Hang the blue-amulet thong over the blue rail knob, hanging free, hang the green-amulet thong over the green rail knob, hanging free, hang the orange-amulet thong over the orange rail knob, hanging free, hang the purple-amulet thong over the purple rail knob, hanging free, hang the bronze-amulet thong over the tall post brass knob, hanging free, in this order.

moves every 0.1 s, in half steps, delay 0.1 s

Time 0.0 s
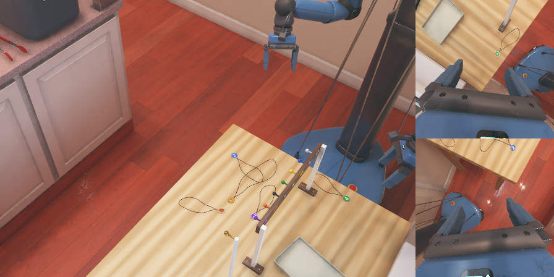C550 R580778578501591458400501500094e650745636 L650778458462592494521515597094e703744533

hold
L500498510494500502500
L498496524488502504500
L498494541480504507500
L496492555471506511500
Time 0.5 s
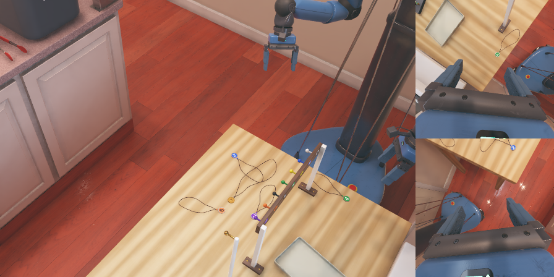C550 R580778577501591458400501500094e650745636 L650778463459590486522524595094e707745541

L495492564467506512500
L498492564466506511500
L499492563467506509500
L499492566467506509500
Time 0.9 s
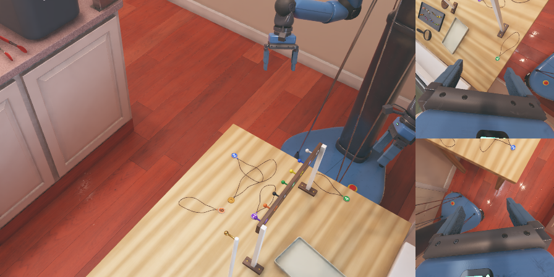C550 R580778578501591458400501500094e650745636 L649776476452582468523547585094e716746559

L498492561467506509500
L497492557472504509500
L499494548478504507500
L499494538481504504500
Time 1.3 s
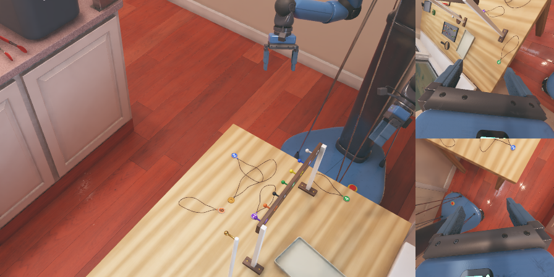C550 R580778578501591458400501500094e650745636 L649774490445568451522568570094e736739577

L498496524488502504500
hold
hold
L500502500500500500500
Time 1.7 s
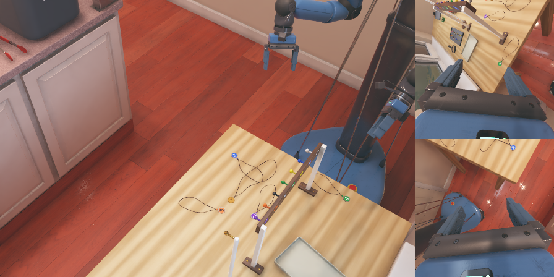C550 R580778578501591458400501500094e650745636 L649773493444564448522572566094e740737578

hold
hold
B502498499
B506492498
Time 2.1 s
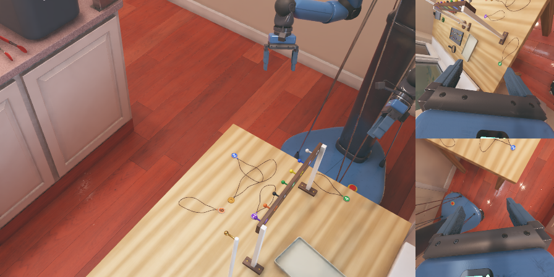C550 R580778578501591458400501500094e650745636 L649774493444564448522572566094e741737578

B512484496
L493500500 B519476493
B525469490
B529462489
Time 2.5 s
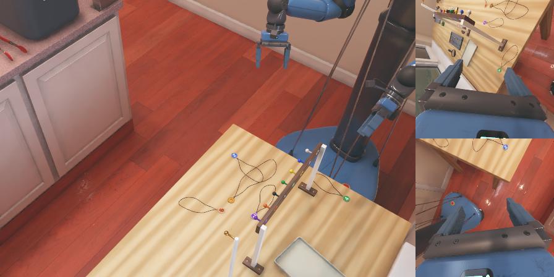C550 R570777581500591458400500502094e642745638 L637773496442564449523572565094e732737579

B533457488
B536453487
B538451485
B539449485
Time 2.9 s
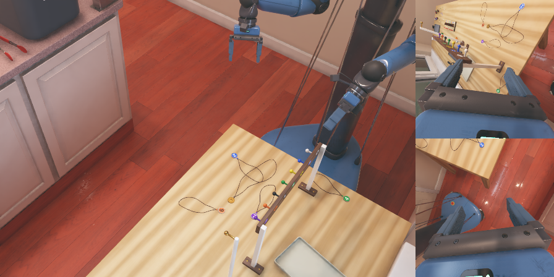C550 R544778590498591458400501506094e620745643 L607774502441564451525572564094e708737581

B540448485
B540448485
B538450485
B535454486
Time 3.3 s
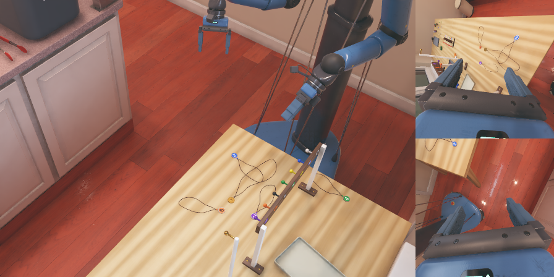C550 R511778604496591458401501511094e587745654 L569774513438564455529572563094e671737587

B532458488
B529464489
B524470491
B518477493
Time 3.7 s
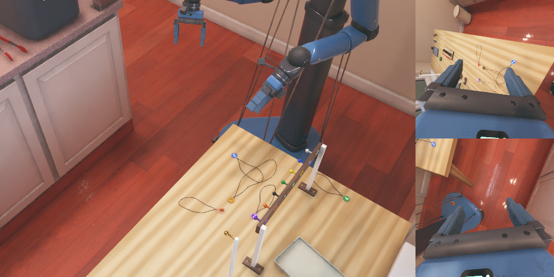C550 R490778614495591458401501514094e568745661 L545774521437564457531572562094e649737591

B512484495
B506492498
hold
hold
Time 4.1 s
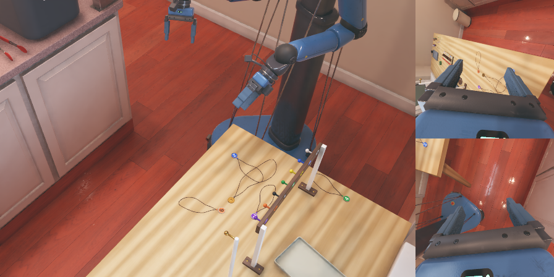C550 R485778617495591458401501515094e562745663 L539774523437564457532572562094e644737592

hold
hold
hold
hold
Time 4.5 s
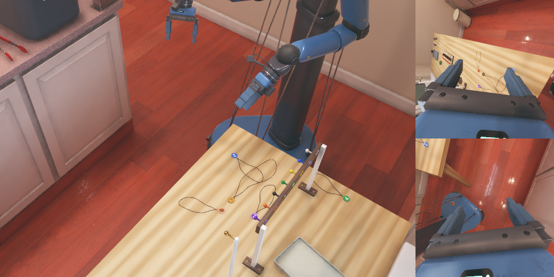C550 R485778616494591458401501515094e563745663 L540774523436564457532572562094e644737592

hold
hold
hold
L502502499499500498460
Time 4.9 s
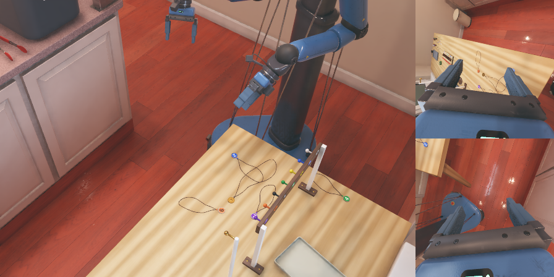C550 R485778617494591458401501515094e563745663 L540774523436564457532572562094e644737592

L506512495495502494460
L513524490490504487460
L522536486484506479500
L528546484481508474460
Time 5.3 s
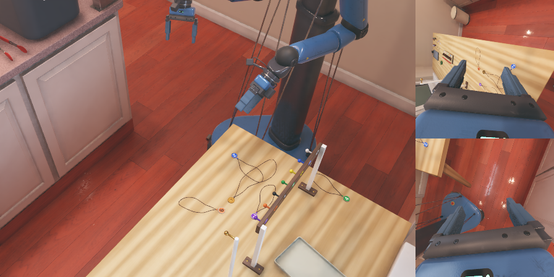C550 R485778617494591458401501515094e563745663 L542777521440566455538573557073e644737593

L530550483481508472460
L528548481482508469467
L528546481482508469500
L528546481485508469500
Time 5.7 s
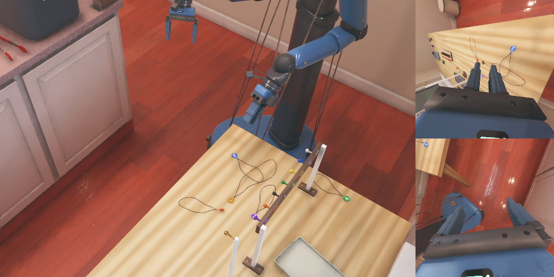C550 R485778617494591458401501515094e563745663 L549788517453571449558569543018e643737592

L528546481486508468500
L528544481488508467500
L527542482491510467500
L527542482493510468500
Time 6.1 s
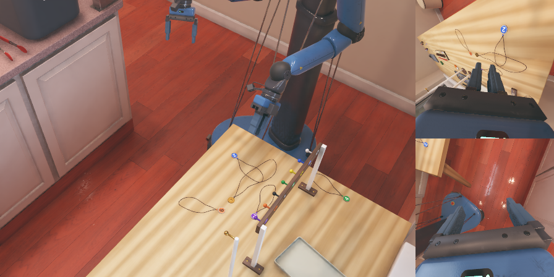C550 R485778617494591458401501515094e563745663 L555799513467576444576556532018e640739590

L526540481495508466500
L524540482498508464500
L522538483501508464500
L521536484502508466500
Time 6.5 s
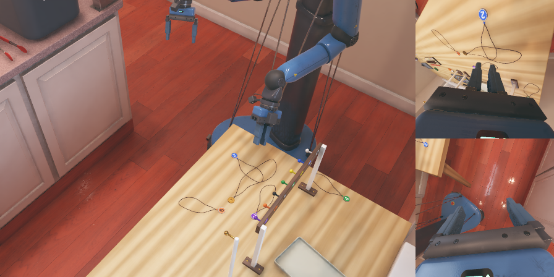C550 R485778617494591458401501515094e563745663 L561809509486581444592532524018e633742586

L516532485502508469500
L512528486501508472500
L509524488503506478500
L507516492502502483500
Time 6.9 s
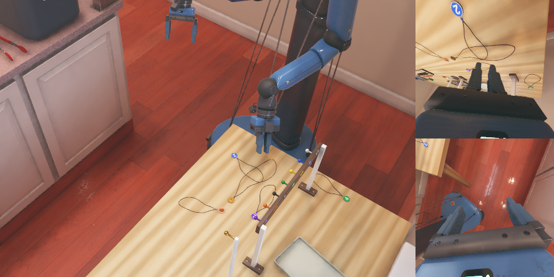C550 R485778617494591458401501515094e563745663 L564815506500583445597513518018e628744582

L504508495501500492500
L502502499500500497500
hold
hold
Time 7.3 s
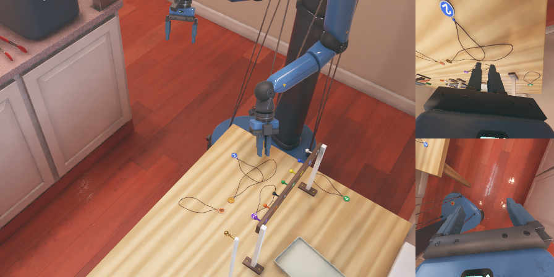C550 R485778616494591458401501515094e563745663 L565817505504584446598507518018e625744580

L498510491513500500500
L500520483524500502500
L502524479528498504500
L502524479528498504500
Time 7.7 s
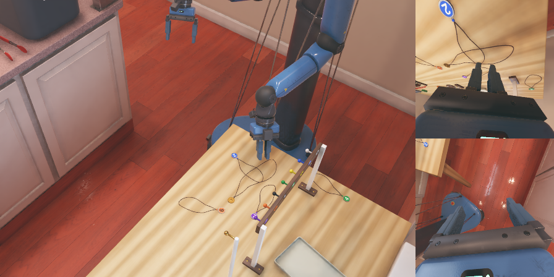C550 R485778617494591458401501515094e563745663 L565821502503591458598506519018e619745578

L502522479527498502500
L502522479528498501500
L502522479530498503500
L501522482528500504500
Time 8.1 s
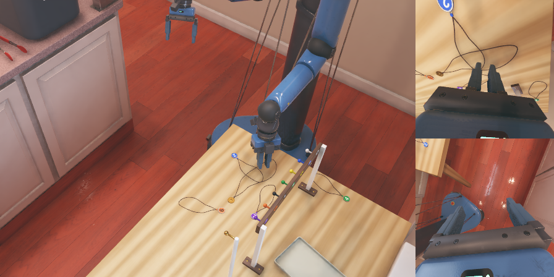C550 R485778617494591458401501515094e563745663 L565825497502597477598503521018e613746573

L499524486531500502500
L500528490533500501500
L501526494521500502500
L500520500
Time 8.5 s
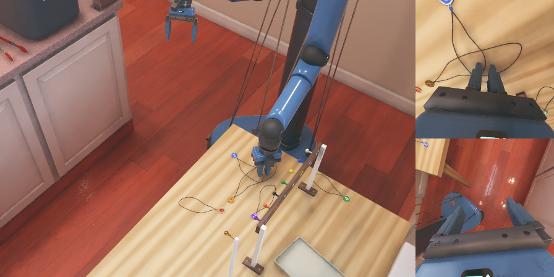C550 R485778616494591458401501515094e563745663 L565831494500600499598500522018e604745560

L501514502
L500510500
L501508502
L501508502500500500482
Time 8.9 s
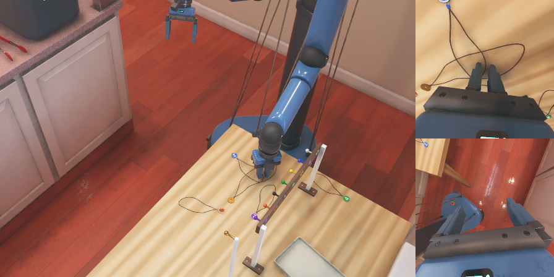C550 R485778617494590458401501515094e563745663 L565834494500600500598500522018e603745557

hold
hold
hold
hold
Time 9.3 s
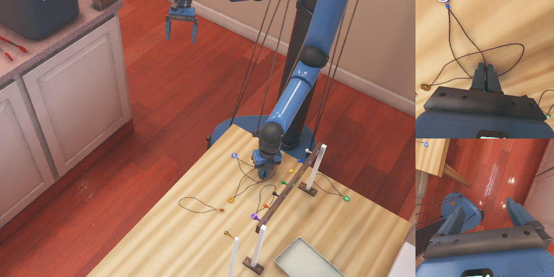C550 R485778617494591458401501515094e563745663 L565834494500600500598500522002e603745558

hold
hold
hold
hold
L500498500
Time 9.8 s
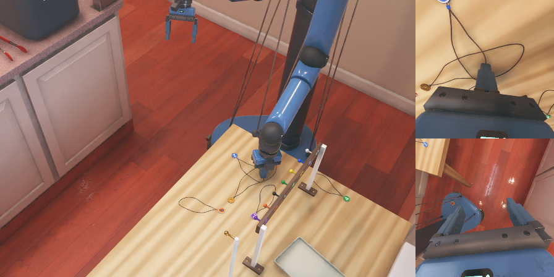C550 R485778617494591458401501515094e563745663 L565834495500600500598500522000e603745558

L500484500500500500500
L499466498493504498500
L500452500486510495500
L504436499480518490500
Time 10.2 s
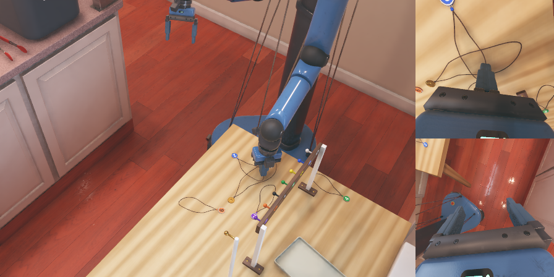C550 R485778616494591458401501515094e563745663 L565829494501600497598500520000e604745560

L508422494476522485500
L513418488477522482500
L517418482478524481500
L520420477482524479500
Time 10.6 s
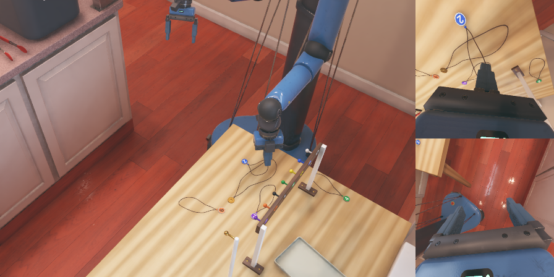C550 R485778617494591458401501515094e563745663 L567811493510597479599491504000e609746568

L522422473485522476500
L523426470485522474500
L523428470486520471500
L520432470490518470500
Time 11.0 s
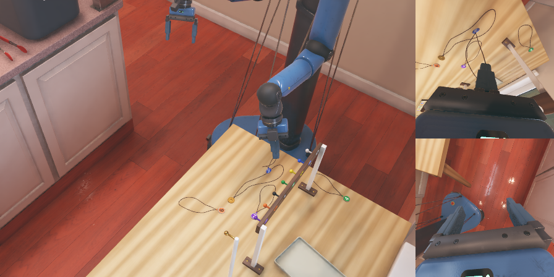C550 R485778616494591458401501515094e563745663 L573792486524590463594469488000e610746569

L516438471492518469500
L511444472495516466500
L508452474497514465500
L504458475497514465500
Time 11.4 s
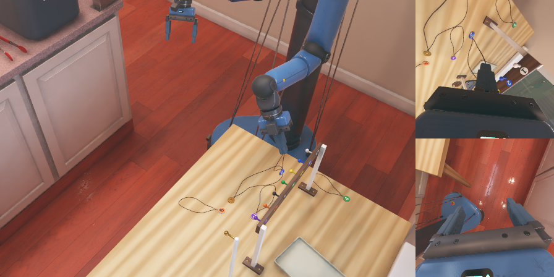C550 R485778617494591458401501515094e563745663 L575781480538581456583449479000e607746566

L502464476499512466500
L503470480501510464500
L501474482504510465500
L502480483503508468500
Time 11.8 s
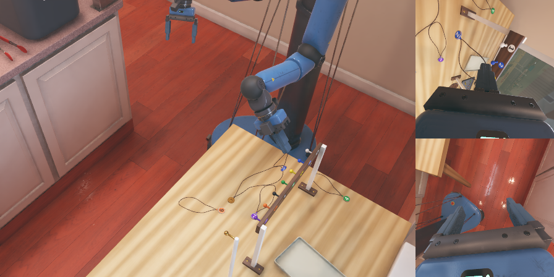C550 R485778617494591458401501515094e563745663 L576774476554568452564429472000e601745560

L506484485503506470500
L507488490503506478500
L507492492502504483500
hold
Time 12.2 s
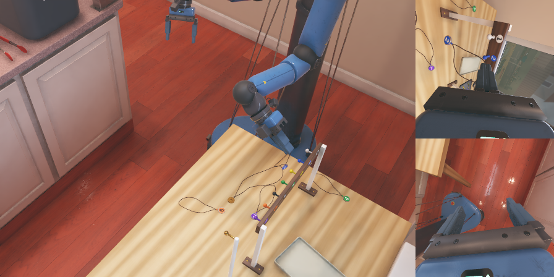C550 R485778616494591458401501515094e563745663 L577770473565558450547418467000e597744557

L502498499500500497500
hold
hold
hold
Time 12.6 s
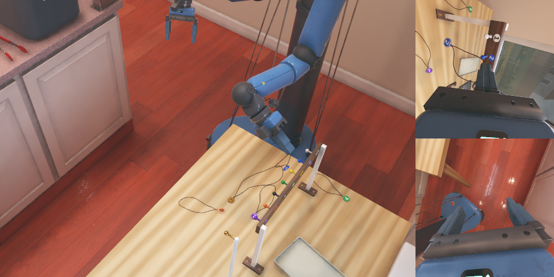C550 R485778617494591458401501515094e563745663 L577770472566556450545417466000e596744556

hold
hold
hold
hold
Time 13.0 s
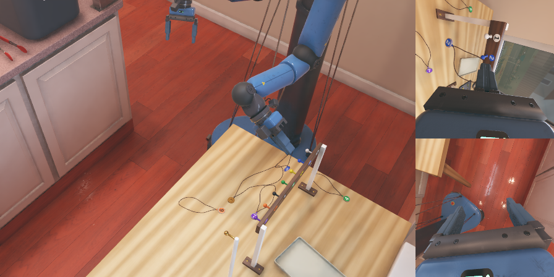C550 R485778617494591458401501515094e563745663 L577770472566556450545417466000e596744556

hold
hold
hold
L524506499493500490500
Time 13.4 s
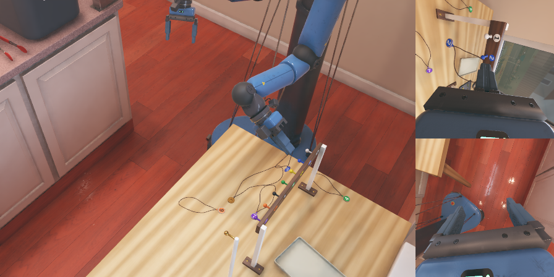C550 R485778617494591458401501515094e563745663 L577770472566556450545417466000e596744556

L548512497487500482500
L549510489488500484500
L538508481490500487500
L525508484
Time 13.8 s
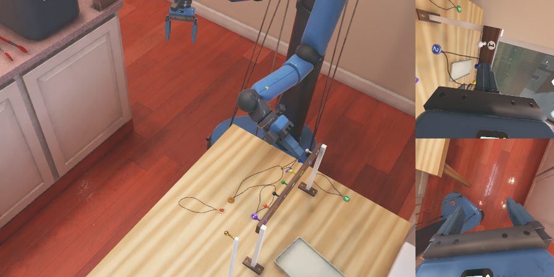C550 R485778617494591458401501515094e563745663 L587772470572543446535410474000e600745559

L514508492
L512506506
L515506516
L512512516
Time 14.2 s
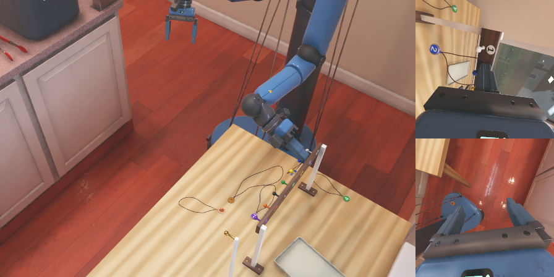C550 R485778616494591458401501515094e563745663 L590774470572543446534410474000e601745560

L506522511
L500528507502500503500
L497530502506500508500
L497530500507500510500
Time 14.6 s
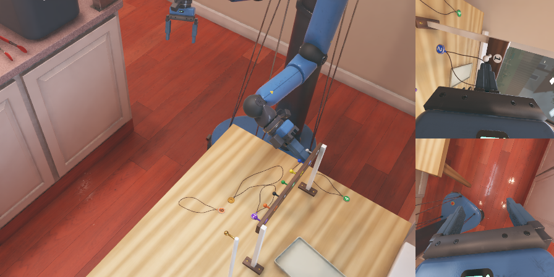C550 R485778617494591458401501515094e563745663 L591779472572545446536411473000e603745562

L500528500507500510500
L500516500505500506500
hold
hold
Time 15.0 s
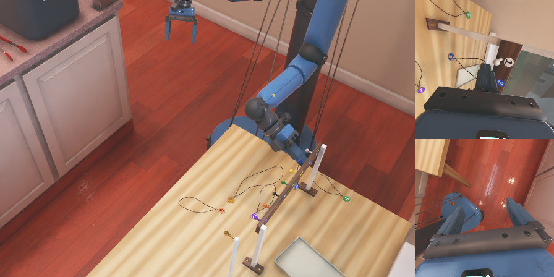C550 R485778617494591458401501515094e563745663 L591784472569551448541414470000e603745562

hold
hold
hold
hold
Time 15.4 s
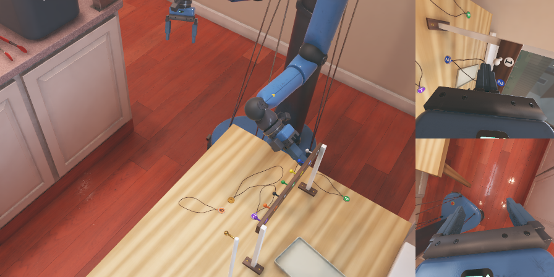C550 R485778616494591458401501515094e563745663 L591784472569551448541414470000e603745562

hold
hold
hold
hold
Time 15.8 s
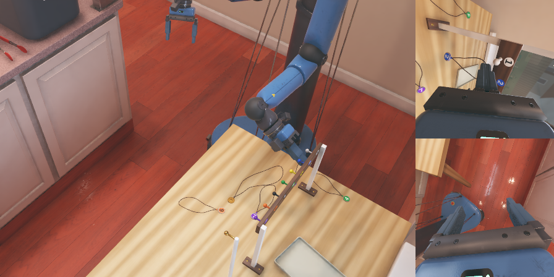C550 R485778617494591458401501515094e563745663 L591784472569551448541414470000e603745562

hold
L500500500500500500510
L501500502500500500508
hold
hold
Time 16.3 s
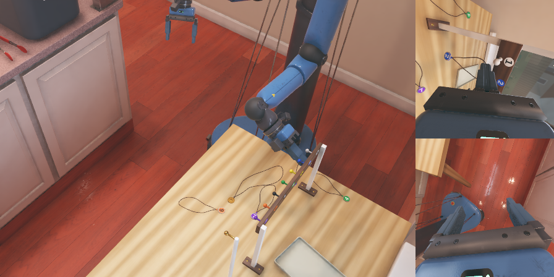C550 R485778617494591458401501515094e563745663 L591784472569551448541414470000e603745562

hold
hold
L499500498500500500506
L495512496505500506500
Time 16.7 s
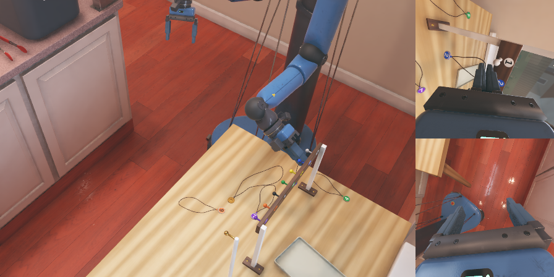C550 R485778617494591458401501515094e563745663 L591784472569551448541414470006e603745562

L488528494511500514510
L482532489512500516500
L476526481510500513500
L473516490506500508500
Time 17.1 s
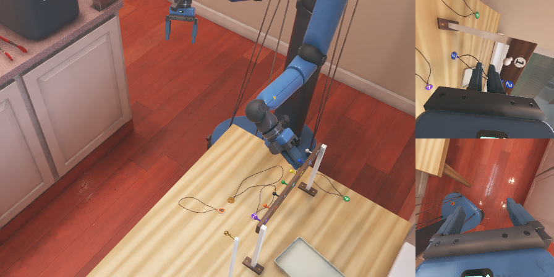C550 R485778617494591458401501515094e563745663 L588789471564559452548419465016e602745560

L470508510501500502514
L462492526499500498500
L450474537
L463476530
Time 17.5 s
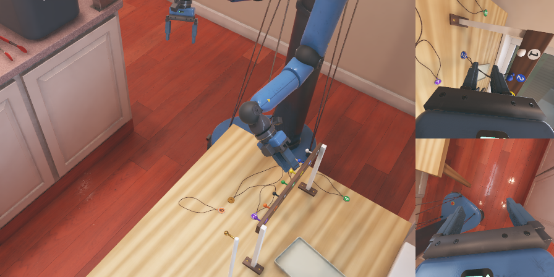C550 R485778616494591458401501515094e563745663 L580789473563562453549421463030e598744558

L485490514
hold
hold
hold
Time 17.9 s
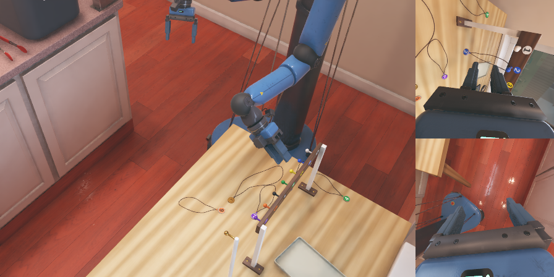C550 R485778617494591458401501515094e563745663 L576787476563562453549421463030e597744558

hold
hold
hold
hold
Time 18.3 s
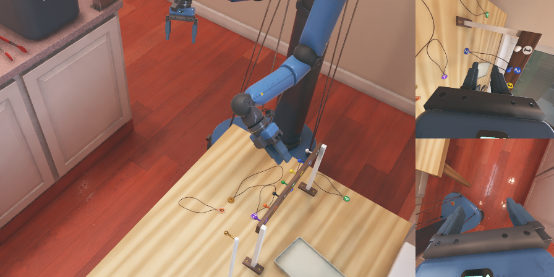C550 R485778616494591458401501515094e563745663 L576787476563562453550421463030e597744558

hold
hold
L504504512503504508500
L510510527509506516500
L521526542514508522500
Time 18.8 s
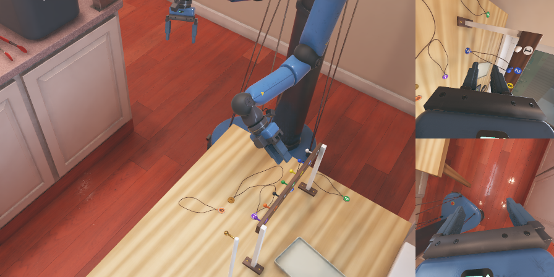C550 R485778616494591458401501515094e563745663 L576788477561564453551423462030e599745559

L531542555518510527500
L540552557520510527500
L545558551524508525500
L549560543527508522500
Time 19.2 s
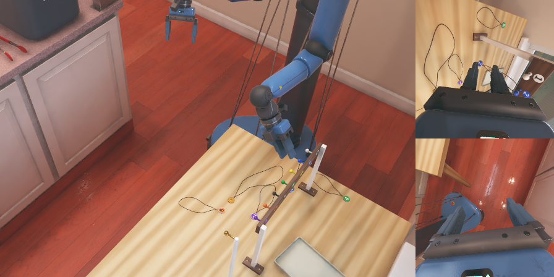C550 R485778617494591458401501515094e563745663 L583796488544580459561440449030e611746571

L552558536527508522500
L555554531528508521500
L558546524528508521500
L559540516527508522500
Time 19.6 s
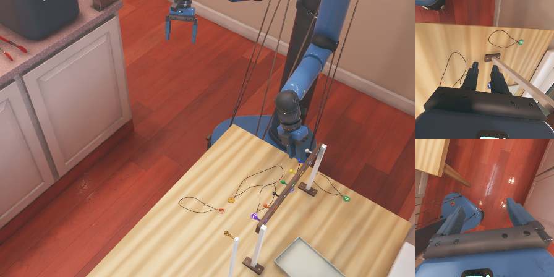C550 R485778617494591458401501515094e563745663 L596811497525594478566467433030e616745582

L560534510525510524500
L561524505522512526500
L557514500516512528500
L549504499507512530500
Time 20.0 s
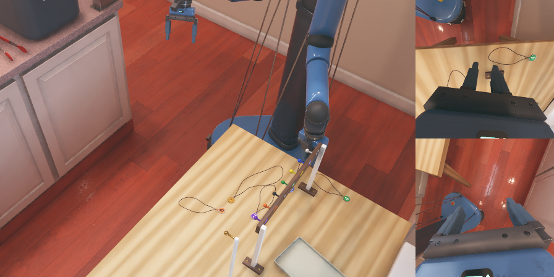C550 R485778617494591458401501515094e563745663 L608817499507600493565490424030e612745582

L543496501501512532500
L536492501494512532500
L528492501488512531500
L522494503485512531500
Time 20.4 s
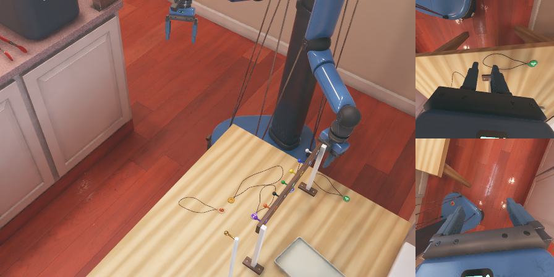C550 R485778616494591458401501515094e563745663 L618817499481598494558507419030e608746578

L518494504484510529500
L514498502484508525500
L512502503483508520500
L508506504486506518500
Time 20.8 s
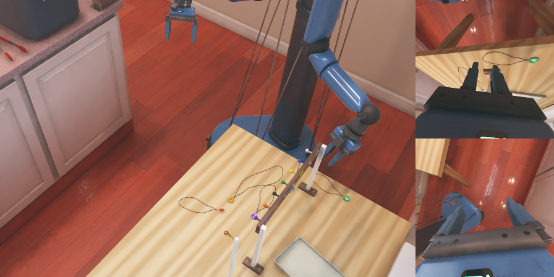C550 R485778617494591458401501515094e563745663 L622816499459590485549508413030e607746576

L505506504490504513500
L504504502495504506500
hold
hold
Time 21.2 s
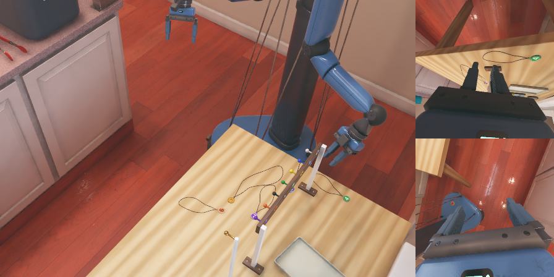C550 R485778617494591458401501515094e563745663 L623817500449584480545506411030e608746574

hold
hold
L490508497503500488494
L481518494508500477500
L476522495508502474500
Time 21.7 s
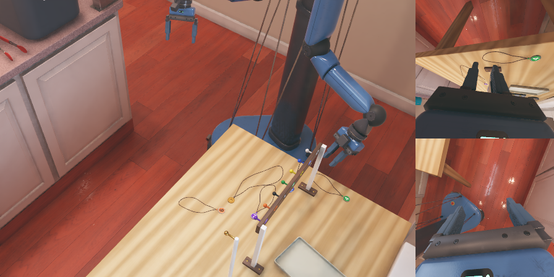C550 R485778616494591458401501515094e563745663 L623818500452586481545505411030e608746575

L479524496510502473500
L479524496511500474500
L480522493509502476500
L480522493508502474500
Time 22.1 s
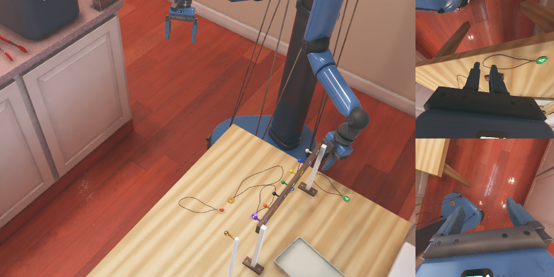C550 R485778617494591458401501515094e563745663 L618823499471595489545503411024e608746577

L479524496510502473500
L485526496510500470500
L492526496510500470500
L496524498508500481500
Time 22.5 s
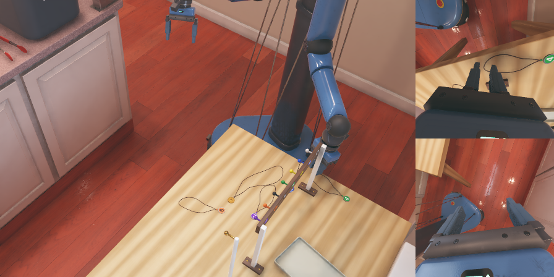C550 R485778617494591458401501515094e563745663 L613830497495600497544500410024e610746574

L499522498
L500516500
L501510502
hold
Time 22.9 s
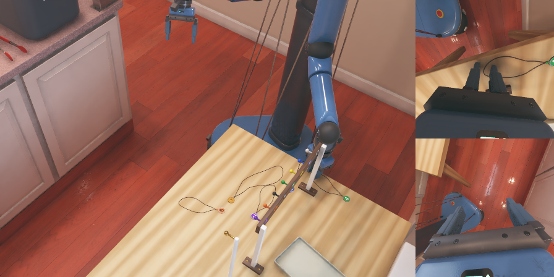C550 R485778616494591458401501515094e563745663 L613834497501600500544500410024e611746571

hold
hold
L501504502500500500476
hold
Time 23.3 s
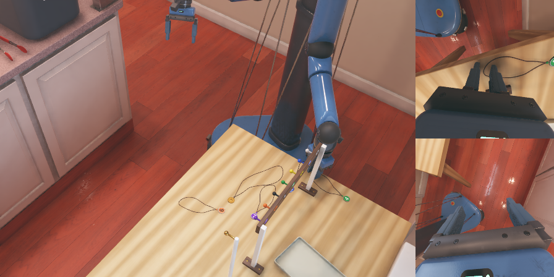C550 R485778617494591458401501515094e563745663 L613834497500600500544500410024e611746571

hold
hold
hold
hold
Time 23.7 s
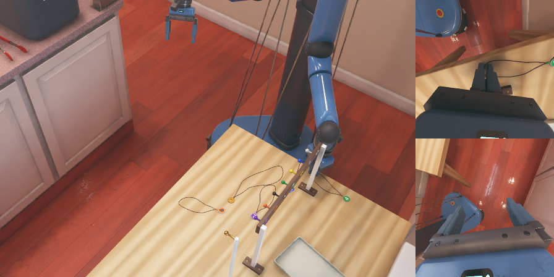C550 R485778617494590458401501515094e563745663 L613834498500600500544500410000e611746572

hold
hold
hold
hold
L502496496
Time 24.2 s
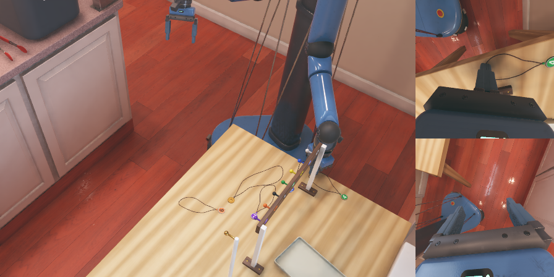C550 R485778617494591458401501515094e563745663 L613834498500600500544500410000e611746572

L500484497499498498500
L496470501495494494500
L485460504492490489500
L466446508485484486500
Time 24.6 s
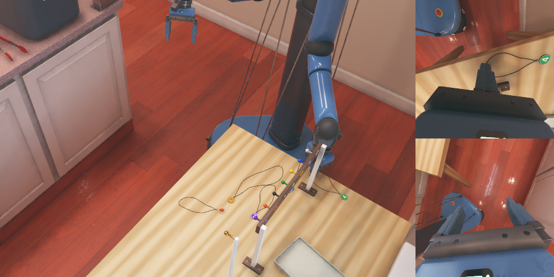C550 R485778616494591458401501515094e563745663 L612829497504600498547496412000e611746574

L448434511480480483500
L434430509477482482500
L427432502472484483500
L424432489472486486500
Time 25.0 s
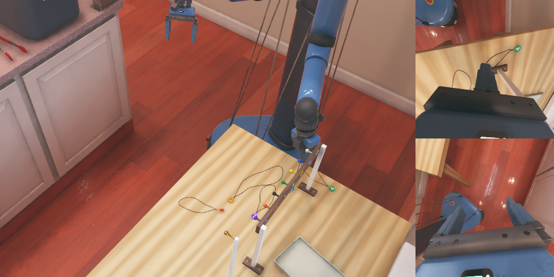C550 R485778617494591458401501515094e563745663 L600814499518597483556475421000e614745583

L423432477470488487500
L427430462469488488500
L433430453470490490500
L439432441472490489500
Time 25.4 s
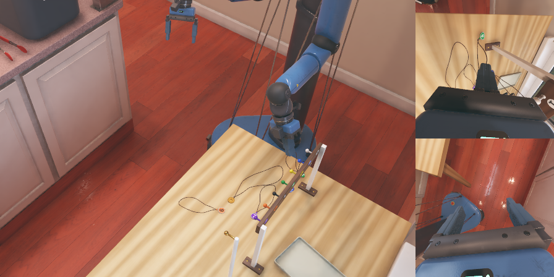C550 R485778616494591458401501515094e563745663 L584799493530588463560452436000e617745578

L444436432473490488500
L451440424476492485500
L456442421480490483500
L458446417484488482500
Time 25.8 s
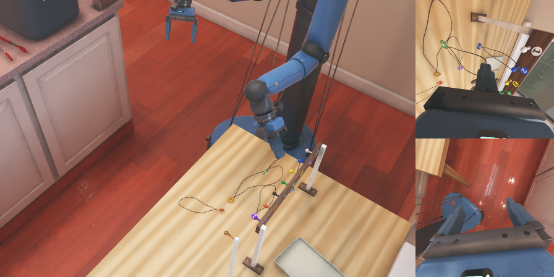C550 R485778617494591458401501515094e563745663 L570783475544574449557433453000e601745561

L461448417487488480500
L465454423490488477500
L471460432493488478500
L484468445496488481500
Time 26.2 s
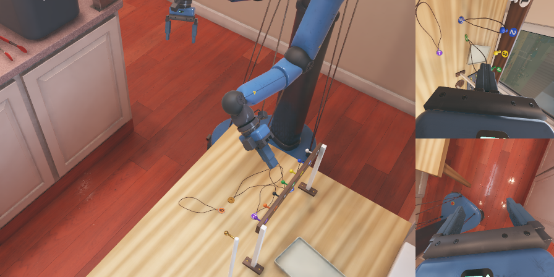C550 R485778616494591458401501515094e563745663 L563774459559562448550422463000e588740548

L495476459498490487500
L500488477500496493500
L501496494
hold
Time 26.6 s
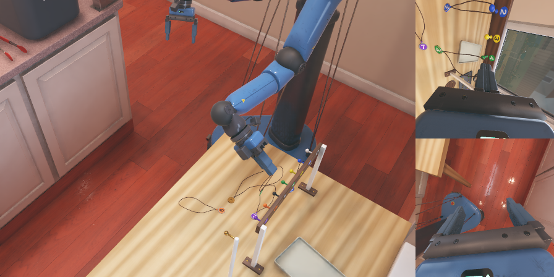C550 R485778616494591458401501515094e563745663 L562770452567556451545417467000e579734538

hold
hold
hold
hold
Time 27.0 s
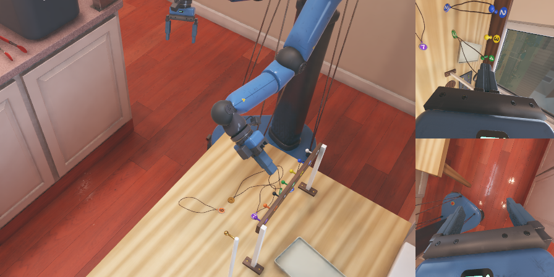C550 R485778617494591458401501515094e563745663 L562770452567556451545417467000e579734538

L499500498
L500500500
hold
hold
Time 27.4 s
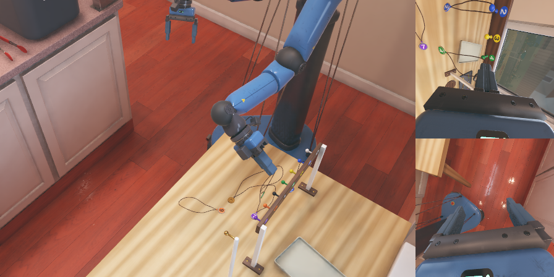C550 R485778616494591458401501515094e563745663 L562770452567556451545417467000e578734538

hold
hold
hold
hold
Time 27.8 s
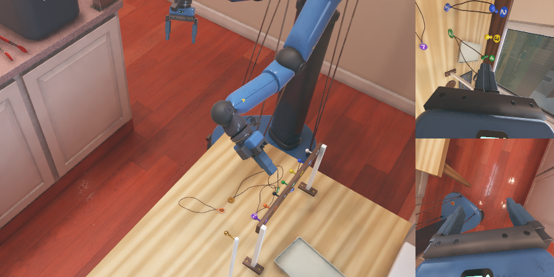C550 R485778616494591458401501515094e563745663 L562770452567556451545417467000e579734538

hold
hold
hold
hold
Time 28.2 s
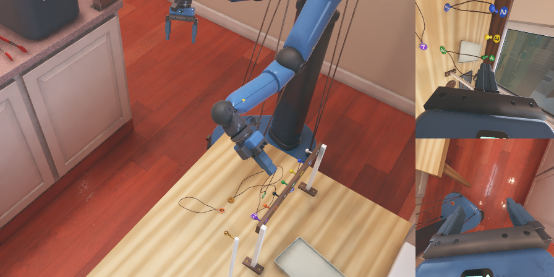C550 R485778617494591458401501515094e563745663 L562770452567556451545417467000e579734538

hold
hold
hold
hold
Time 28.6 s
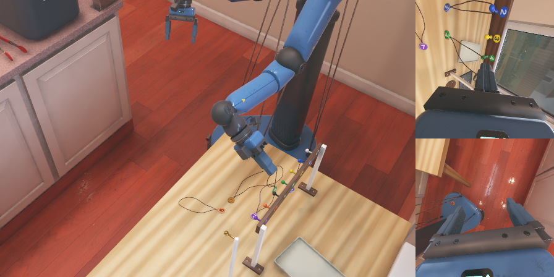C550 R485778616494591458401501515094e563745663 L562770452567556451545417467000e579734538

hold
hold
hold
hold
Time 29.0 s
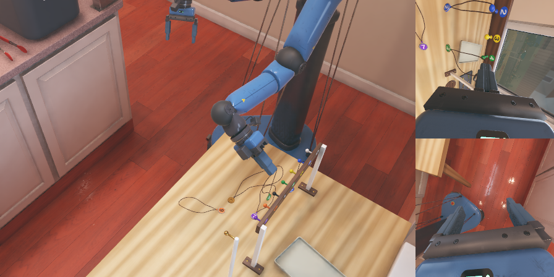C550 R485778616494591458401501515094e563745663 L562770452567556451545417467000e579734538

hold
hold
hold
hold
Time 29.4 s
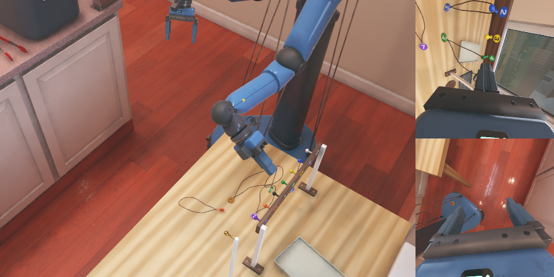C550 R485778616494591458401501515094e563745663 L562770452567556451545417467000e579734538

hold
hold
hold
hold
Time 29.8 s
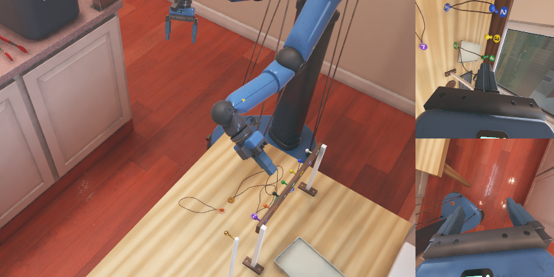C550 R485778616494591458401501515094e563745663 L562770452567556451545417467000e579734538

hold
hold
hold
hold
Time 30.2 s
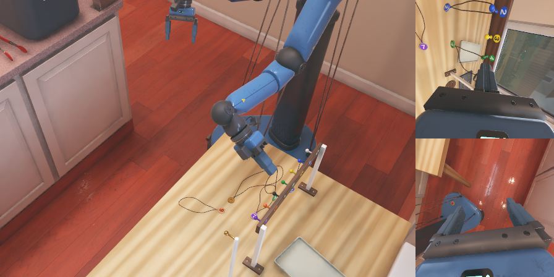C550 R485778616494591458401501515094e563745663 L562770452567556451545417467000e579734538

hold
hold
hold
hold
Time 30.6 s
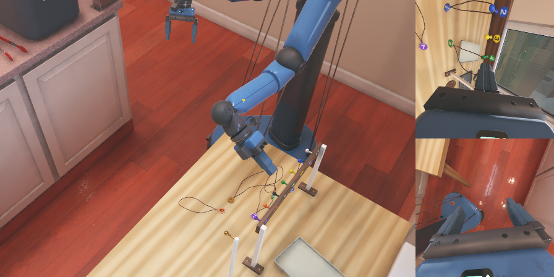C550 R485778616494591458401501515094e563745663 L562770452567556451545417467000e579734538

hold
hold
hold
hold
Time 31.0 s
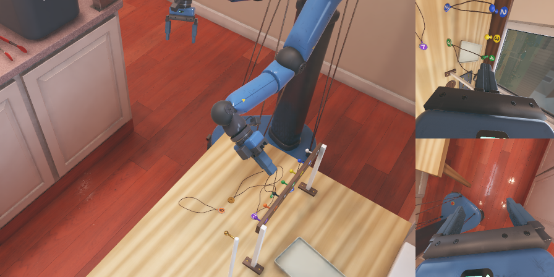C550 R485778616494591458401501515094e563745663 L562770452567556451545417467000e579734538

hold
hold
hold
hold
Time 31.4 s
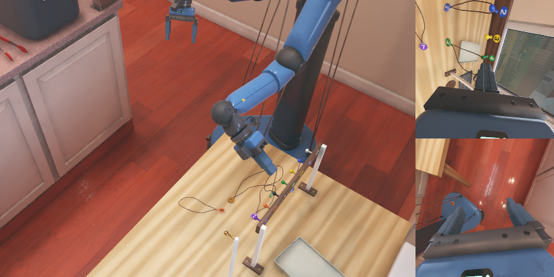C550 R485778616494591458401501515094e563745663 L562770452567556451545417467000e579734538

hold
hold
hold
hold
hold
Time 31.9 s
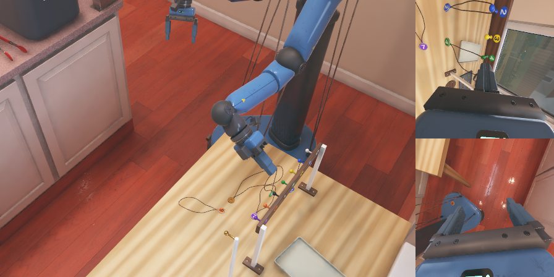C550 R485778616494591458401501515094e563745663 L562770452567556451545417467000e579734538

hold
L524504499493500490500
L548508497484500482500
L549510489485500484500
L538508477492500489500
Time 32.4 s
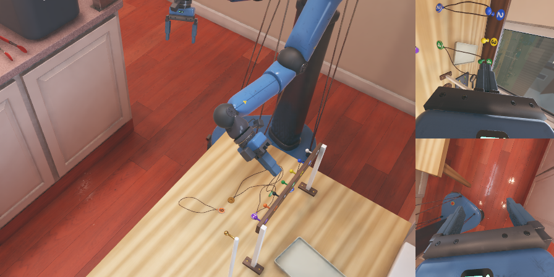C550 R485778616494591458401501515094e563745663 L567771452570548448539412472000e581735539

L526508481495500494500
L515508494
L514506509
L516506518
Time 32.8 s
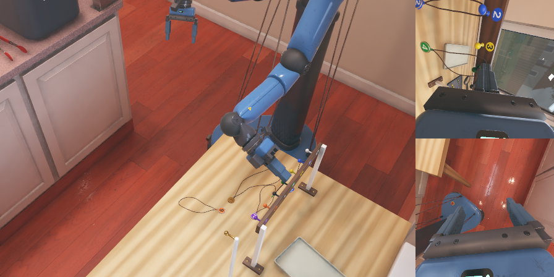C550 R485778616494591458401501515094e563745663 L573773448573542446534409476000e584736540

L512512516
L506520511
L501514504
hold
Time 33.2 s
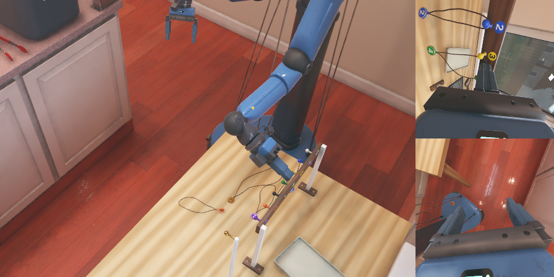C550 R485778617494591458401501515094e563745663 L576776451573542446534409476000e585738542

hold
hold
hold
hold
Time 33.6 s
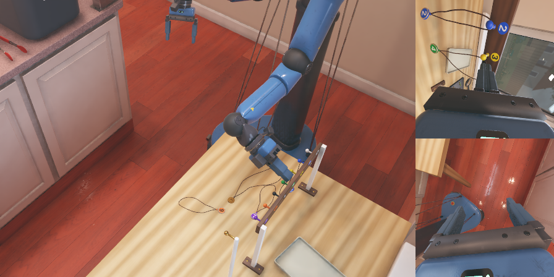C550 R485778616494591458401501515094e563745663 L575777451573542446534409476000e585738542

hold
L500498500
hold
hold
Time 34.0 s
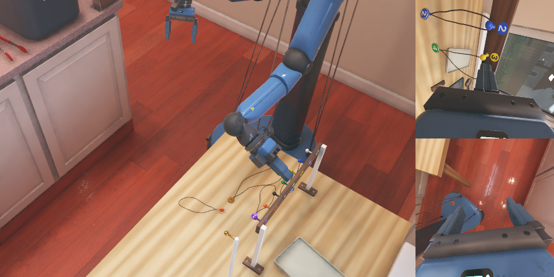C550 R485778617494591458401501515094e563745663 L575776451573542446534409476000e585738542

hold
hold
hold
hold
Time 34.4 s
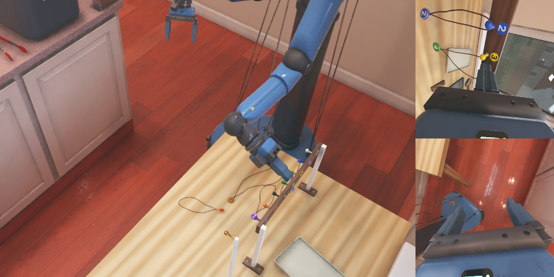C550 R485778617494591458401501515094e563745663 L575776451573542446534409476000e585738542

hold
hold
L503498500500500500510
L503498500500500500508
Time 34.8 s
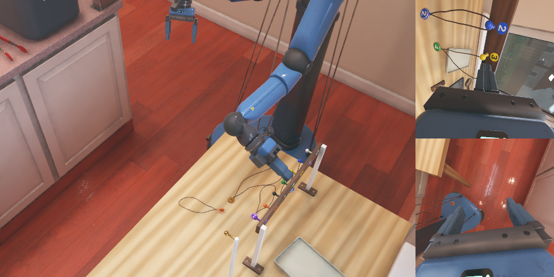C550 R485778616494591458401501515094e563745663 L575776451573542446534409475000e585738542

L500500500
hold
hold
hold
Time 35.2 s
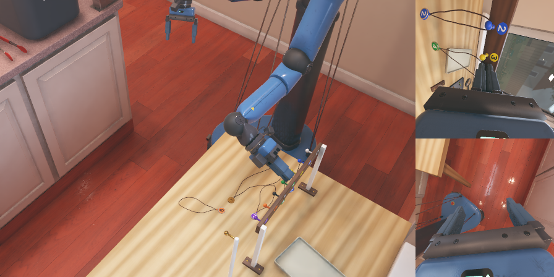C550 R485778616494591458401501515094e563745663 L576776451573542446534409475006e585738542

L500500500501500502506
L498508504506500508500
L496518508512500516516
L492524509516500521500
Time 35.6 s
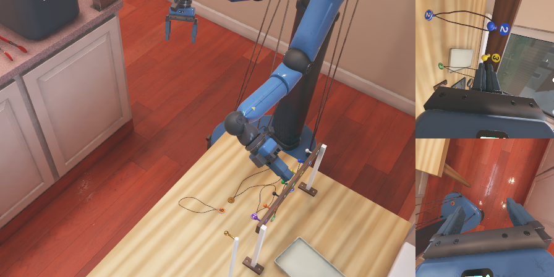C550 R485778616494591458401501515094e563745663 L575778452571547447538412472006e586738542

L488528511516500521530
L485522514511500514500
L479516518506500508500
L461502529
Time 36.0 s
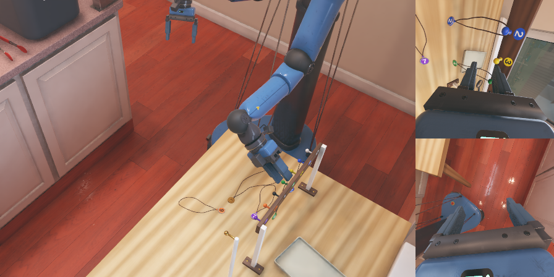C550 R485778616494591458401501515094e563745663 L571783455564561453549421464036e586738543

L450490537
L466490525
L489496508
hold
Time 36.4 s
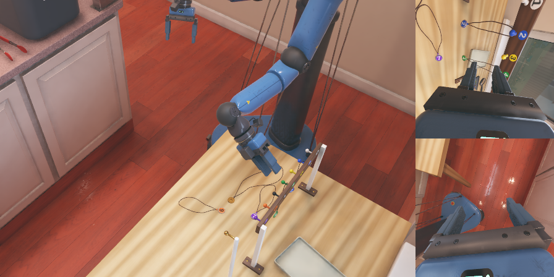C550 R485778617494591458401501515094e563745663 L564782460564561452549421464036e584738544

hold
hold
hold
hold
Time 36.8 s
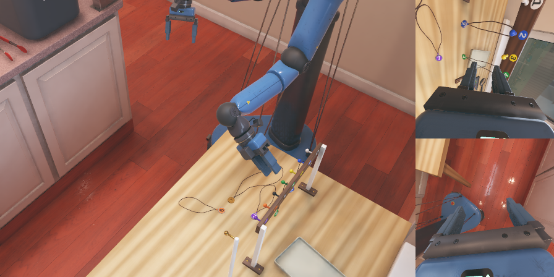C550 R485778616494591458401501515094e563745663 L564782460563561453549421464036e584738544

hold
hold
hold
hold
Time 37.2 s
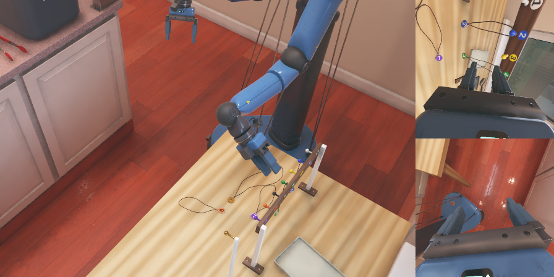C550 R485778617494591458401501515094e563745663 L564782460564561453549421464036e584738544

hold
hold
hold
hold
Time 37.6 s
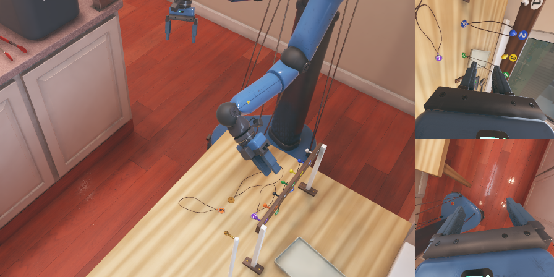C550 R485778616494591458401501515094e563745663 L564782460564561453549421464036e584738544

hold
L498500507499506506500
L496502515496512515500
L499504528494516522500
L500506537492520526500
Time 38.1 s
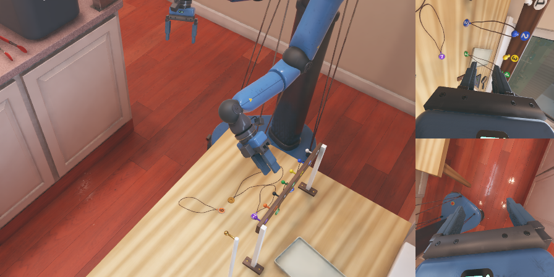C550 R485778616494591458401501515094e563745663 L564782462558564449552423463036e587740547

L503506545492522526500
L506508548492522526500
L505510551491522529500
L505512554491520529500
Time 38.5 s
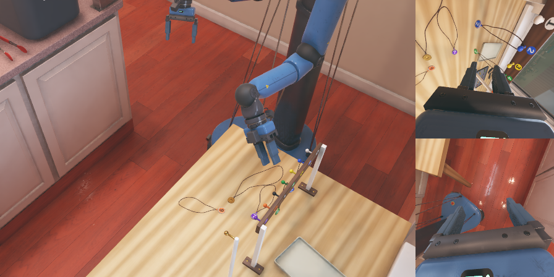C550 R485778617494591458401501515094e563745663 L564784471535570438560432458036e602745562

L504512559493520528500
L505514564496522528500
L503516568499522528500
L500516570500522527500
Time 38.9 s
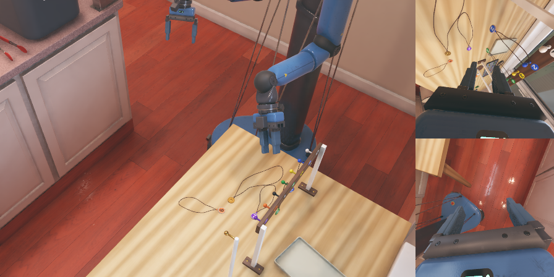C550 R485778616494591458401501515094e563745663 L565786485508572431567444450036e620745579

L495516574503524528500
L493518578504524529500
L491520579508522527500
L489522583509522526500
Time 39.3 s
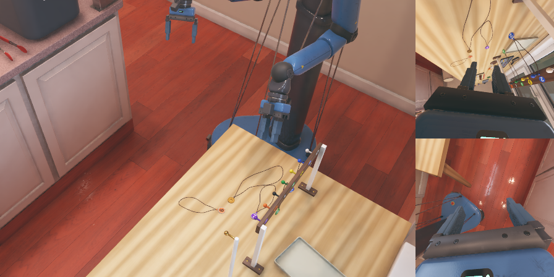C550 R485778617494591458401501515094e563745663 L564790501480571433567460438036e637739592

L488522584512524526500
L487522587514524525500
L487522590515524524500
L488524591517524522500
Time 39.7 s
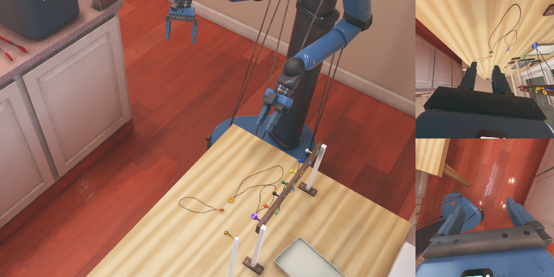C550 R485778617494591458401501515094e563745663 L562795523453570447560481422036e652730601

L490522587516522521500
L491520579513520520500
L493516565510516517500
L496514548508512511500
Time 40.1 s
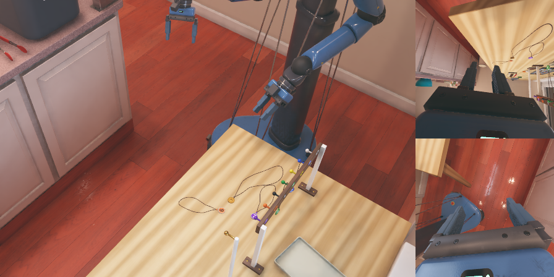C550 R485778617494591458401501515094e563745663 L560799540435566462549499413036e661725599

L498508527
hold
L497500502501502502500
L498500501
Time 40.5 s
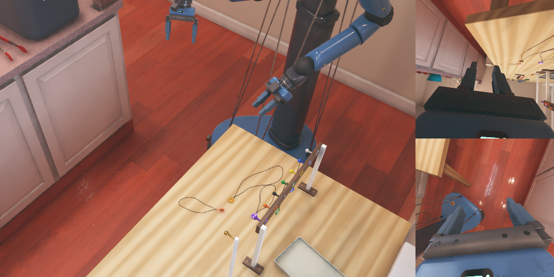C550 R485778616494591458401501515094e563745663 L560800545431564467546503411036e663725597

hold
L500500500
hold
hold
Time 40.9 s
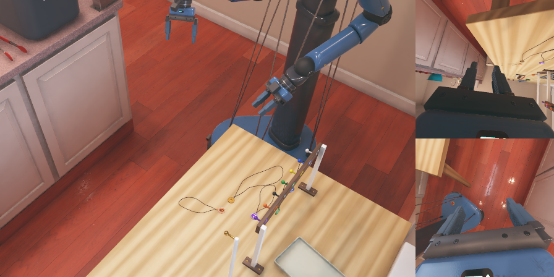C550 R485778617494591458401501515094e563745663 L560801545431564467545503411036e662725598

hold
hold
hold
L498500501
hold
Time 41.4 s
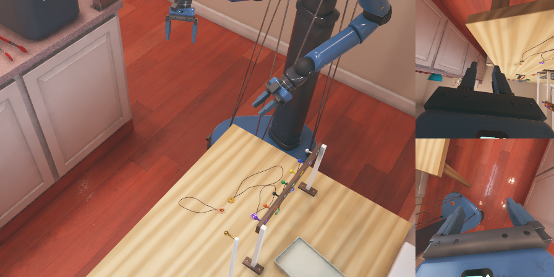C550 R485778617494591458401501515094e563745663 L559801545431564467545503411036e662725598

hold
hold
B501498501
B503491506
B506482513
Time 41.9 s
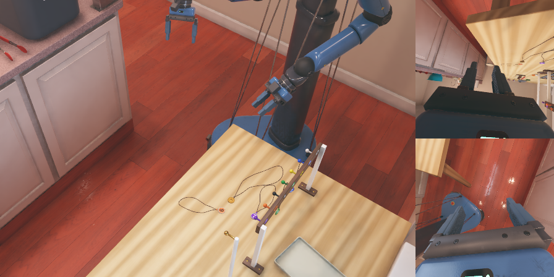C550 R485778616494591458401501515094e561745664 L559801546431564467545503411036e661725599

B508474519
B511466525
B514458531
L496500501 B517451536
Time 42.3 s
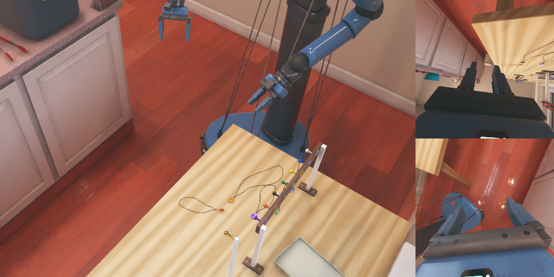C550 R477778617497591458400501509094e551745668 L555801550432564463550504414036e654725608

B519446539
B520443542
B521440545
B522438547
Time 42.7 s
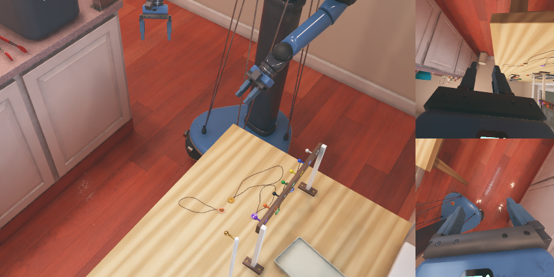C550 R458778617502591458400501497094e526745677 L544801560438564455560503420036e636725630

B523437547
B522438546
B521441544
B519445541
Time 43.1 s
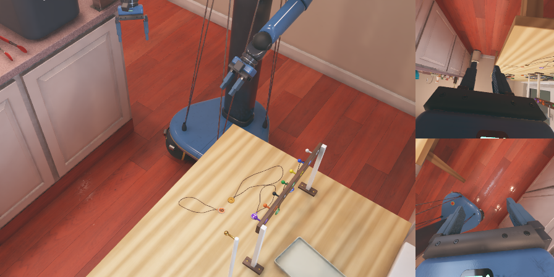C550 R436778615508591458401501483094e495745683 L529801571445564447571503430036e610725653

B518449538
B515455534
B513462528
B510469522
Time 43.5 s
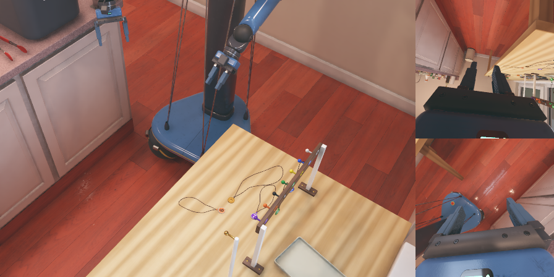C550 R417778609514591460405501470094e465745685 L515801577452564440580503440036e583725670

L504500499500500500500 B507477517
B504487510
B502495504
B502499502
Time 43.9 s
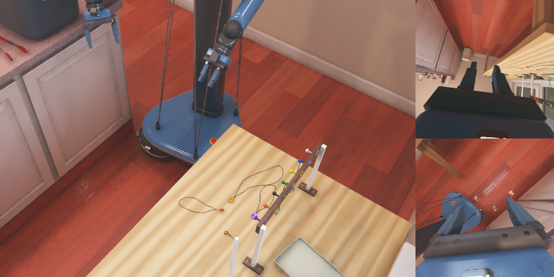C550 R411778607516590460406501466094e457745685 L510801579455564438582503443036e576725674

B504499503
L500500500 B508497505
B512495507
B515494510
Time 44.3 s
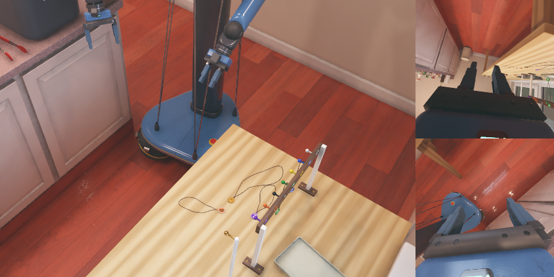C550 R411777604515591460406500465094e454745681 L510801578456564437583503444036e573725673

B518493512
B520492514
B523491516
B526491518
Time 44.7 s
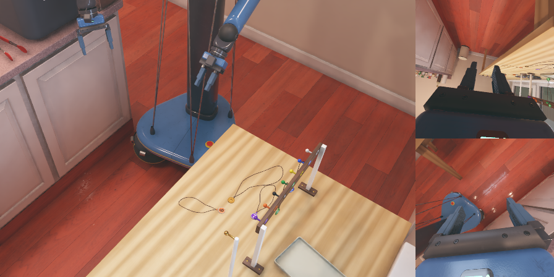C550 R406778595517591461408501462094e449745675 L507801573458564436585503447036e568725670

B529490520
B531488521
B534487523
B536487525
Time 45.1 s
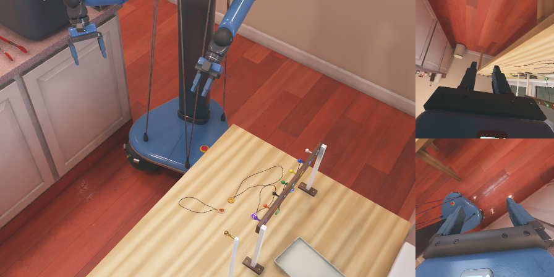C550 R402778580519591462410501456094e438745663 L503801564462564433588503452036e558725665

B538486526
B539485527
B541485528
B543484529
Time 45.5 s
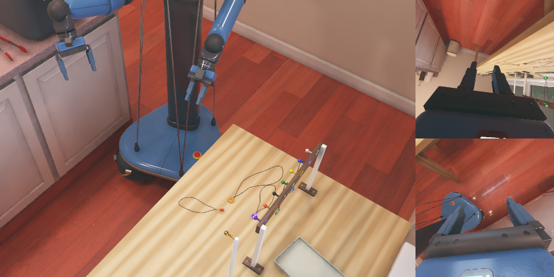C550 R395778557523591464415501448094e423745640 L498801550468564430592503461036e541725655

B545484530
B545484531
B546483532
B547483532
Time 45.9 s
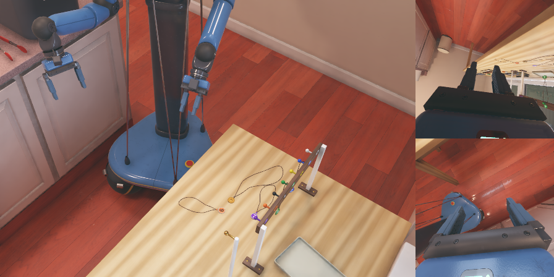C550 R391778536526591466419501441094e413745623 L494801537474564428595503469036e531725646

B547483532
B547483532
B547483532
B547483532
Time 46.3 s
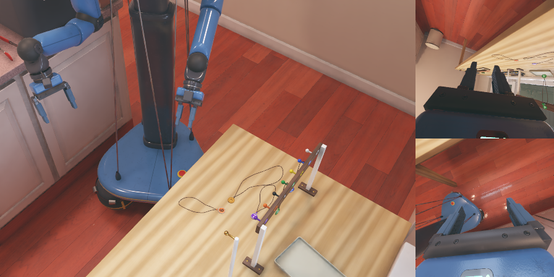C550 R389778506529591469426501432094e400745592 L491801519482564425598503479036e513725630

B546483532
B546483531
B545484531
B543485530
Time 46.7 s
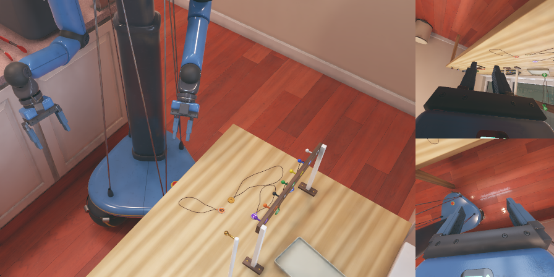C550 R389778483532591472432501426094e393745573 L489801505489564424599503488036e504725619

B541485529
B540485527
B539485526
B537486525
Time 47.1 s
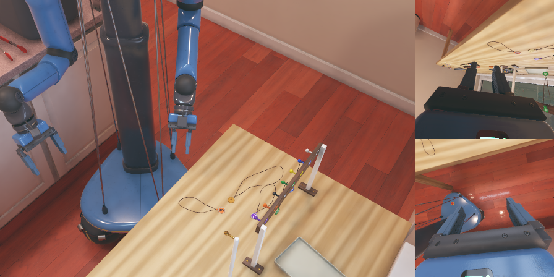C550 R392778457534591475440501420094e387745544 L490801489497564423600503498036e491725602

B535487524
B532488522
B530489521
B527490519
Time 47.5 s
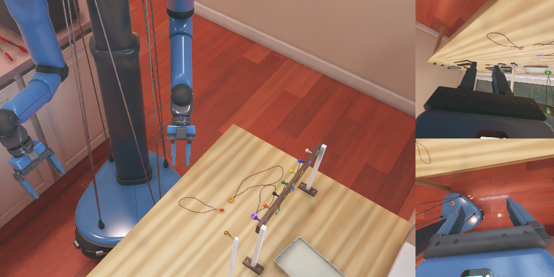C550 R396778438536591478446501416094e384745526 L491801477502564424600503505036e485725591

B525491517
B522492515
B519493513
B515494511
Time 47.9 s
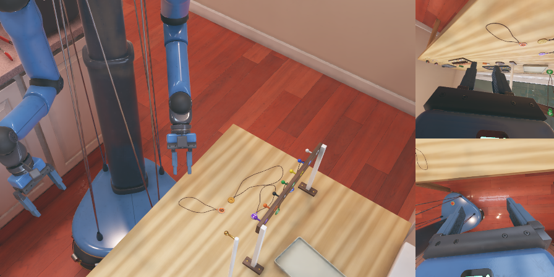C550 R399778426537591480450501413094e384745515 L492801470506564424599503510036e481725584

B512495509
B510496506
B507497504
hold
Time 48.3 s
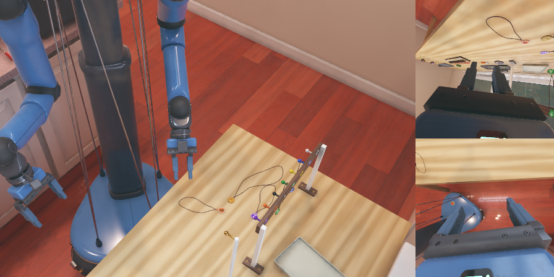C550 R401778419538591481453501412094e383745508 L493801465508564424599503513036e479725580

hold
hold
L497512512506500501500
L494528522514500502500
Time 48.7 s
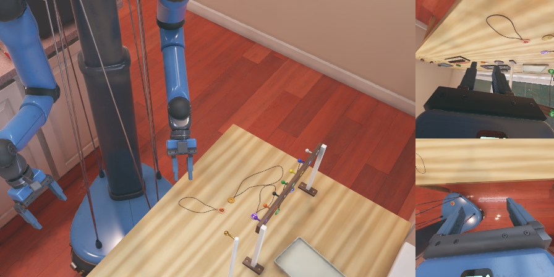C550 R402778418538591481453501412094e383745507 L493801465508565424599503513036e479725579

L493540530521502502500
L492546536524502502500
L491544532524502502500
L491538522522502503500
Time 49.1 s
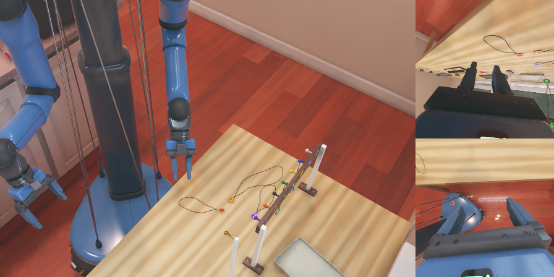C550 R402778418538591481453501412094e383745507 L492810472506576435599503512036e482726578

L494532512518502501500
L496524505513502500500
hold
L500502500503500500500
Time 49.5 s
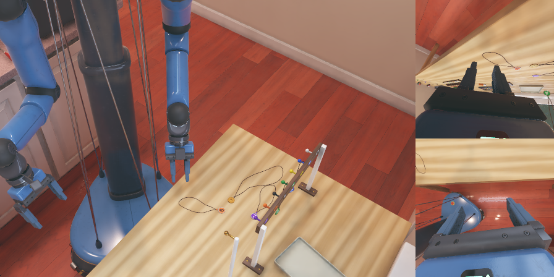C550 R402778418538591481453501412094e383745507 L490816474505583444599502511036e484728576

hold
hold
hold
hold
L502500499
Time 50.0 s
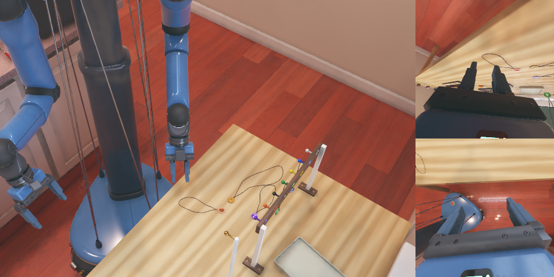C550 R402778418538591481453501412094e383745507 L490817474504584445599502511036e483728576

hold
L501500502
hold
L500500500
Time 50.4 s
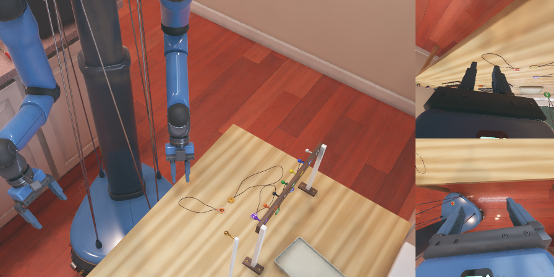C550 R402778418538591481453501412094e383745507 L491817474504584445599502511036e482728576

hold
L501506494507500500500
L499516486518504501500
L499522478526506501500
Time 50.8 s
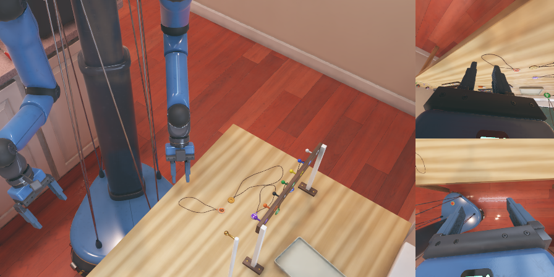C550 R402778418538591481453501412094e383745507 L491818473504586449599502511036e482730572

L500524477529506499500
L500524477529506499500
L500522477528504501500
L500522477528504501500
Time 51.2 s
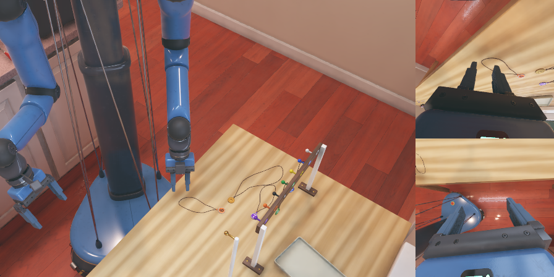C550 R402778418538591481453501412094e383745507 L491823468502595468600500506036e484738559

L499522478528506501500
L498524481531506502500
L499528486534502502500
L501526492527500502500
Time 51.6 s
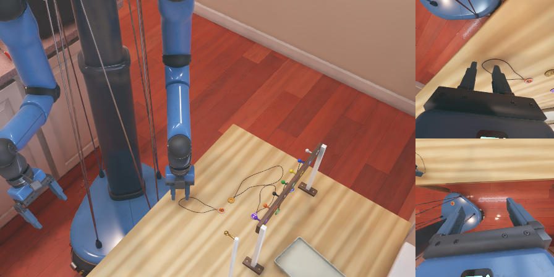C550 R402778418538591481453501412094e383745507 L491828464501599487600500503036e485742546

L500522497514500502500
L500518503
L500512503
L500506500
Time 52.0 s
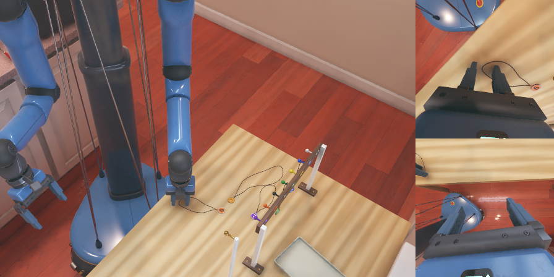C550 R402778418538591481453501412094e383745507 L491834463499600500600501503036e486745537

L500506500500500500464
hold
hold
hold
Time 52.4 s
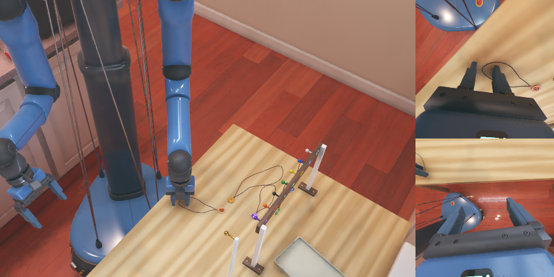C550 R402778419538591481453501412094e383745507 L491834463500600500600500503036e486745537

hold
hold
hold
hold
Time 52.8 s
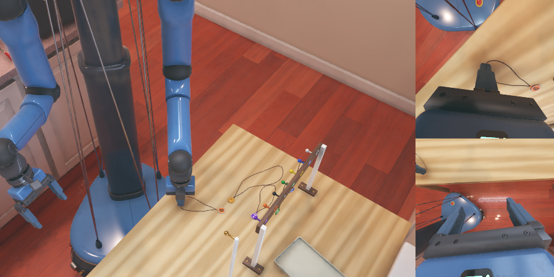C550 R402778419538591481453501412094e383745507 L491834463500600500600500503000e486745537

hold
hold
L498496501
L498486501500502500500
L503472498495504494500
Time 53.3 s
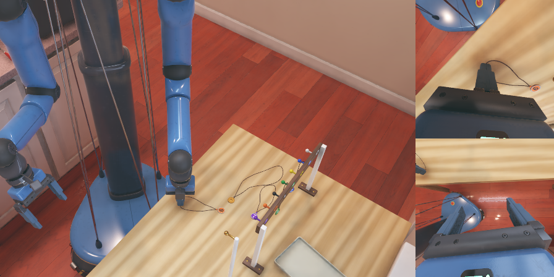C550 R402778418538591481453501412094e383745507 L491833463500600500600500503000e486745537

L509462496489506488500
L520448490484510482500
L532438486483514478500
L543432478484516475500
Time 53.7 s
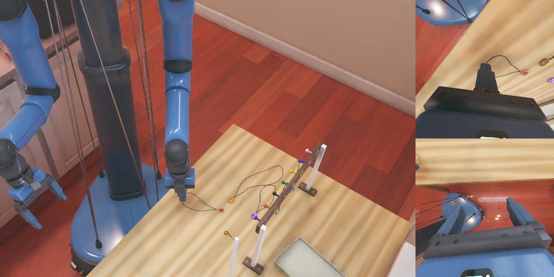C550 R402778418538591481453501412094e383745507 L494823462510599491599489497000e486743543

L551432475484516472500
L554434472484514472500
L557434470486514471500
L562432469487516470500
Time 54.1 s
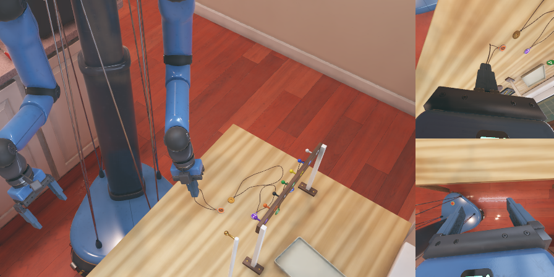C550 R402778418538591481453501412094e383745507 L505808456528593477594468488000e486742548

L562432466490516470500
L564432465492516469500
L563432463492516469500
L563434461495516469500
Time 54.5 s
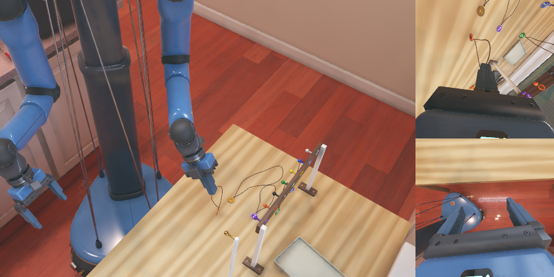C550 R402778418538591481453501412094e383745507 L519793448545582465582447479000e484742548

L565436459497516470500
L566438458499516468500
L565442459499516468500
L560450460499514471500
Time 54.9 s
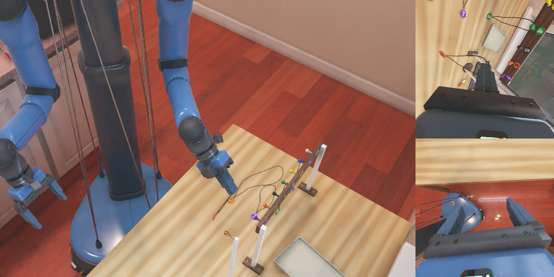C550 R402778418538591481453501412094e383745507 L534778439558569457564429471000e482743543

L555462464498512474500
L546474471499510478500
L533482478498506484500
L518492487498504491500
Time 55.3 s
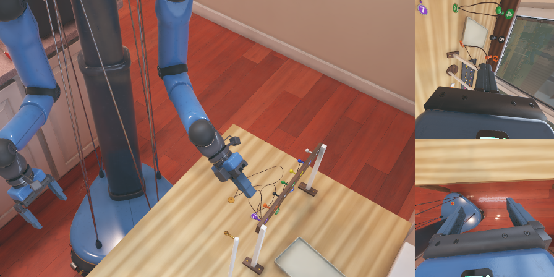C550 R402778418538591481453501412094e383745507 L546770431566557451546418467000e482745535

hold
hold
hold
hold
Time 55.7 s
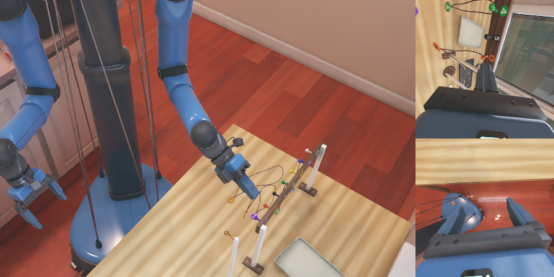C550 R402778418538591481453501412094e383745507 L547770431566556450545417466000e482745535

hold
hold
hold
hold
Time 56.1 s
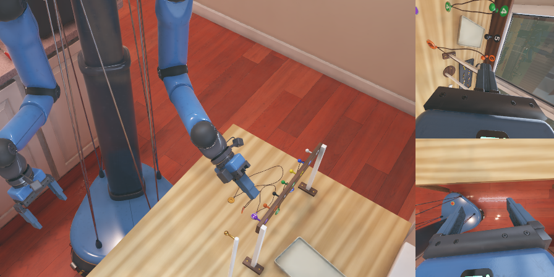C550 R402778418538591481453501412094e383745507 L547770431566556450545417466000e482745535

hold
hold
hold
hold
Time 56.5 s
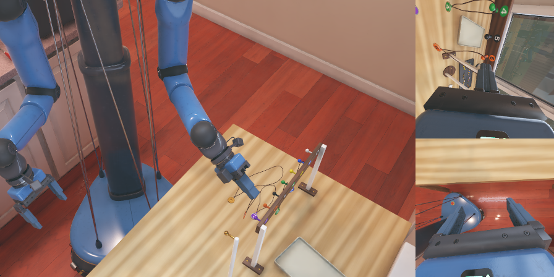C550 R402778418538591481453501412094e383745507 L547770431566556450545417466000e482745535

hold
hold
hold
hold
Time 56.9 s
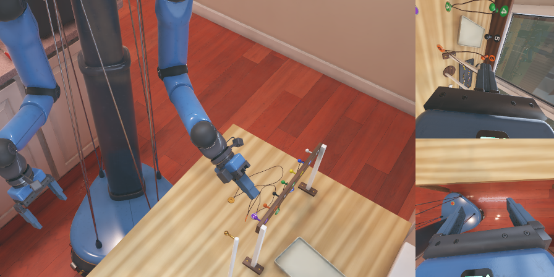C550 R402778418538591481453501412094e383745507 L547770431566556450545417466000e482745535

hold
hold
hold
hold
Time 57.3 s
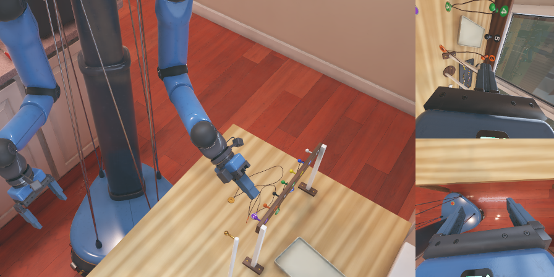C550 R402778418538591481453501412094e383745507 L547770431566556450545417466000e482745535

hold
hold
hold
hold
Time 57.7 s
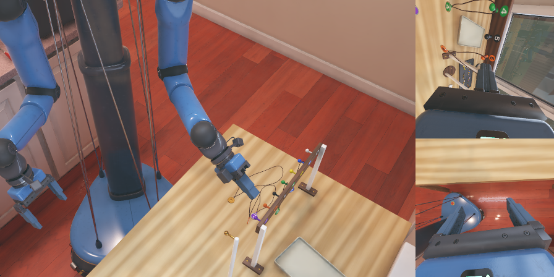C550 R402778418538591481453501412094e383745507 L547770431566556450545417466000e482745535

hold
hold
hold
hold
L518502491493498490500
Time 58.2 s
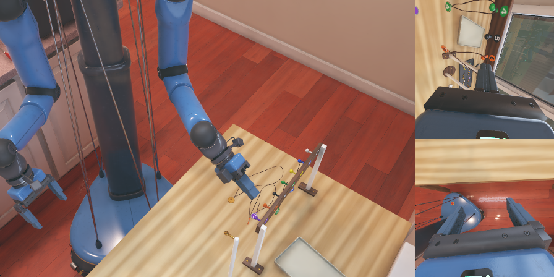C550 R402778418538591481453501412094e383745507 L547770431566556450545417466000e482745535

L534506482487498482500
L536510478487500482500
L533508478490500487500
L524508482495500494500
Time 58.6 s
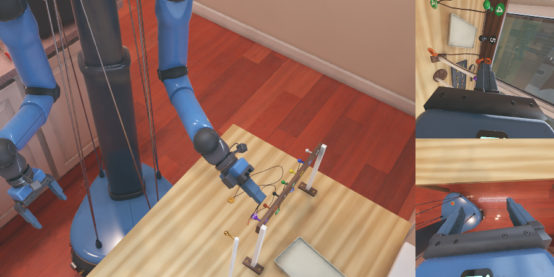C550 R402778418538591481453501412094e383745507 L552772427571546447537411473000e482745533

L513508488
L496506485
L486504481
L486512485
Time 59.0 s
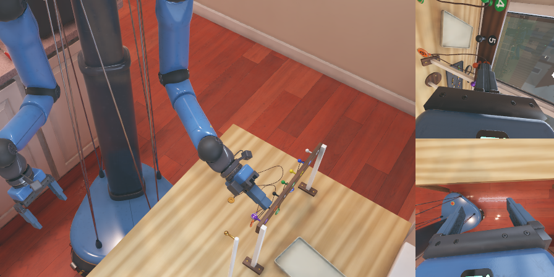C550 R402778418538591481453501412094e383745507 L555773423573542446534409475000e484746530

L491522492
L496516498
hold
hold
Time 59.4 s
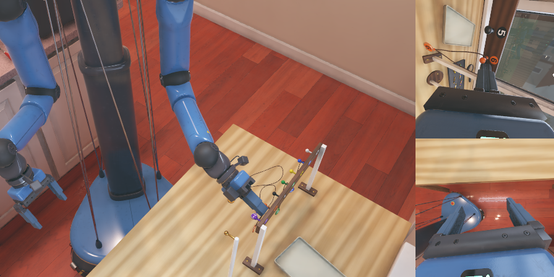C550 R402778418538591481453501412094e383745507 L553777421573542446534409475000e485746528

hold
hold
hold
hold
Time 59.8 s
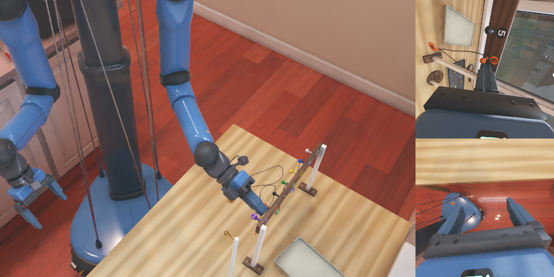C550 R402778418538591481453501412094e383745507 L553777421573542446534409475000e484746528

hold
hold
hold
hold
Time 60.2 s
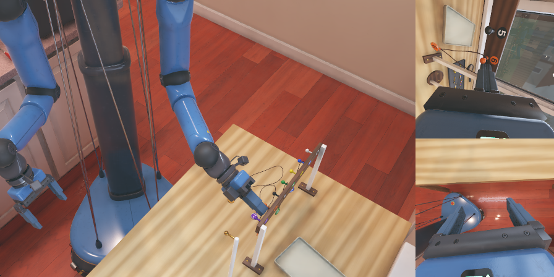C550 R402778418538591481453501412094e383745507 L553777421573542446534409475000e484746528

hold
hold
hold
hold
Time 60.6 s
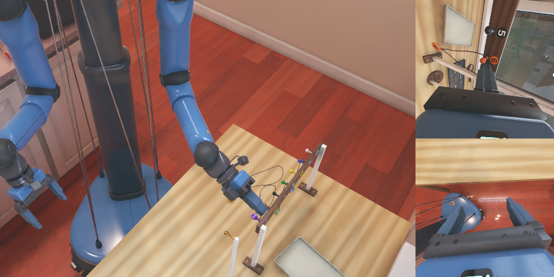C550 R402778418538591481453501412094e383745507 L553777421573542446534409475000e484746528

hold
hold
L500500500500500500510
L500500500500500500508
hold
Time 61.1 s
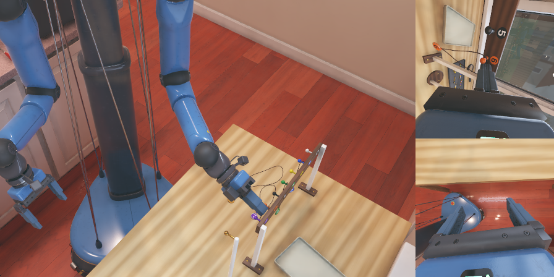C550 R402778418538591481453501412094e383745507 L553777421573542446534409475000e484746528

hold
L498504501504500505503
L494514502511500514500
L491522504514500519516
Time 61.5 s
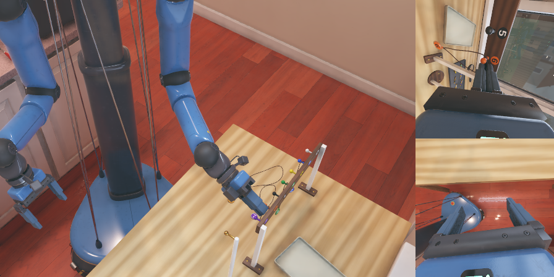C550 R402778418538591481453501412094e383745507 L553777421572544446536410474006e485746528

L488526507516500521500
L483524510513500518514
L478518514508500511500
L468508524
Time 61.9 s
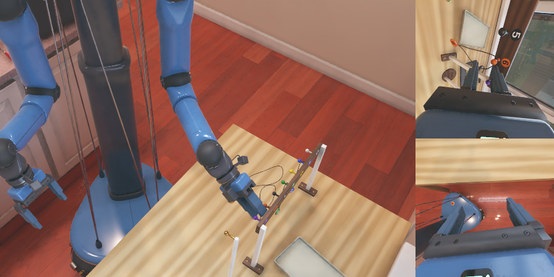C550 R402778418538591481453501412094e383745507 L550782423565559452548420465036e485746526

L455494536
L458490531
L481494514
L497498502
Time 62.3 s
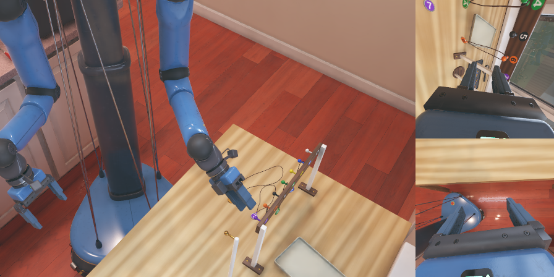C550 R402778418538591481453501412094e383745507 L542782429563561453549421464036e483745534

hold
hold
hold
hold
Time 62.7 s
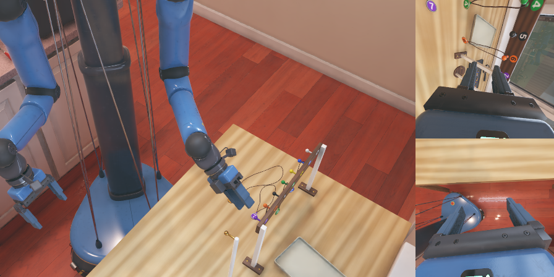C550 R402778418538591481453501412094e383745507 L542782429563561453550421464036e483745534

L496504515501492504494
L497512532500484507500
L501522549502476509500
L511532562500470510500
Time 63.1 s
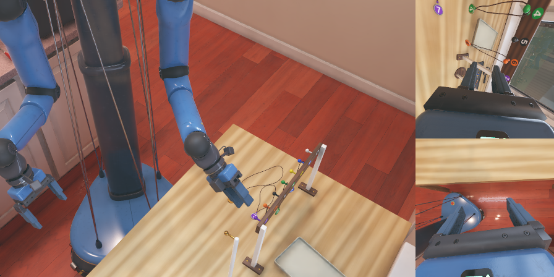C550 R402778418538591481453501412094e383745507 L541784433564563457554423467030e483745535

L519536568498468511500
L525540571501468512500
L531542572501468512500
L534544572500466510500
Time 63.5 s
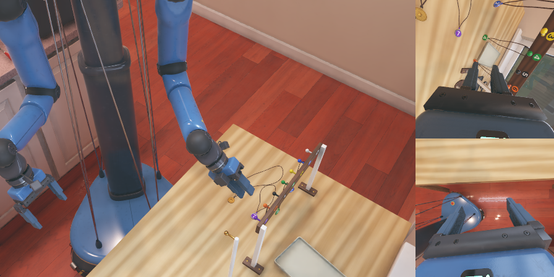C550 R402778418538591481453501412094e383745507 L545791447567569473567428481030e481744539

L537546570501466512500
L539546569501468514500
L540548567501468514500
L541550565502468513500
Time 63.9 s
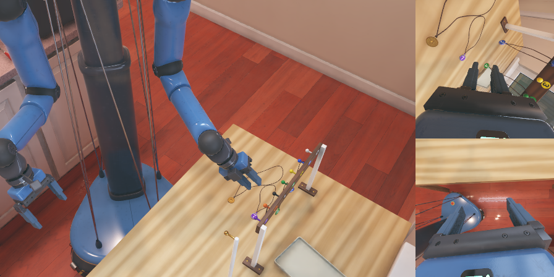C550 R402778418538591481453501412094e383745507 L554803465564577492577436502030e477744537

L541548555505472514500
L537544543504476512500
L527536530503480510500
L520526517503486508500
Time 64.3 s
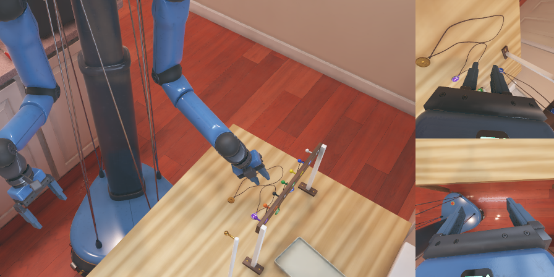C550 R402778418538591481453501412094e383745507 L562813476557582505581443515030e478745532

L512514509502492503500
hold
hold
hold
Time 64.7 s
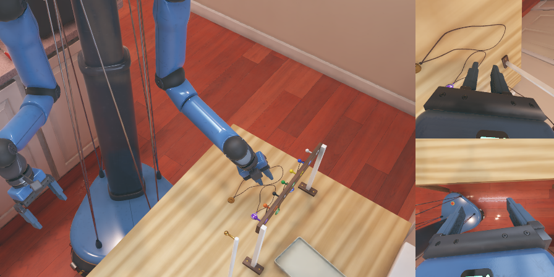C550 R402778418538591481453501412094e383745507 L565817478554584510581446520030e480745528

hold
hold
L508512501497500512494
L518522504496500525500
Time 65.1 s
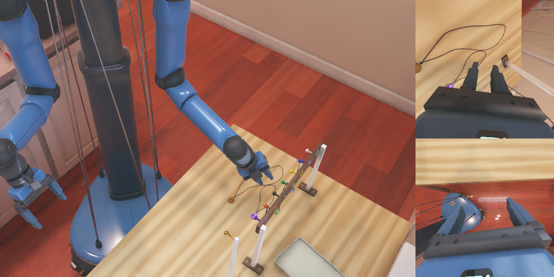C550 R402778418538591481453501412094e383745507 L565818478550586509583449521030e481746527

L524522505496500528500
L522524503496500528500
L522524503495500526500
L521522504495500526500
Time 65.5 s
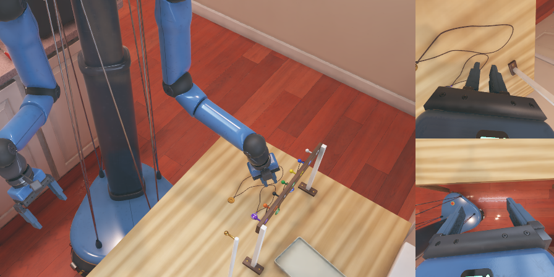C550 R402778418538591481453501412094e383745507 L571823479531595506592468522024e489746520

L521522504496500528500
L521522504494500529500
L517526502494500532500
L510528500494500532500
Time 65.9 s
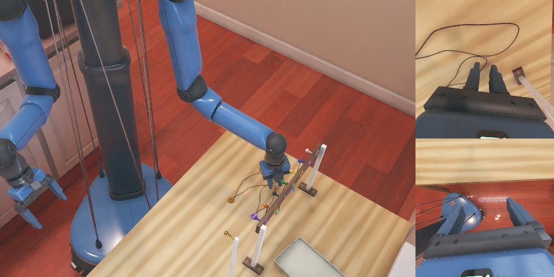C550 R402778418538591481453501412094e383745507 L575829480509600501597491523024e503744513

L503524500497500520500
L500520503499500506500
L498514501
L499508498
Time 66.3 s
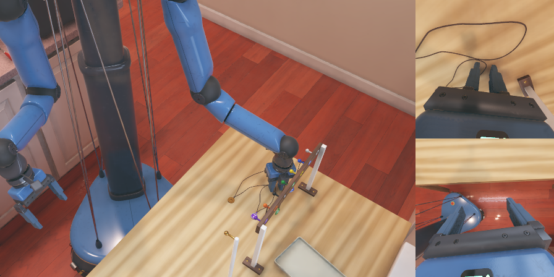C550 R402778418538591481453501412094e383745507 L575834480500600500597500523024e509743511

L499506498
hold
hold
L500506500500500500476
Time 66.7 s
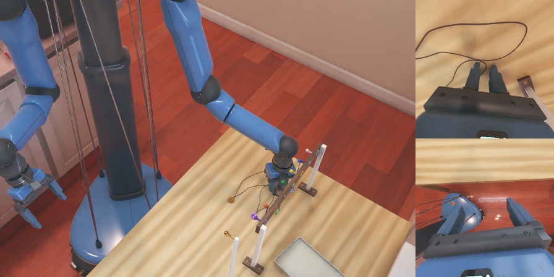C550 R402778418538591481453501412094e383745507 L575834480500600500597500523024e509742511

hold
hold
hold
hold
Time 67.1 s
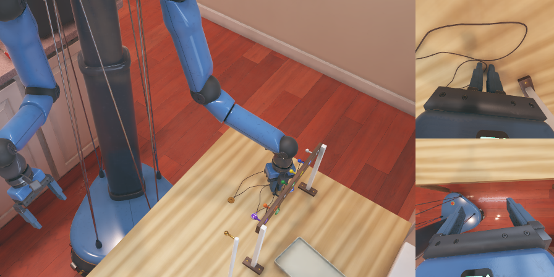C550 R401778418538591481453501412094e383745507 L575834480500600500597500523007e509742511

hold
hold
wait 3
L497496500
L497486500
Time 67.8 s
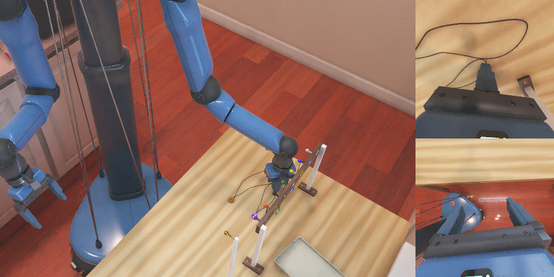C550 R402778418538591481453501412094e383745507 L575834480500600500597500523000e509743511

L499474496497504492500
L494468492495508486500
L483458480493512480500
L473448468491514474500
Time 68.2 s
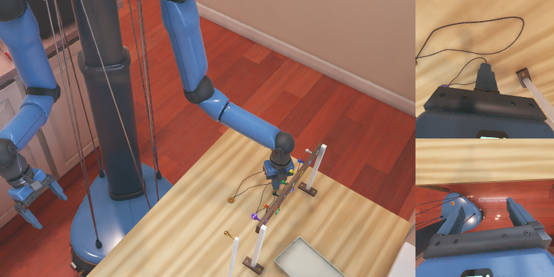C550 R402778418538591481453501412094e383745507 L574828479507600497598494519000e504744513

L465444459490516470500
L461442454490516470500
L459442448491516472500
L457442442493518470500
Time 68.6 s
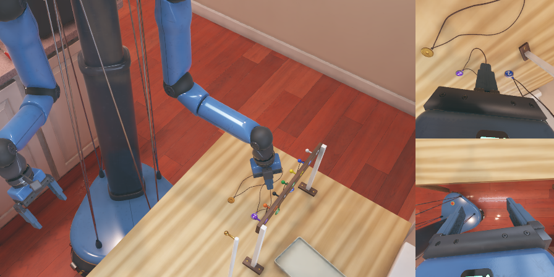C550 R402778418538591481453501412094e383745507 L566815469528595488596473508000e487746521

L456440441494518472500
L453438440494518472500
L455438439494520472500
L455438436495522474500
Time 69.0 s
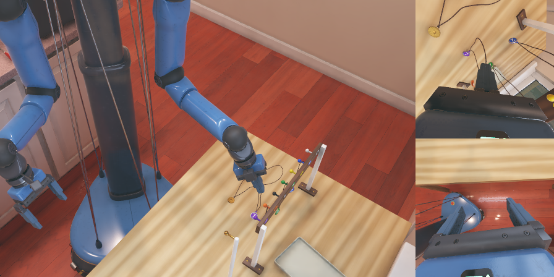C550 R402778418538591481453501412094e383745507 L556801456546586479588453496000e480745530

L457438435495522474500
L458438437496522475500
L461438437496522475500
L462440436498524477500
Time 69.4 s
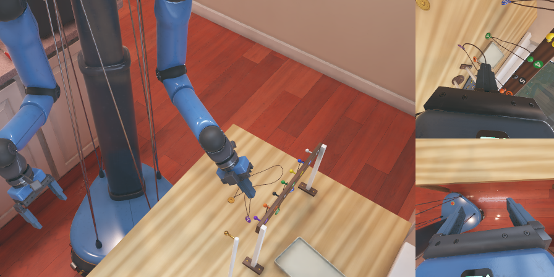C550 R402778418538591481453501412094e383745507 L546787442558575468575436484000e481745534

L465442436499524476500
L471444437499524476500
L480454443499522478500
L490464453500518480500
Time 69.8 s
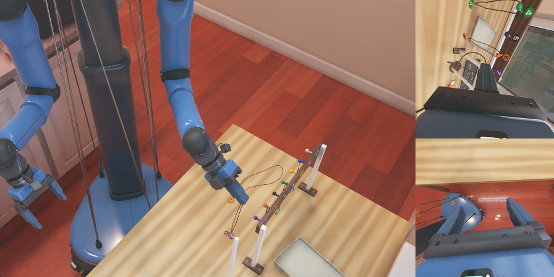C550 R402778418538591481453501412094e383745507 L539773426564562455556422471000e485745530

L498476464500514483500
L504484475500512487500
L503492488
hold
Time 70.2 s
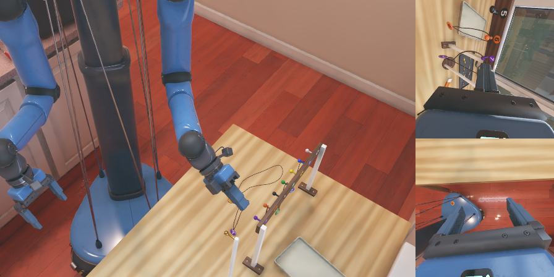C550 R402778418538591481453501412094e383745507 L539770421566556451545417467000e486746528

hold
hold
hold
hold
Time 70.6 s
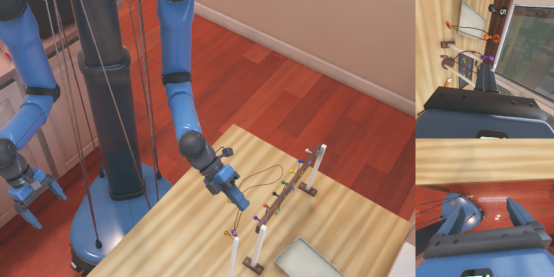C550 R402778418538591481453501412094e383745507 L539770420566556450545417467000e486746528

hold
hold
hold
hold
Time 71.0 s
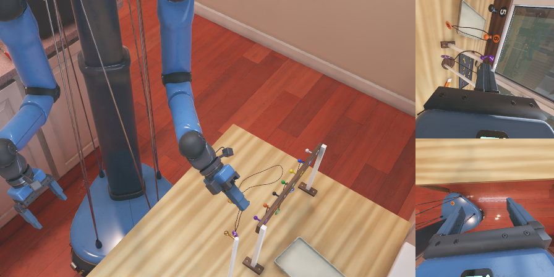C550 R402778418538591481453501412094e383745507 L539770420566556450545417467000e486746528

hold
hold
hold
hold
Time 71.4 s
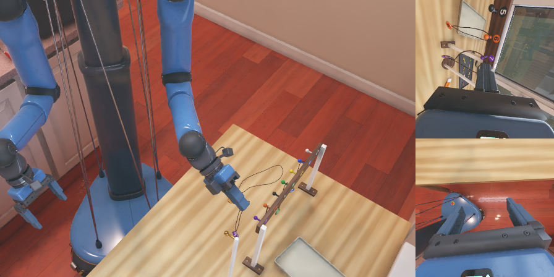C550 R402778418538591481453501412094e383745507 L539770420566556450545417467000e486746528

hold
hold
hold
hold
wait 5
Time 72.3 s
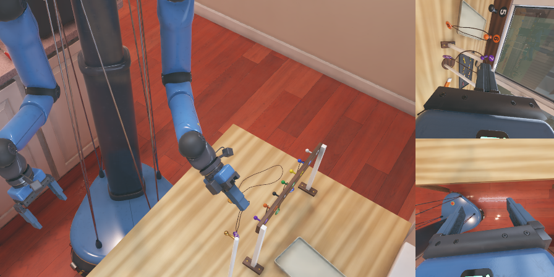C550 R402778418538591481453501412094e383745507 L539770420566556450545417467000e486746528

hold
hold
hold
hold
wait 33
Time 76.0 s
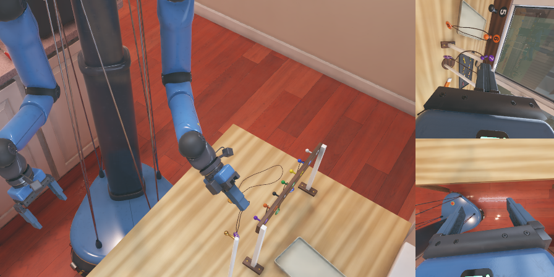C550 R402778418538591481453501412094e383745507 L539770420566556450545417467000e486746528

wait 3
L517506490493500490500
L533512481486500481500
L538512477487500482500
L535508477490500487500
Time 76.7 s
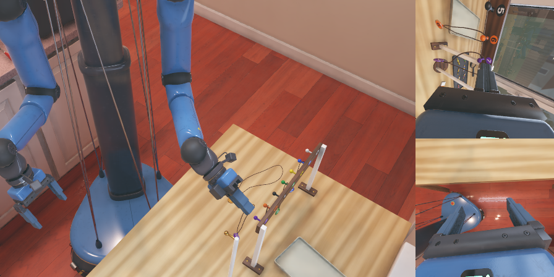C550 R402778418538591481453501412094e383745507 L543772418571547447538412472000e486746527

L524508482
L510508487
L496504485499500498500
L486504481
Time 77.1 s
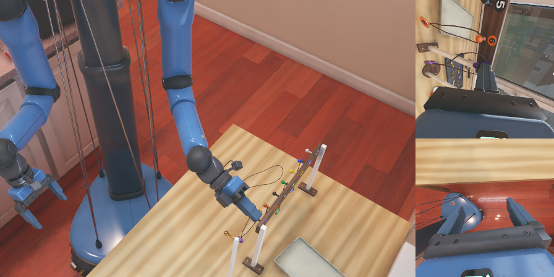C550 R402778418538591481453501412094e383745507 L548773414573542446534409475000e486746523

L486514485
L492520493
L496514498
hold
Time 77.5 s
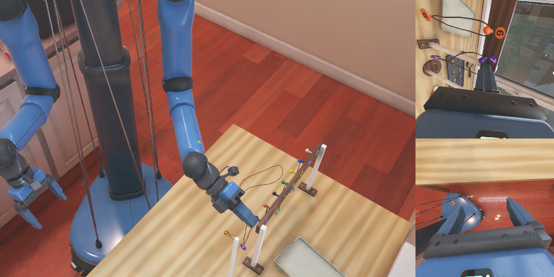C550 R402778418538591481453501412094e383745507 L545776411573542446534409475000e487746521

L500500500
hold
hold
hold
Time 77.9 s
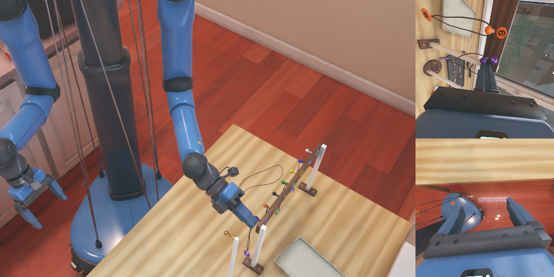C550 R402778418538591481453501412094e383745507 L545777411573542446534409475000e487746521

hold
hold
hold
hold
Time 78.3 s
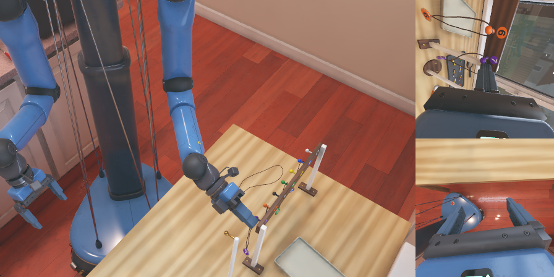C550 R402778418538591481453501412094e383745507 L545777411573542446534409475000e487746521

hold
hold
hold
hold
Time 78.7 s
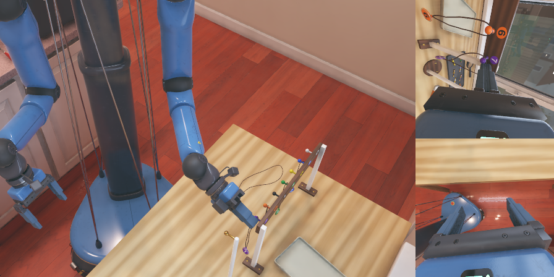C550 R402778418538591481453501412094e383745507 L545777411573542446534409475000e487746521

hold
hold
hold
hold
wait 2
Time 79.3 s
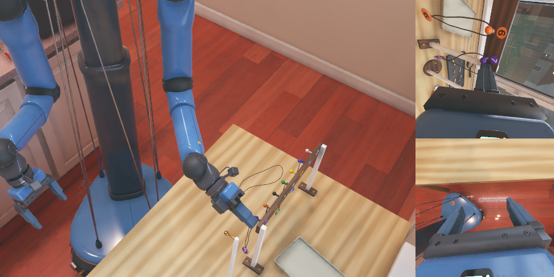C550 R402778418538591481453501412094e383745507 L545777411573542446534409475000e487746521

hold
hold
hold
hold
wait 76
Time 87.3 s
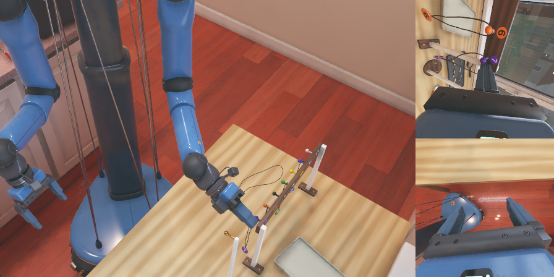C550 R402778418538591481453501412094e383745507 L545777411573542446534409475000e487746521

hold
hold
hold
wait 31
L500500500500500500510
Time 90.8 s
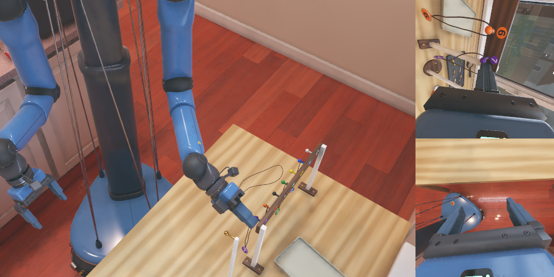C550 R402778418538591481453501412094e383745507 L545777411573542446534409475000e487746521

L500500500500500500508
hold
hold
L498500501501500502500
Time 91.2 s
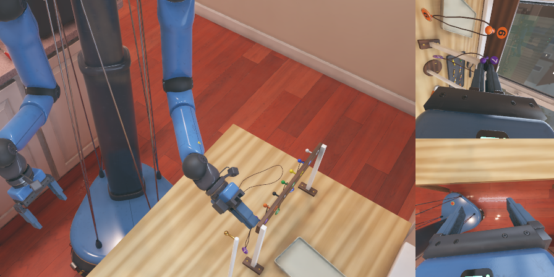C550 R402778418538591481453501412094e383745507 L545777411573542446534409475010e487746521

L497510502507500510503
L494520505513500518516
L489526506516500521500
L486526508516500521521
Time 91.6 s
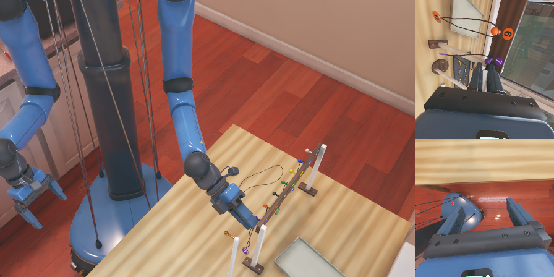C550 R402778418538591481453501412094e383745507 L544780412569552449542414469021e487746520

L481520512511500514500
L474514519505500506500
L460502530
L452490536
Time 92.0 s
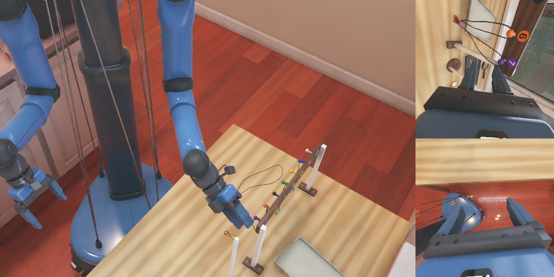C550 R402778418538591481453501412094e383745507 L539784415564561453549421464036e487746520

L469490525
hold
hold
hold
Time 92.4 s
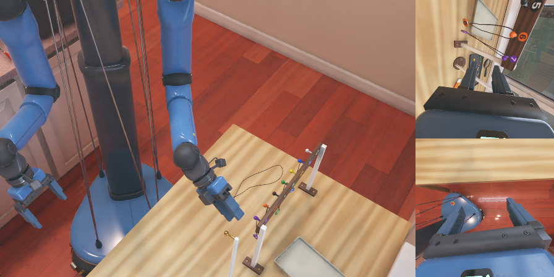C550 R402778418538591481453501412094e383745507 L534782419564561453549421464036e486746526

hold
hold
hold
hold
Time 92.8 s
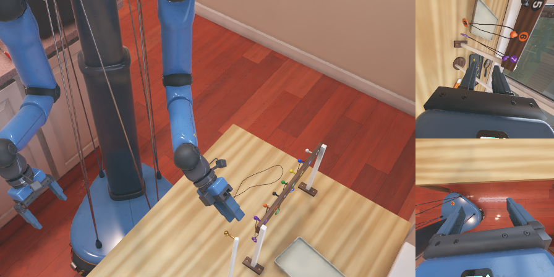C550 R402778418538591481453501412094e383745507 L534782419564561453549421464036e486746526

hold
hold
hold
hold
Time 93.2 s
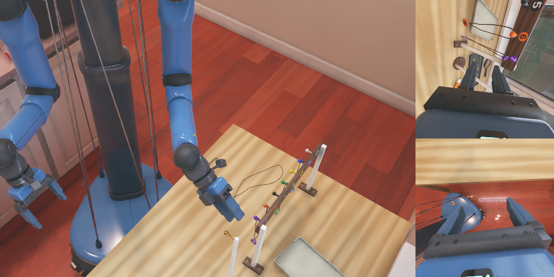C550 R402778418538591481453501412094e383745507 L534782419564561453549421464036e486746526

hold
hold
hold
hold
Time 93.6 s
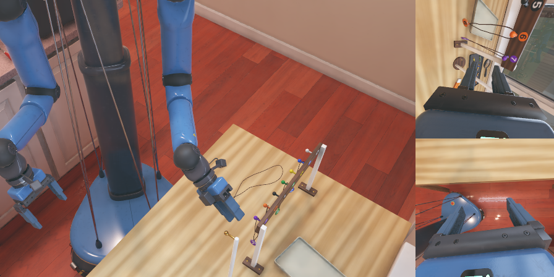C550 R402778418538591481453501412094e383745507 L534782419564561453549421464036e486746526

hold
hold
hold
hold
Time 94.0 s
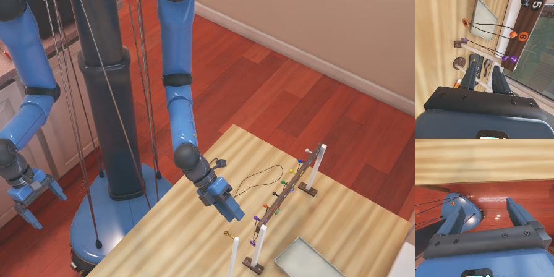C550 R402778418538591481453501412094e383745507 L534782419564561453549421464036e486746526

hold
hold
L502506519499500508488
L508514544499498518500
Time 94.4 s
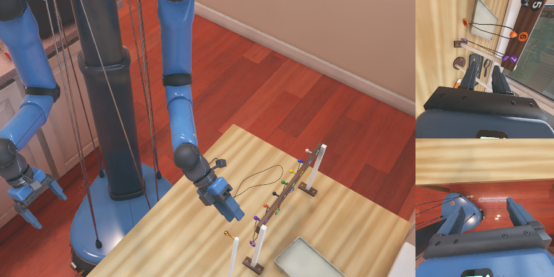C550 R402778418538591481453501412094e383745507 L534783421562562452551422464036e486746528

L525524564498496527500
L542530576497494532500
L551532579495492534500
L558534574497490532500
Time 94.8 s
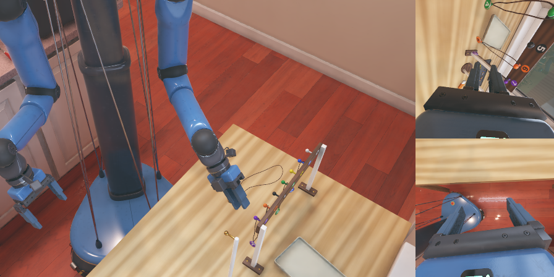C550 R402778418538591481453501412094e383745507 L541788434550573453567433468024e482745535

L561534572497490532500
L561534572497488532500
L562534573498486531500
L561534575499484528500
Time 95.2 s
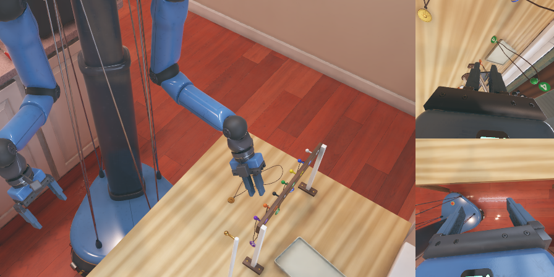C550 R402778418538591481453501412094e383745507 L556797453532583454586454477024e476745531

L556532578498480527500
L552532583499478526500
L546530588498476521500
L538528591499474518500
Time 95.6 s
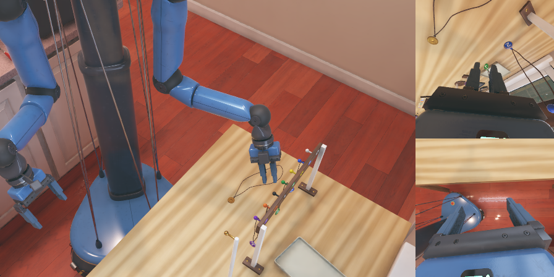C550 R402778418538591481453501412094e383745507 L567803469523587456595470490024e479746525

L530528595498472514500
L526526598497470510500
L520526600496468505500
L516526598496468501500
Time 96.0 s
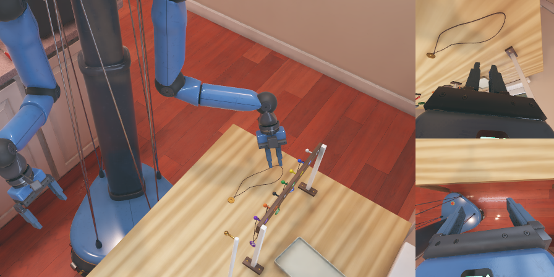C550 R402778418538591481453501412094e383745507 L573809490524587458597479512024e480746522

L513526588496470498500
L509526573496472498500
L509522548496478498500
L508518527498484497500
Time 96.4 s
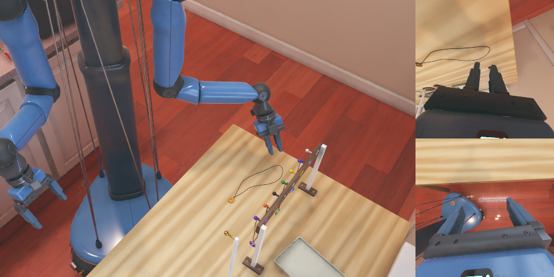C550 R402778418538591481453501412094e383745507 L576815509535585460591480536024e479746520

L506510511499490498500
hold
L500500500
L500500500502500499500
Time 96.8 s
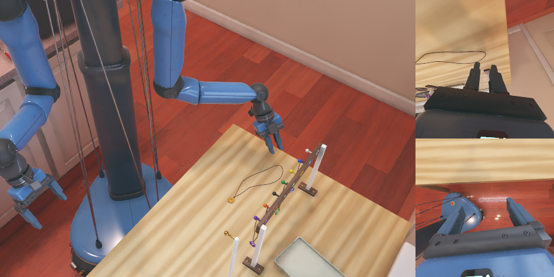C550 R402778418538591481453501412094e383745507 L577816510537584461589479540024e479746520

hold
hold
L507514490512502509500
L517528480523504520500
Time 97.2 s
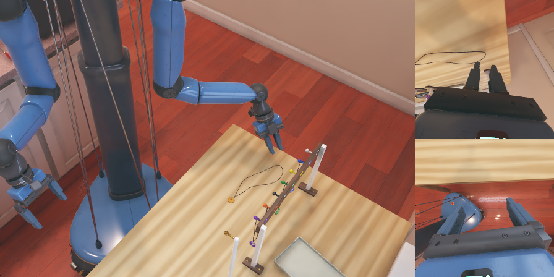C550 R402778418538591481453501412094e383745507 L577817510536585462590479539024e479746520

L522532476528506524500
L522532479528506524500
L522530479528504524500
L520530480526504525500
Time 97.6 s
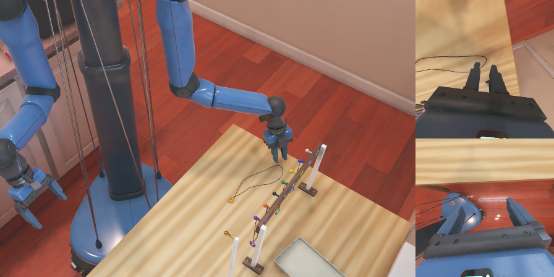C550 R402778418538591481453501412094e383745507 L582824505519596480594488532024e492746521

L512530486526504525500
L507528492525502524500
L502524496515500514500
L502518499
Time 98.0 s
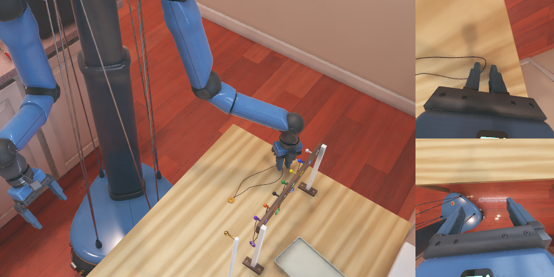C550 R402778418538591481453501412094e383745507 L585831502501600499596499529024e510743517

L498514501
L498508501500500500500
hold
hold
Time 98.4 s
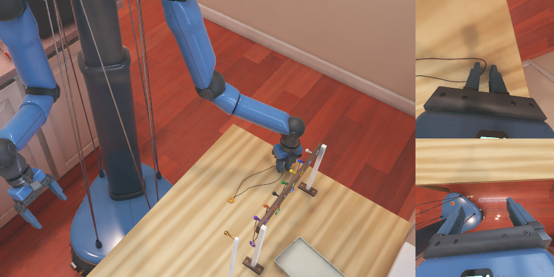C550 R401778418538591481453501412094e383745507 L584834502500600500596500529023e513742516

L500506500500500500477
hold
hold
hold
hold
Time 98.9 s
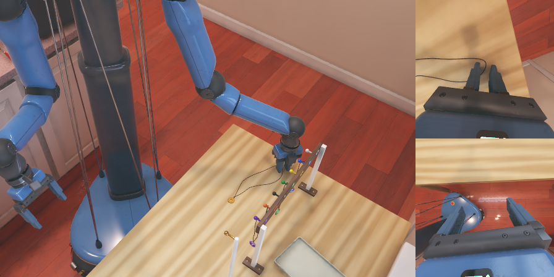C550 R401778418538590481453501412094e383745507 L584834502500600500596500529008e513742516

hold
hold
hold
hold
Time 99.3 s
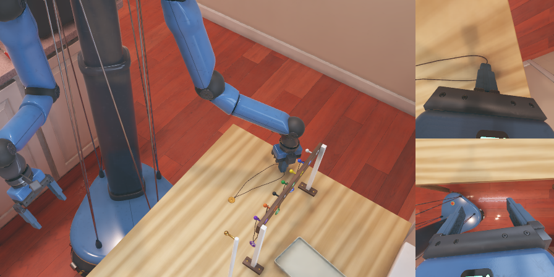C550 R401778418538591481453501412094e383745507 L584834502500600500596500529000e513742516

hold
L503496500
L503484500
L498474494497502492500
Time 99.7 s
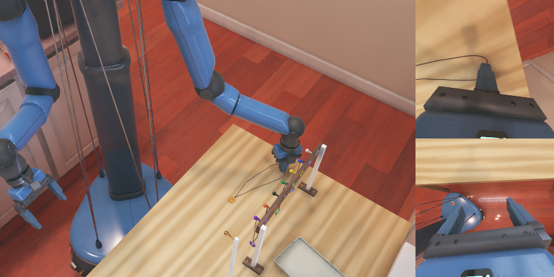C550 R402778418538591481453501412094e383745507 L584832502500600500596500529000e512742516

L491468482495506484500
L477454460494508475500
L467442439492510469500
L462442429491512467500
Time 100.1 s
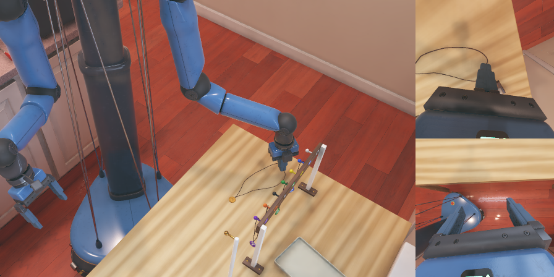C550 R402778418538591481453501412094e383745507 L581824495515599496596487525000e501745518

L460444423489512468500
L459446421489514468500
L459446421487514470500
L456446421487516470500
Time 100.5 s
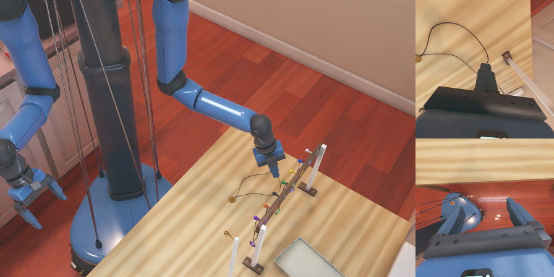C550 R402778418538591481453501412094e383745507 L572811478537592486592465517000e482746524

L453448420489516471500
L449448421490516473500
L447448422491518474500
L447448422492520476500
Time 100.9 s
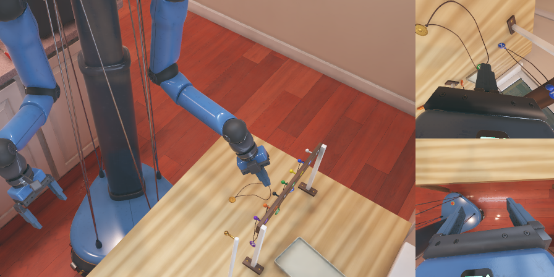C550 R402778418538591481453501412094e383745507 L561799461554580474584447510000e475744533

L448448424495520476500
L445448426497518480500
L445448429498518481500
L452454439501516484500
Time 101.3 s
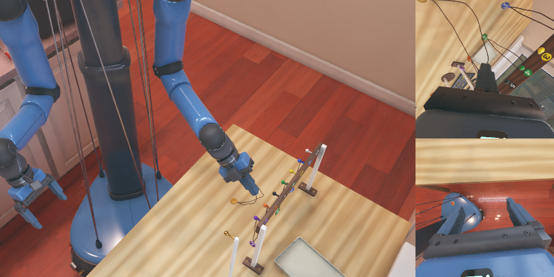C550 R402778418538591481453501412094e383745507 L549788444562569463574433500000e478744538

L459460448500514487500
L463462450502512489500
L463464453503510490500
L464464455503510490500
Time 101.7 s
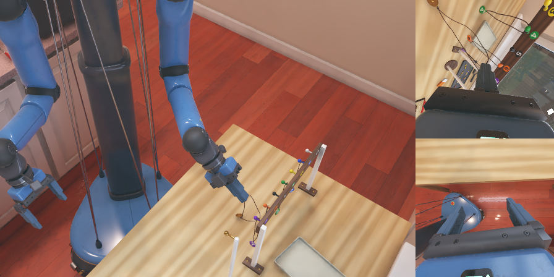C550 R402778418538591481453501412094e383745507 L539778432565563458567426492000e483745536

L464464455503512490500
L463462453506512491500
L463462453506510491500
L463462453504510492500
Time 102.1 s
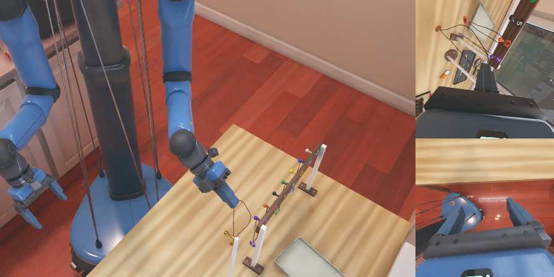C550 R402778418538591481453501412094e383745507 L531770422566559454560421484000e486746529

L464462455506510491500
L464462455507510492500
L465462453507510492500
L465458449507510492500
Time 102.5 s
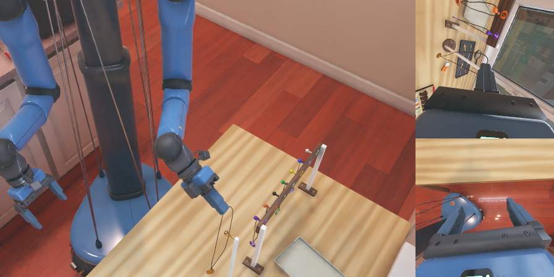C550 R402778418538591481453501412094e383745507 L522760410566557452552418475000e487746516

L464458445508510491500
L473464450507508492500
L484472462505508494500
L493484480
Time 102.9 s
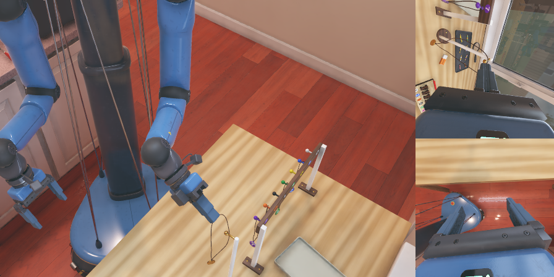C550 R402778418538591481453501412094e383745507 L516753401567556451546417468000e485745506

hold
hold
hold
L500500500
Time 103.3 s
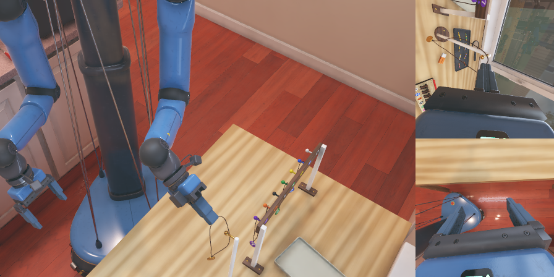C550 R402778418538591481453501412094e383745507 L516752399566556450545417467000e485744504

hold
hold
hold
hold
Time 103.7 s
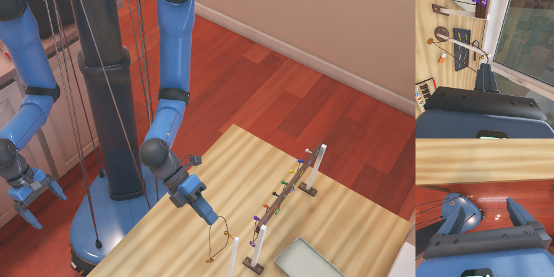C550 R402778418538591481453501412094e383745507 L516752399566556450545417467000e485744504

hold
hold
hold
hold
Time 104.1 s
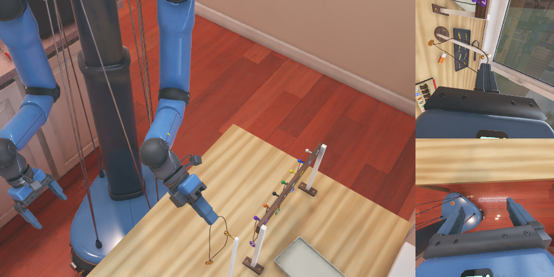C550 R402778418538591481453501412094e383745507 L516752399566556450545417467000e485744504

hold
hold
hold
hold
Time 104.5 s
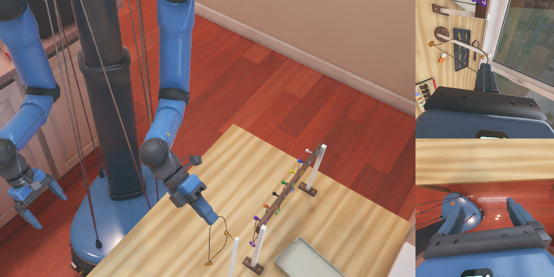C550 R402778418538591481453501412094e383745507 L516752399566556450545417467000e485744504

hold
hold
hold
hold
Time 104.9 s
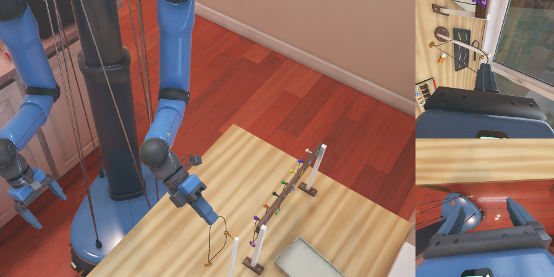C550 R402778418538591481453501412094e383745507 L516752399566556450545417467000e485744504

hold
hold
hold
hold
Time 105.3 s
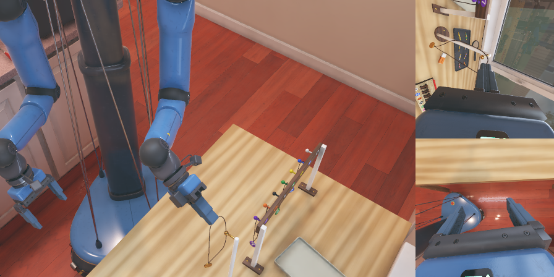C550 R402778418538591481453501412094e383745507 L516752399566556450545417467000e485744504

hold
hold
hold
hold
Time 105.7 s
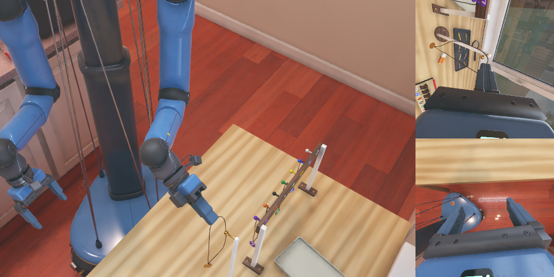C550 R402778418538591481453501412094e383745507 L516752399566556450545417467000e485744504

L519506488496500491500
L536514478488498481500
L540514477488498484500
L536510478492500489500
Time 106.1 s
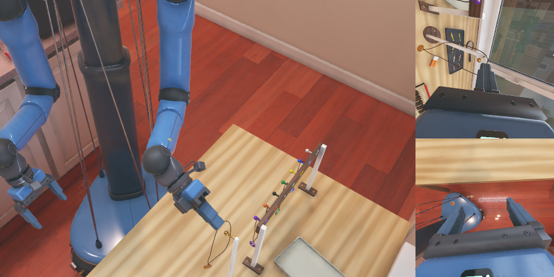C550 R402778418538591481453501412094e383745507 L520754396571547448538412472000e485744504

L524506482495502494500
L512506489498500497500
L496506485
L487506480
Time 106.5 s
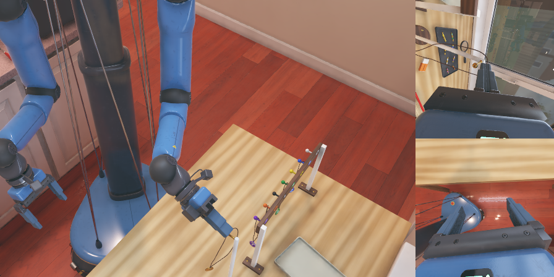C550 R402778418538591481453501412094e383745507 L525756392573542446534409475000e486744503

L485512484
L491520492
L496514498
hold
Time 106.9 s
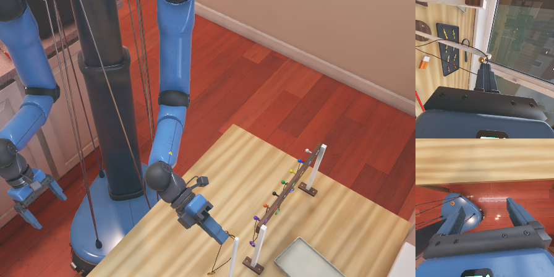C550 R402778418538591481453501412094e383745507 L523759389573542446534409475000e485743500

L501500502
L501500502
hold
hold
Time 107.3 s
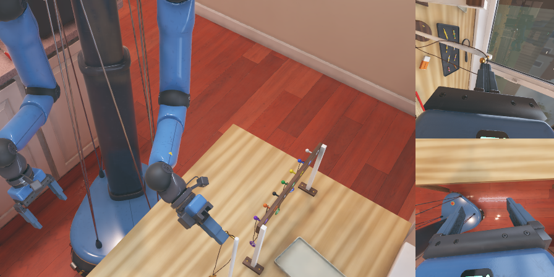C550 R402778418538591481453501412094e383745507 L523759389573542446534409475000e485743500

hold
hold
hold
hold
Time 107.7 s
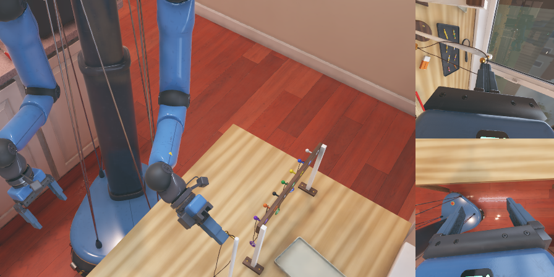C550 R402778418538591481453501412094e383745507 L523759389573542446534409475000e485743500

hold
hold
hold
hold
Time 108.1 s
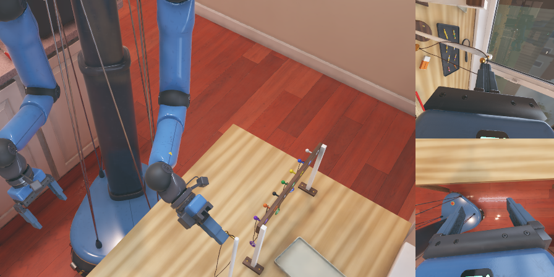C550 R402778418538591481453501412094e383745507 L523759389573542446534409475000e485743500

hold
hold
hold
hold
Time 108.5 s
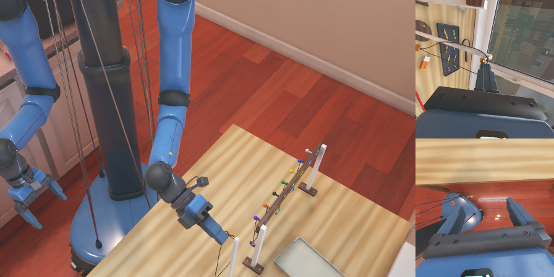C550 R402778418538591481453501412094e383745507 L523759389573542446534409475000e485743500

hold
hold
hold
hold
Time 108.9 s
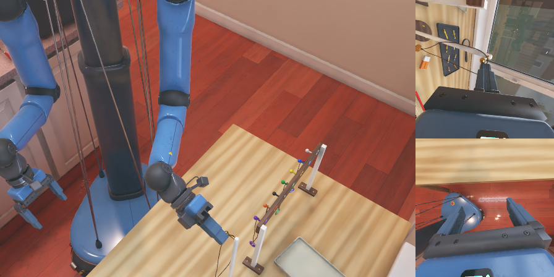C550 R402778418538591481453501412094e383745507 L523759389573542446534409475000e485743500

hold
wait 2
L500500500500500500510
L500500500500500500508
hold
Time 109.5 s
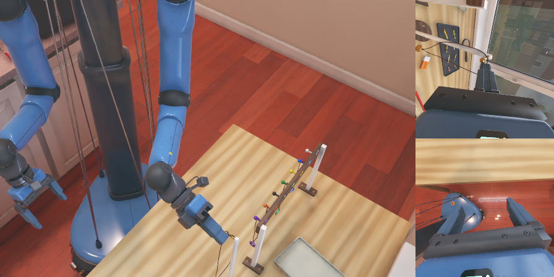C550 R402778418538591481453501412094e383745507 L523759389573542446534409475000e485743500

hold
L498502501502500503503
L494512502508500511500
L491520504513500518516
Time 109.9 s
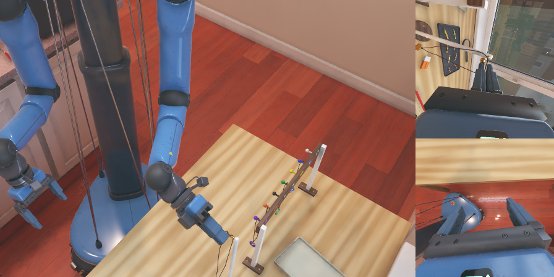C550 R402778418538591481453501412094e383745507 L522760389573544447535410474006e485743500

L489524506516500521500
L486526508516500521530
L481522514510500513500
L471512521504500505540
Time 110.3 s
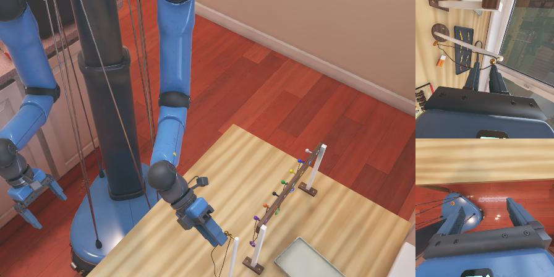C550 R402778418538591481453501412094e383745507 L520765391565559452547419465032e486743497

L455496533501500502540
L444478542501500502540
L439462545500500500529
L439450545
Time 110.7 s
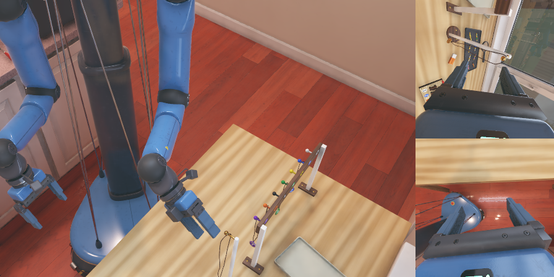C550 R402778418538591481453501412094e383745507 L509763399563562453549421463086e484744504

L441446544
L449452538
L471474521
hold
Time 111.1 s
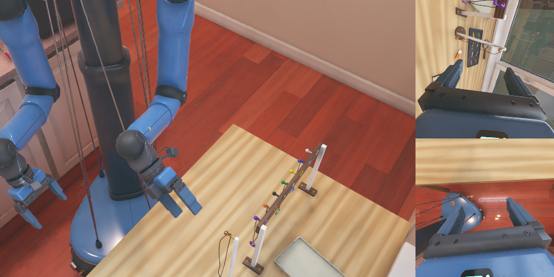C550 R402778418538591481453501412094e383745507 L498753407563562453549421463094e482745507

hold
hold
hold
hold
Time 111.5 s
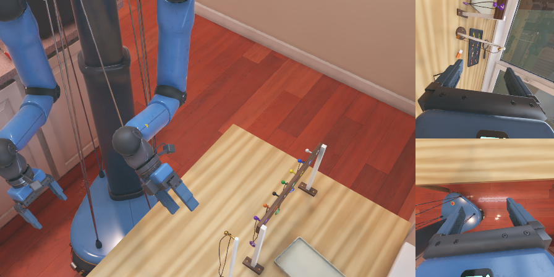C550 R402778418538591481453501412094e383745507 L497753408563562453549421463094e482745506

hold
hold
hold
hold
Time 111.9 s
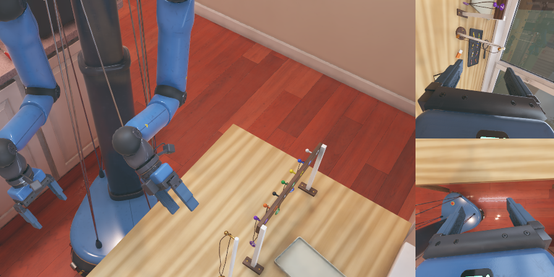C550 R402778418538591481453501412094e383745507 L497753408564561453549421463094e482745506

hold
hold
hold
hold
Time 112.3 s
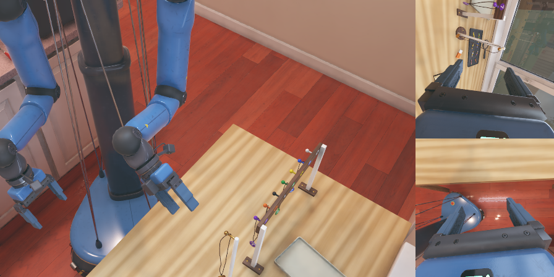C550 R402778418538591481453501412094e383745507 L497753408564562453549421463094e482745506

hold
hold
hold
hold
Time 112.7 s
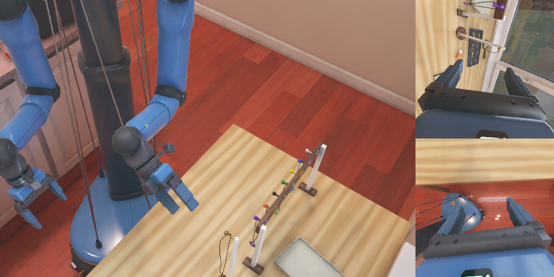C550 R402778418538591481453501412094e383745507 L497753408564562453549421463094e482745506

hold
hold
hold
hold
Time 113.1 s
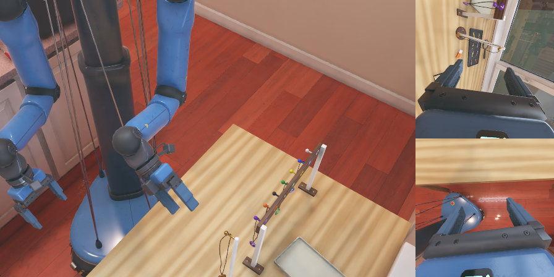C550 R402778418538591481453501412094e383745507 L497753408564562453549421463094e482745506

hold
hold
hold
hold
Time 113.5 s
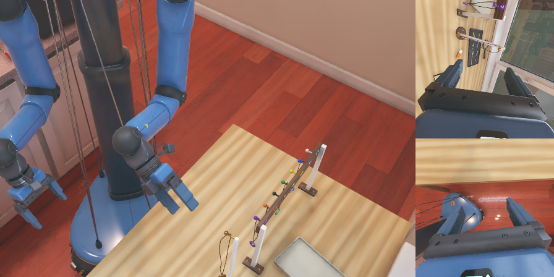C550 R402778418538591481453501412094e383745507 L497753408564562453549421463094e482745506

done
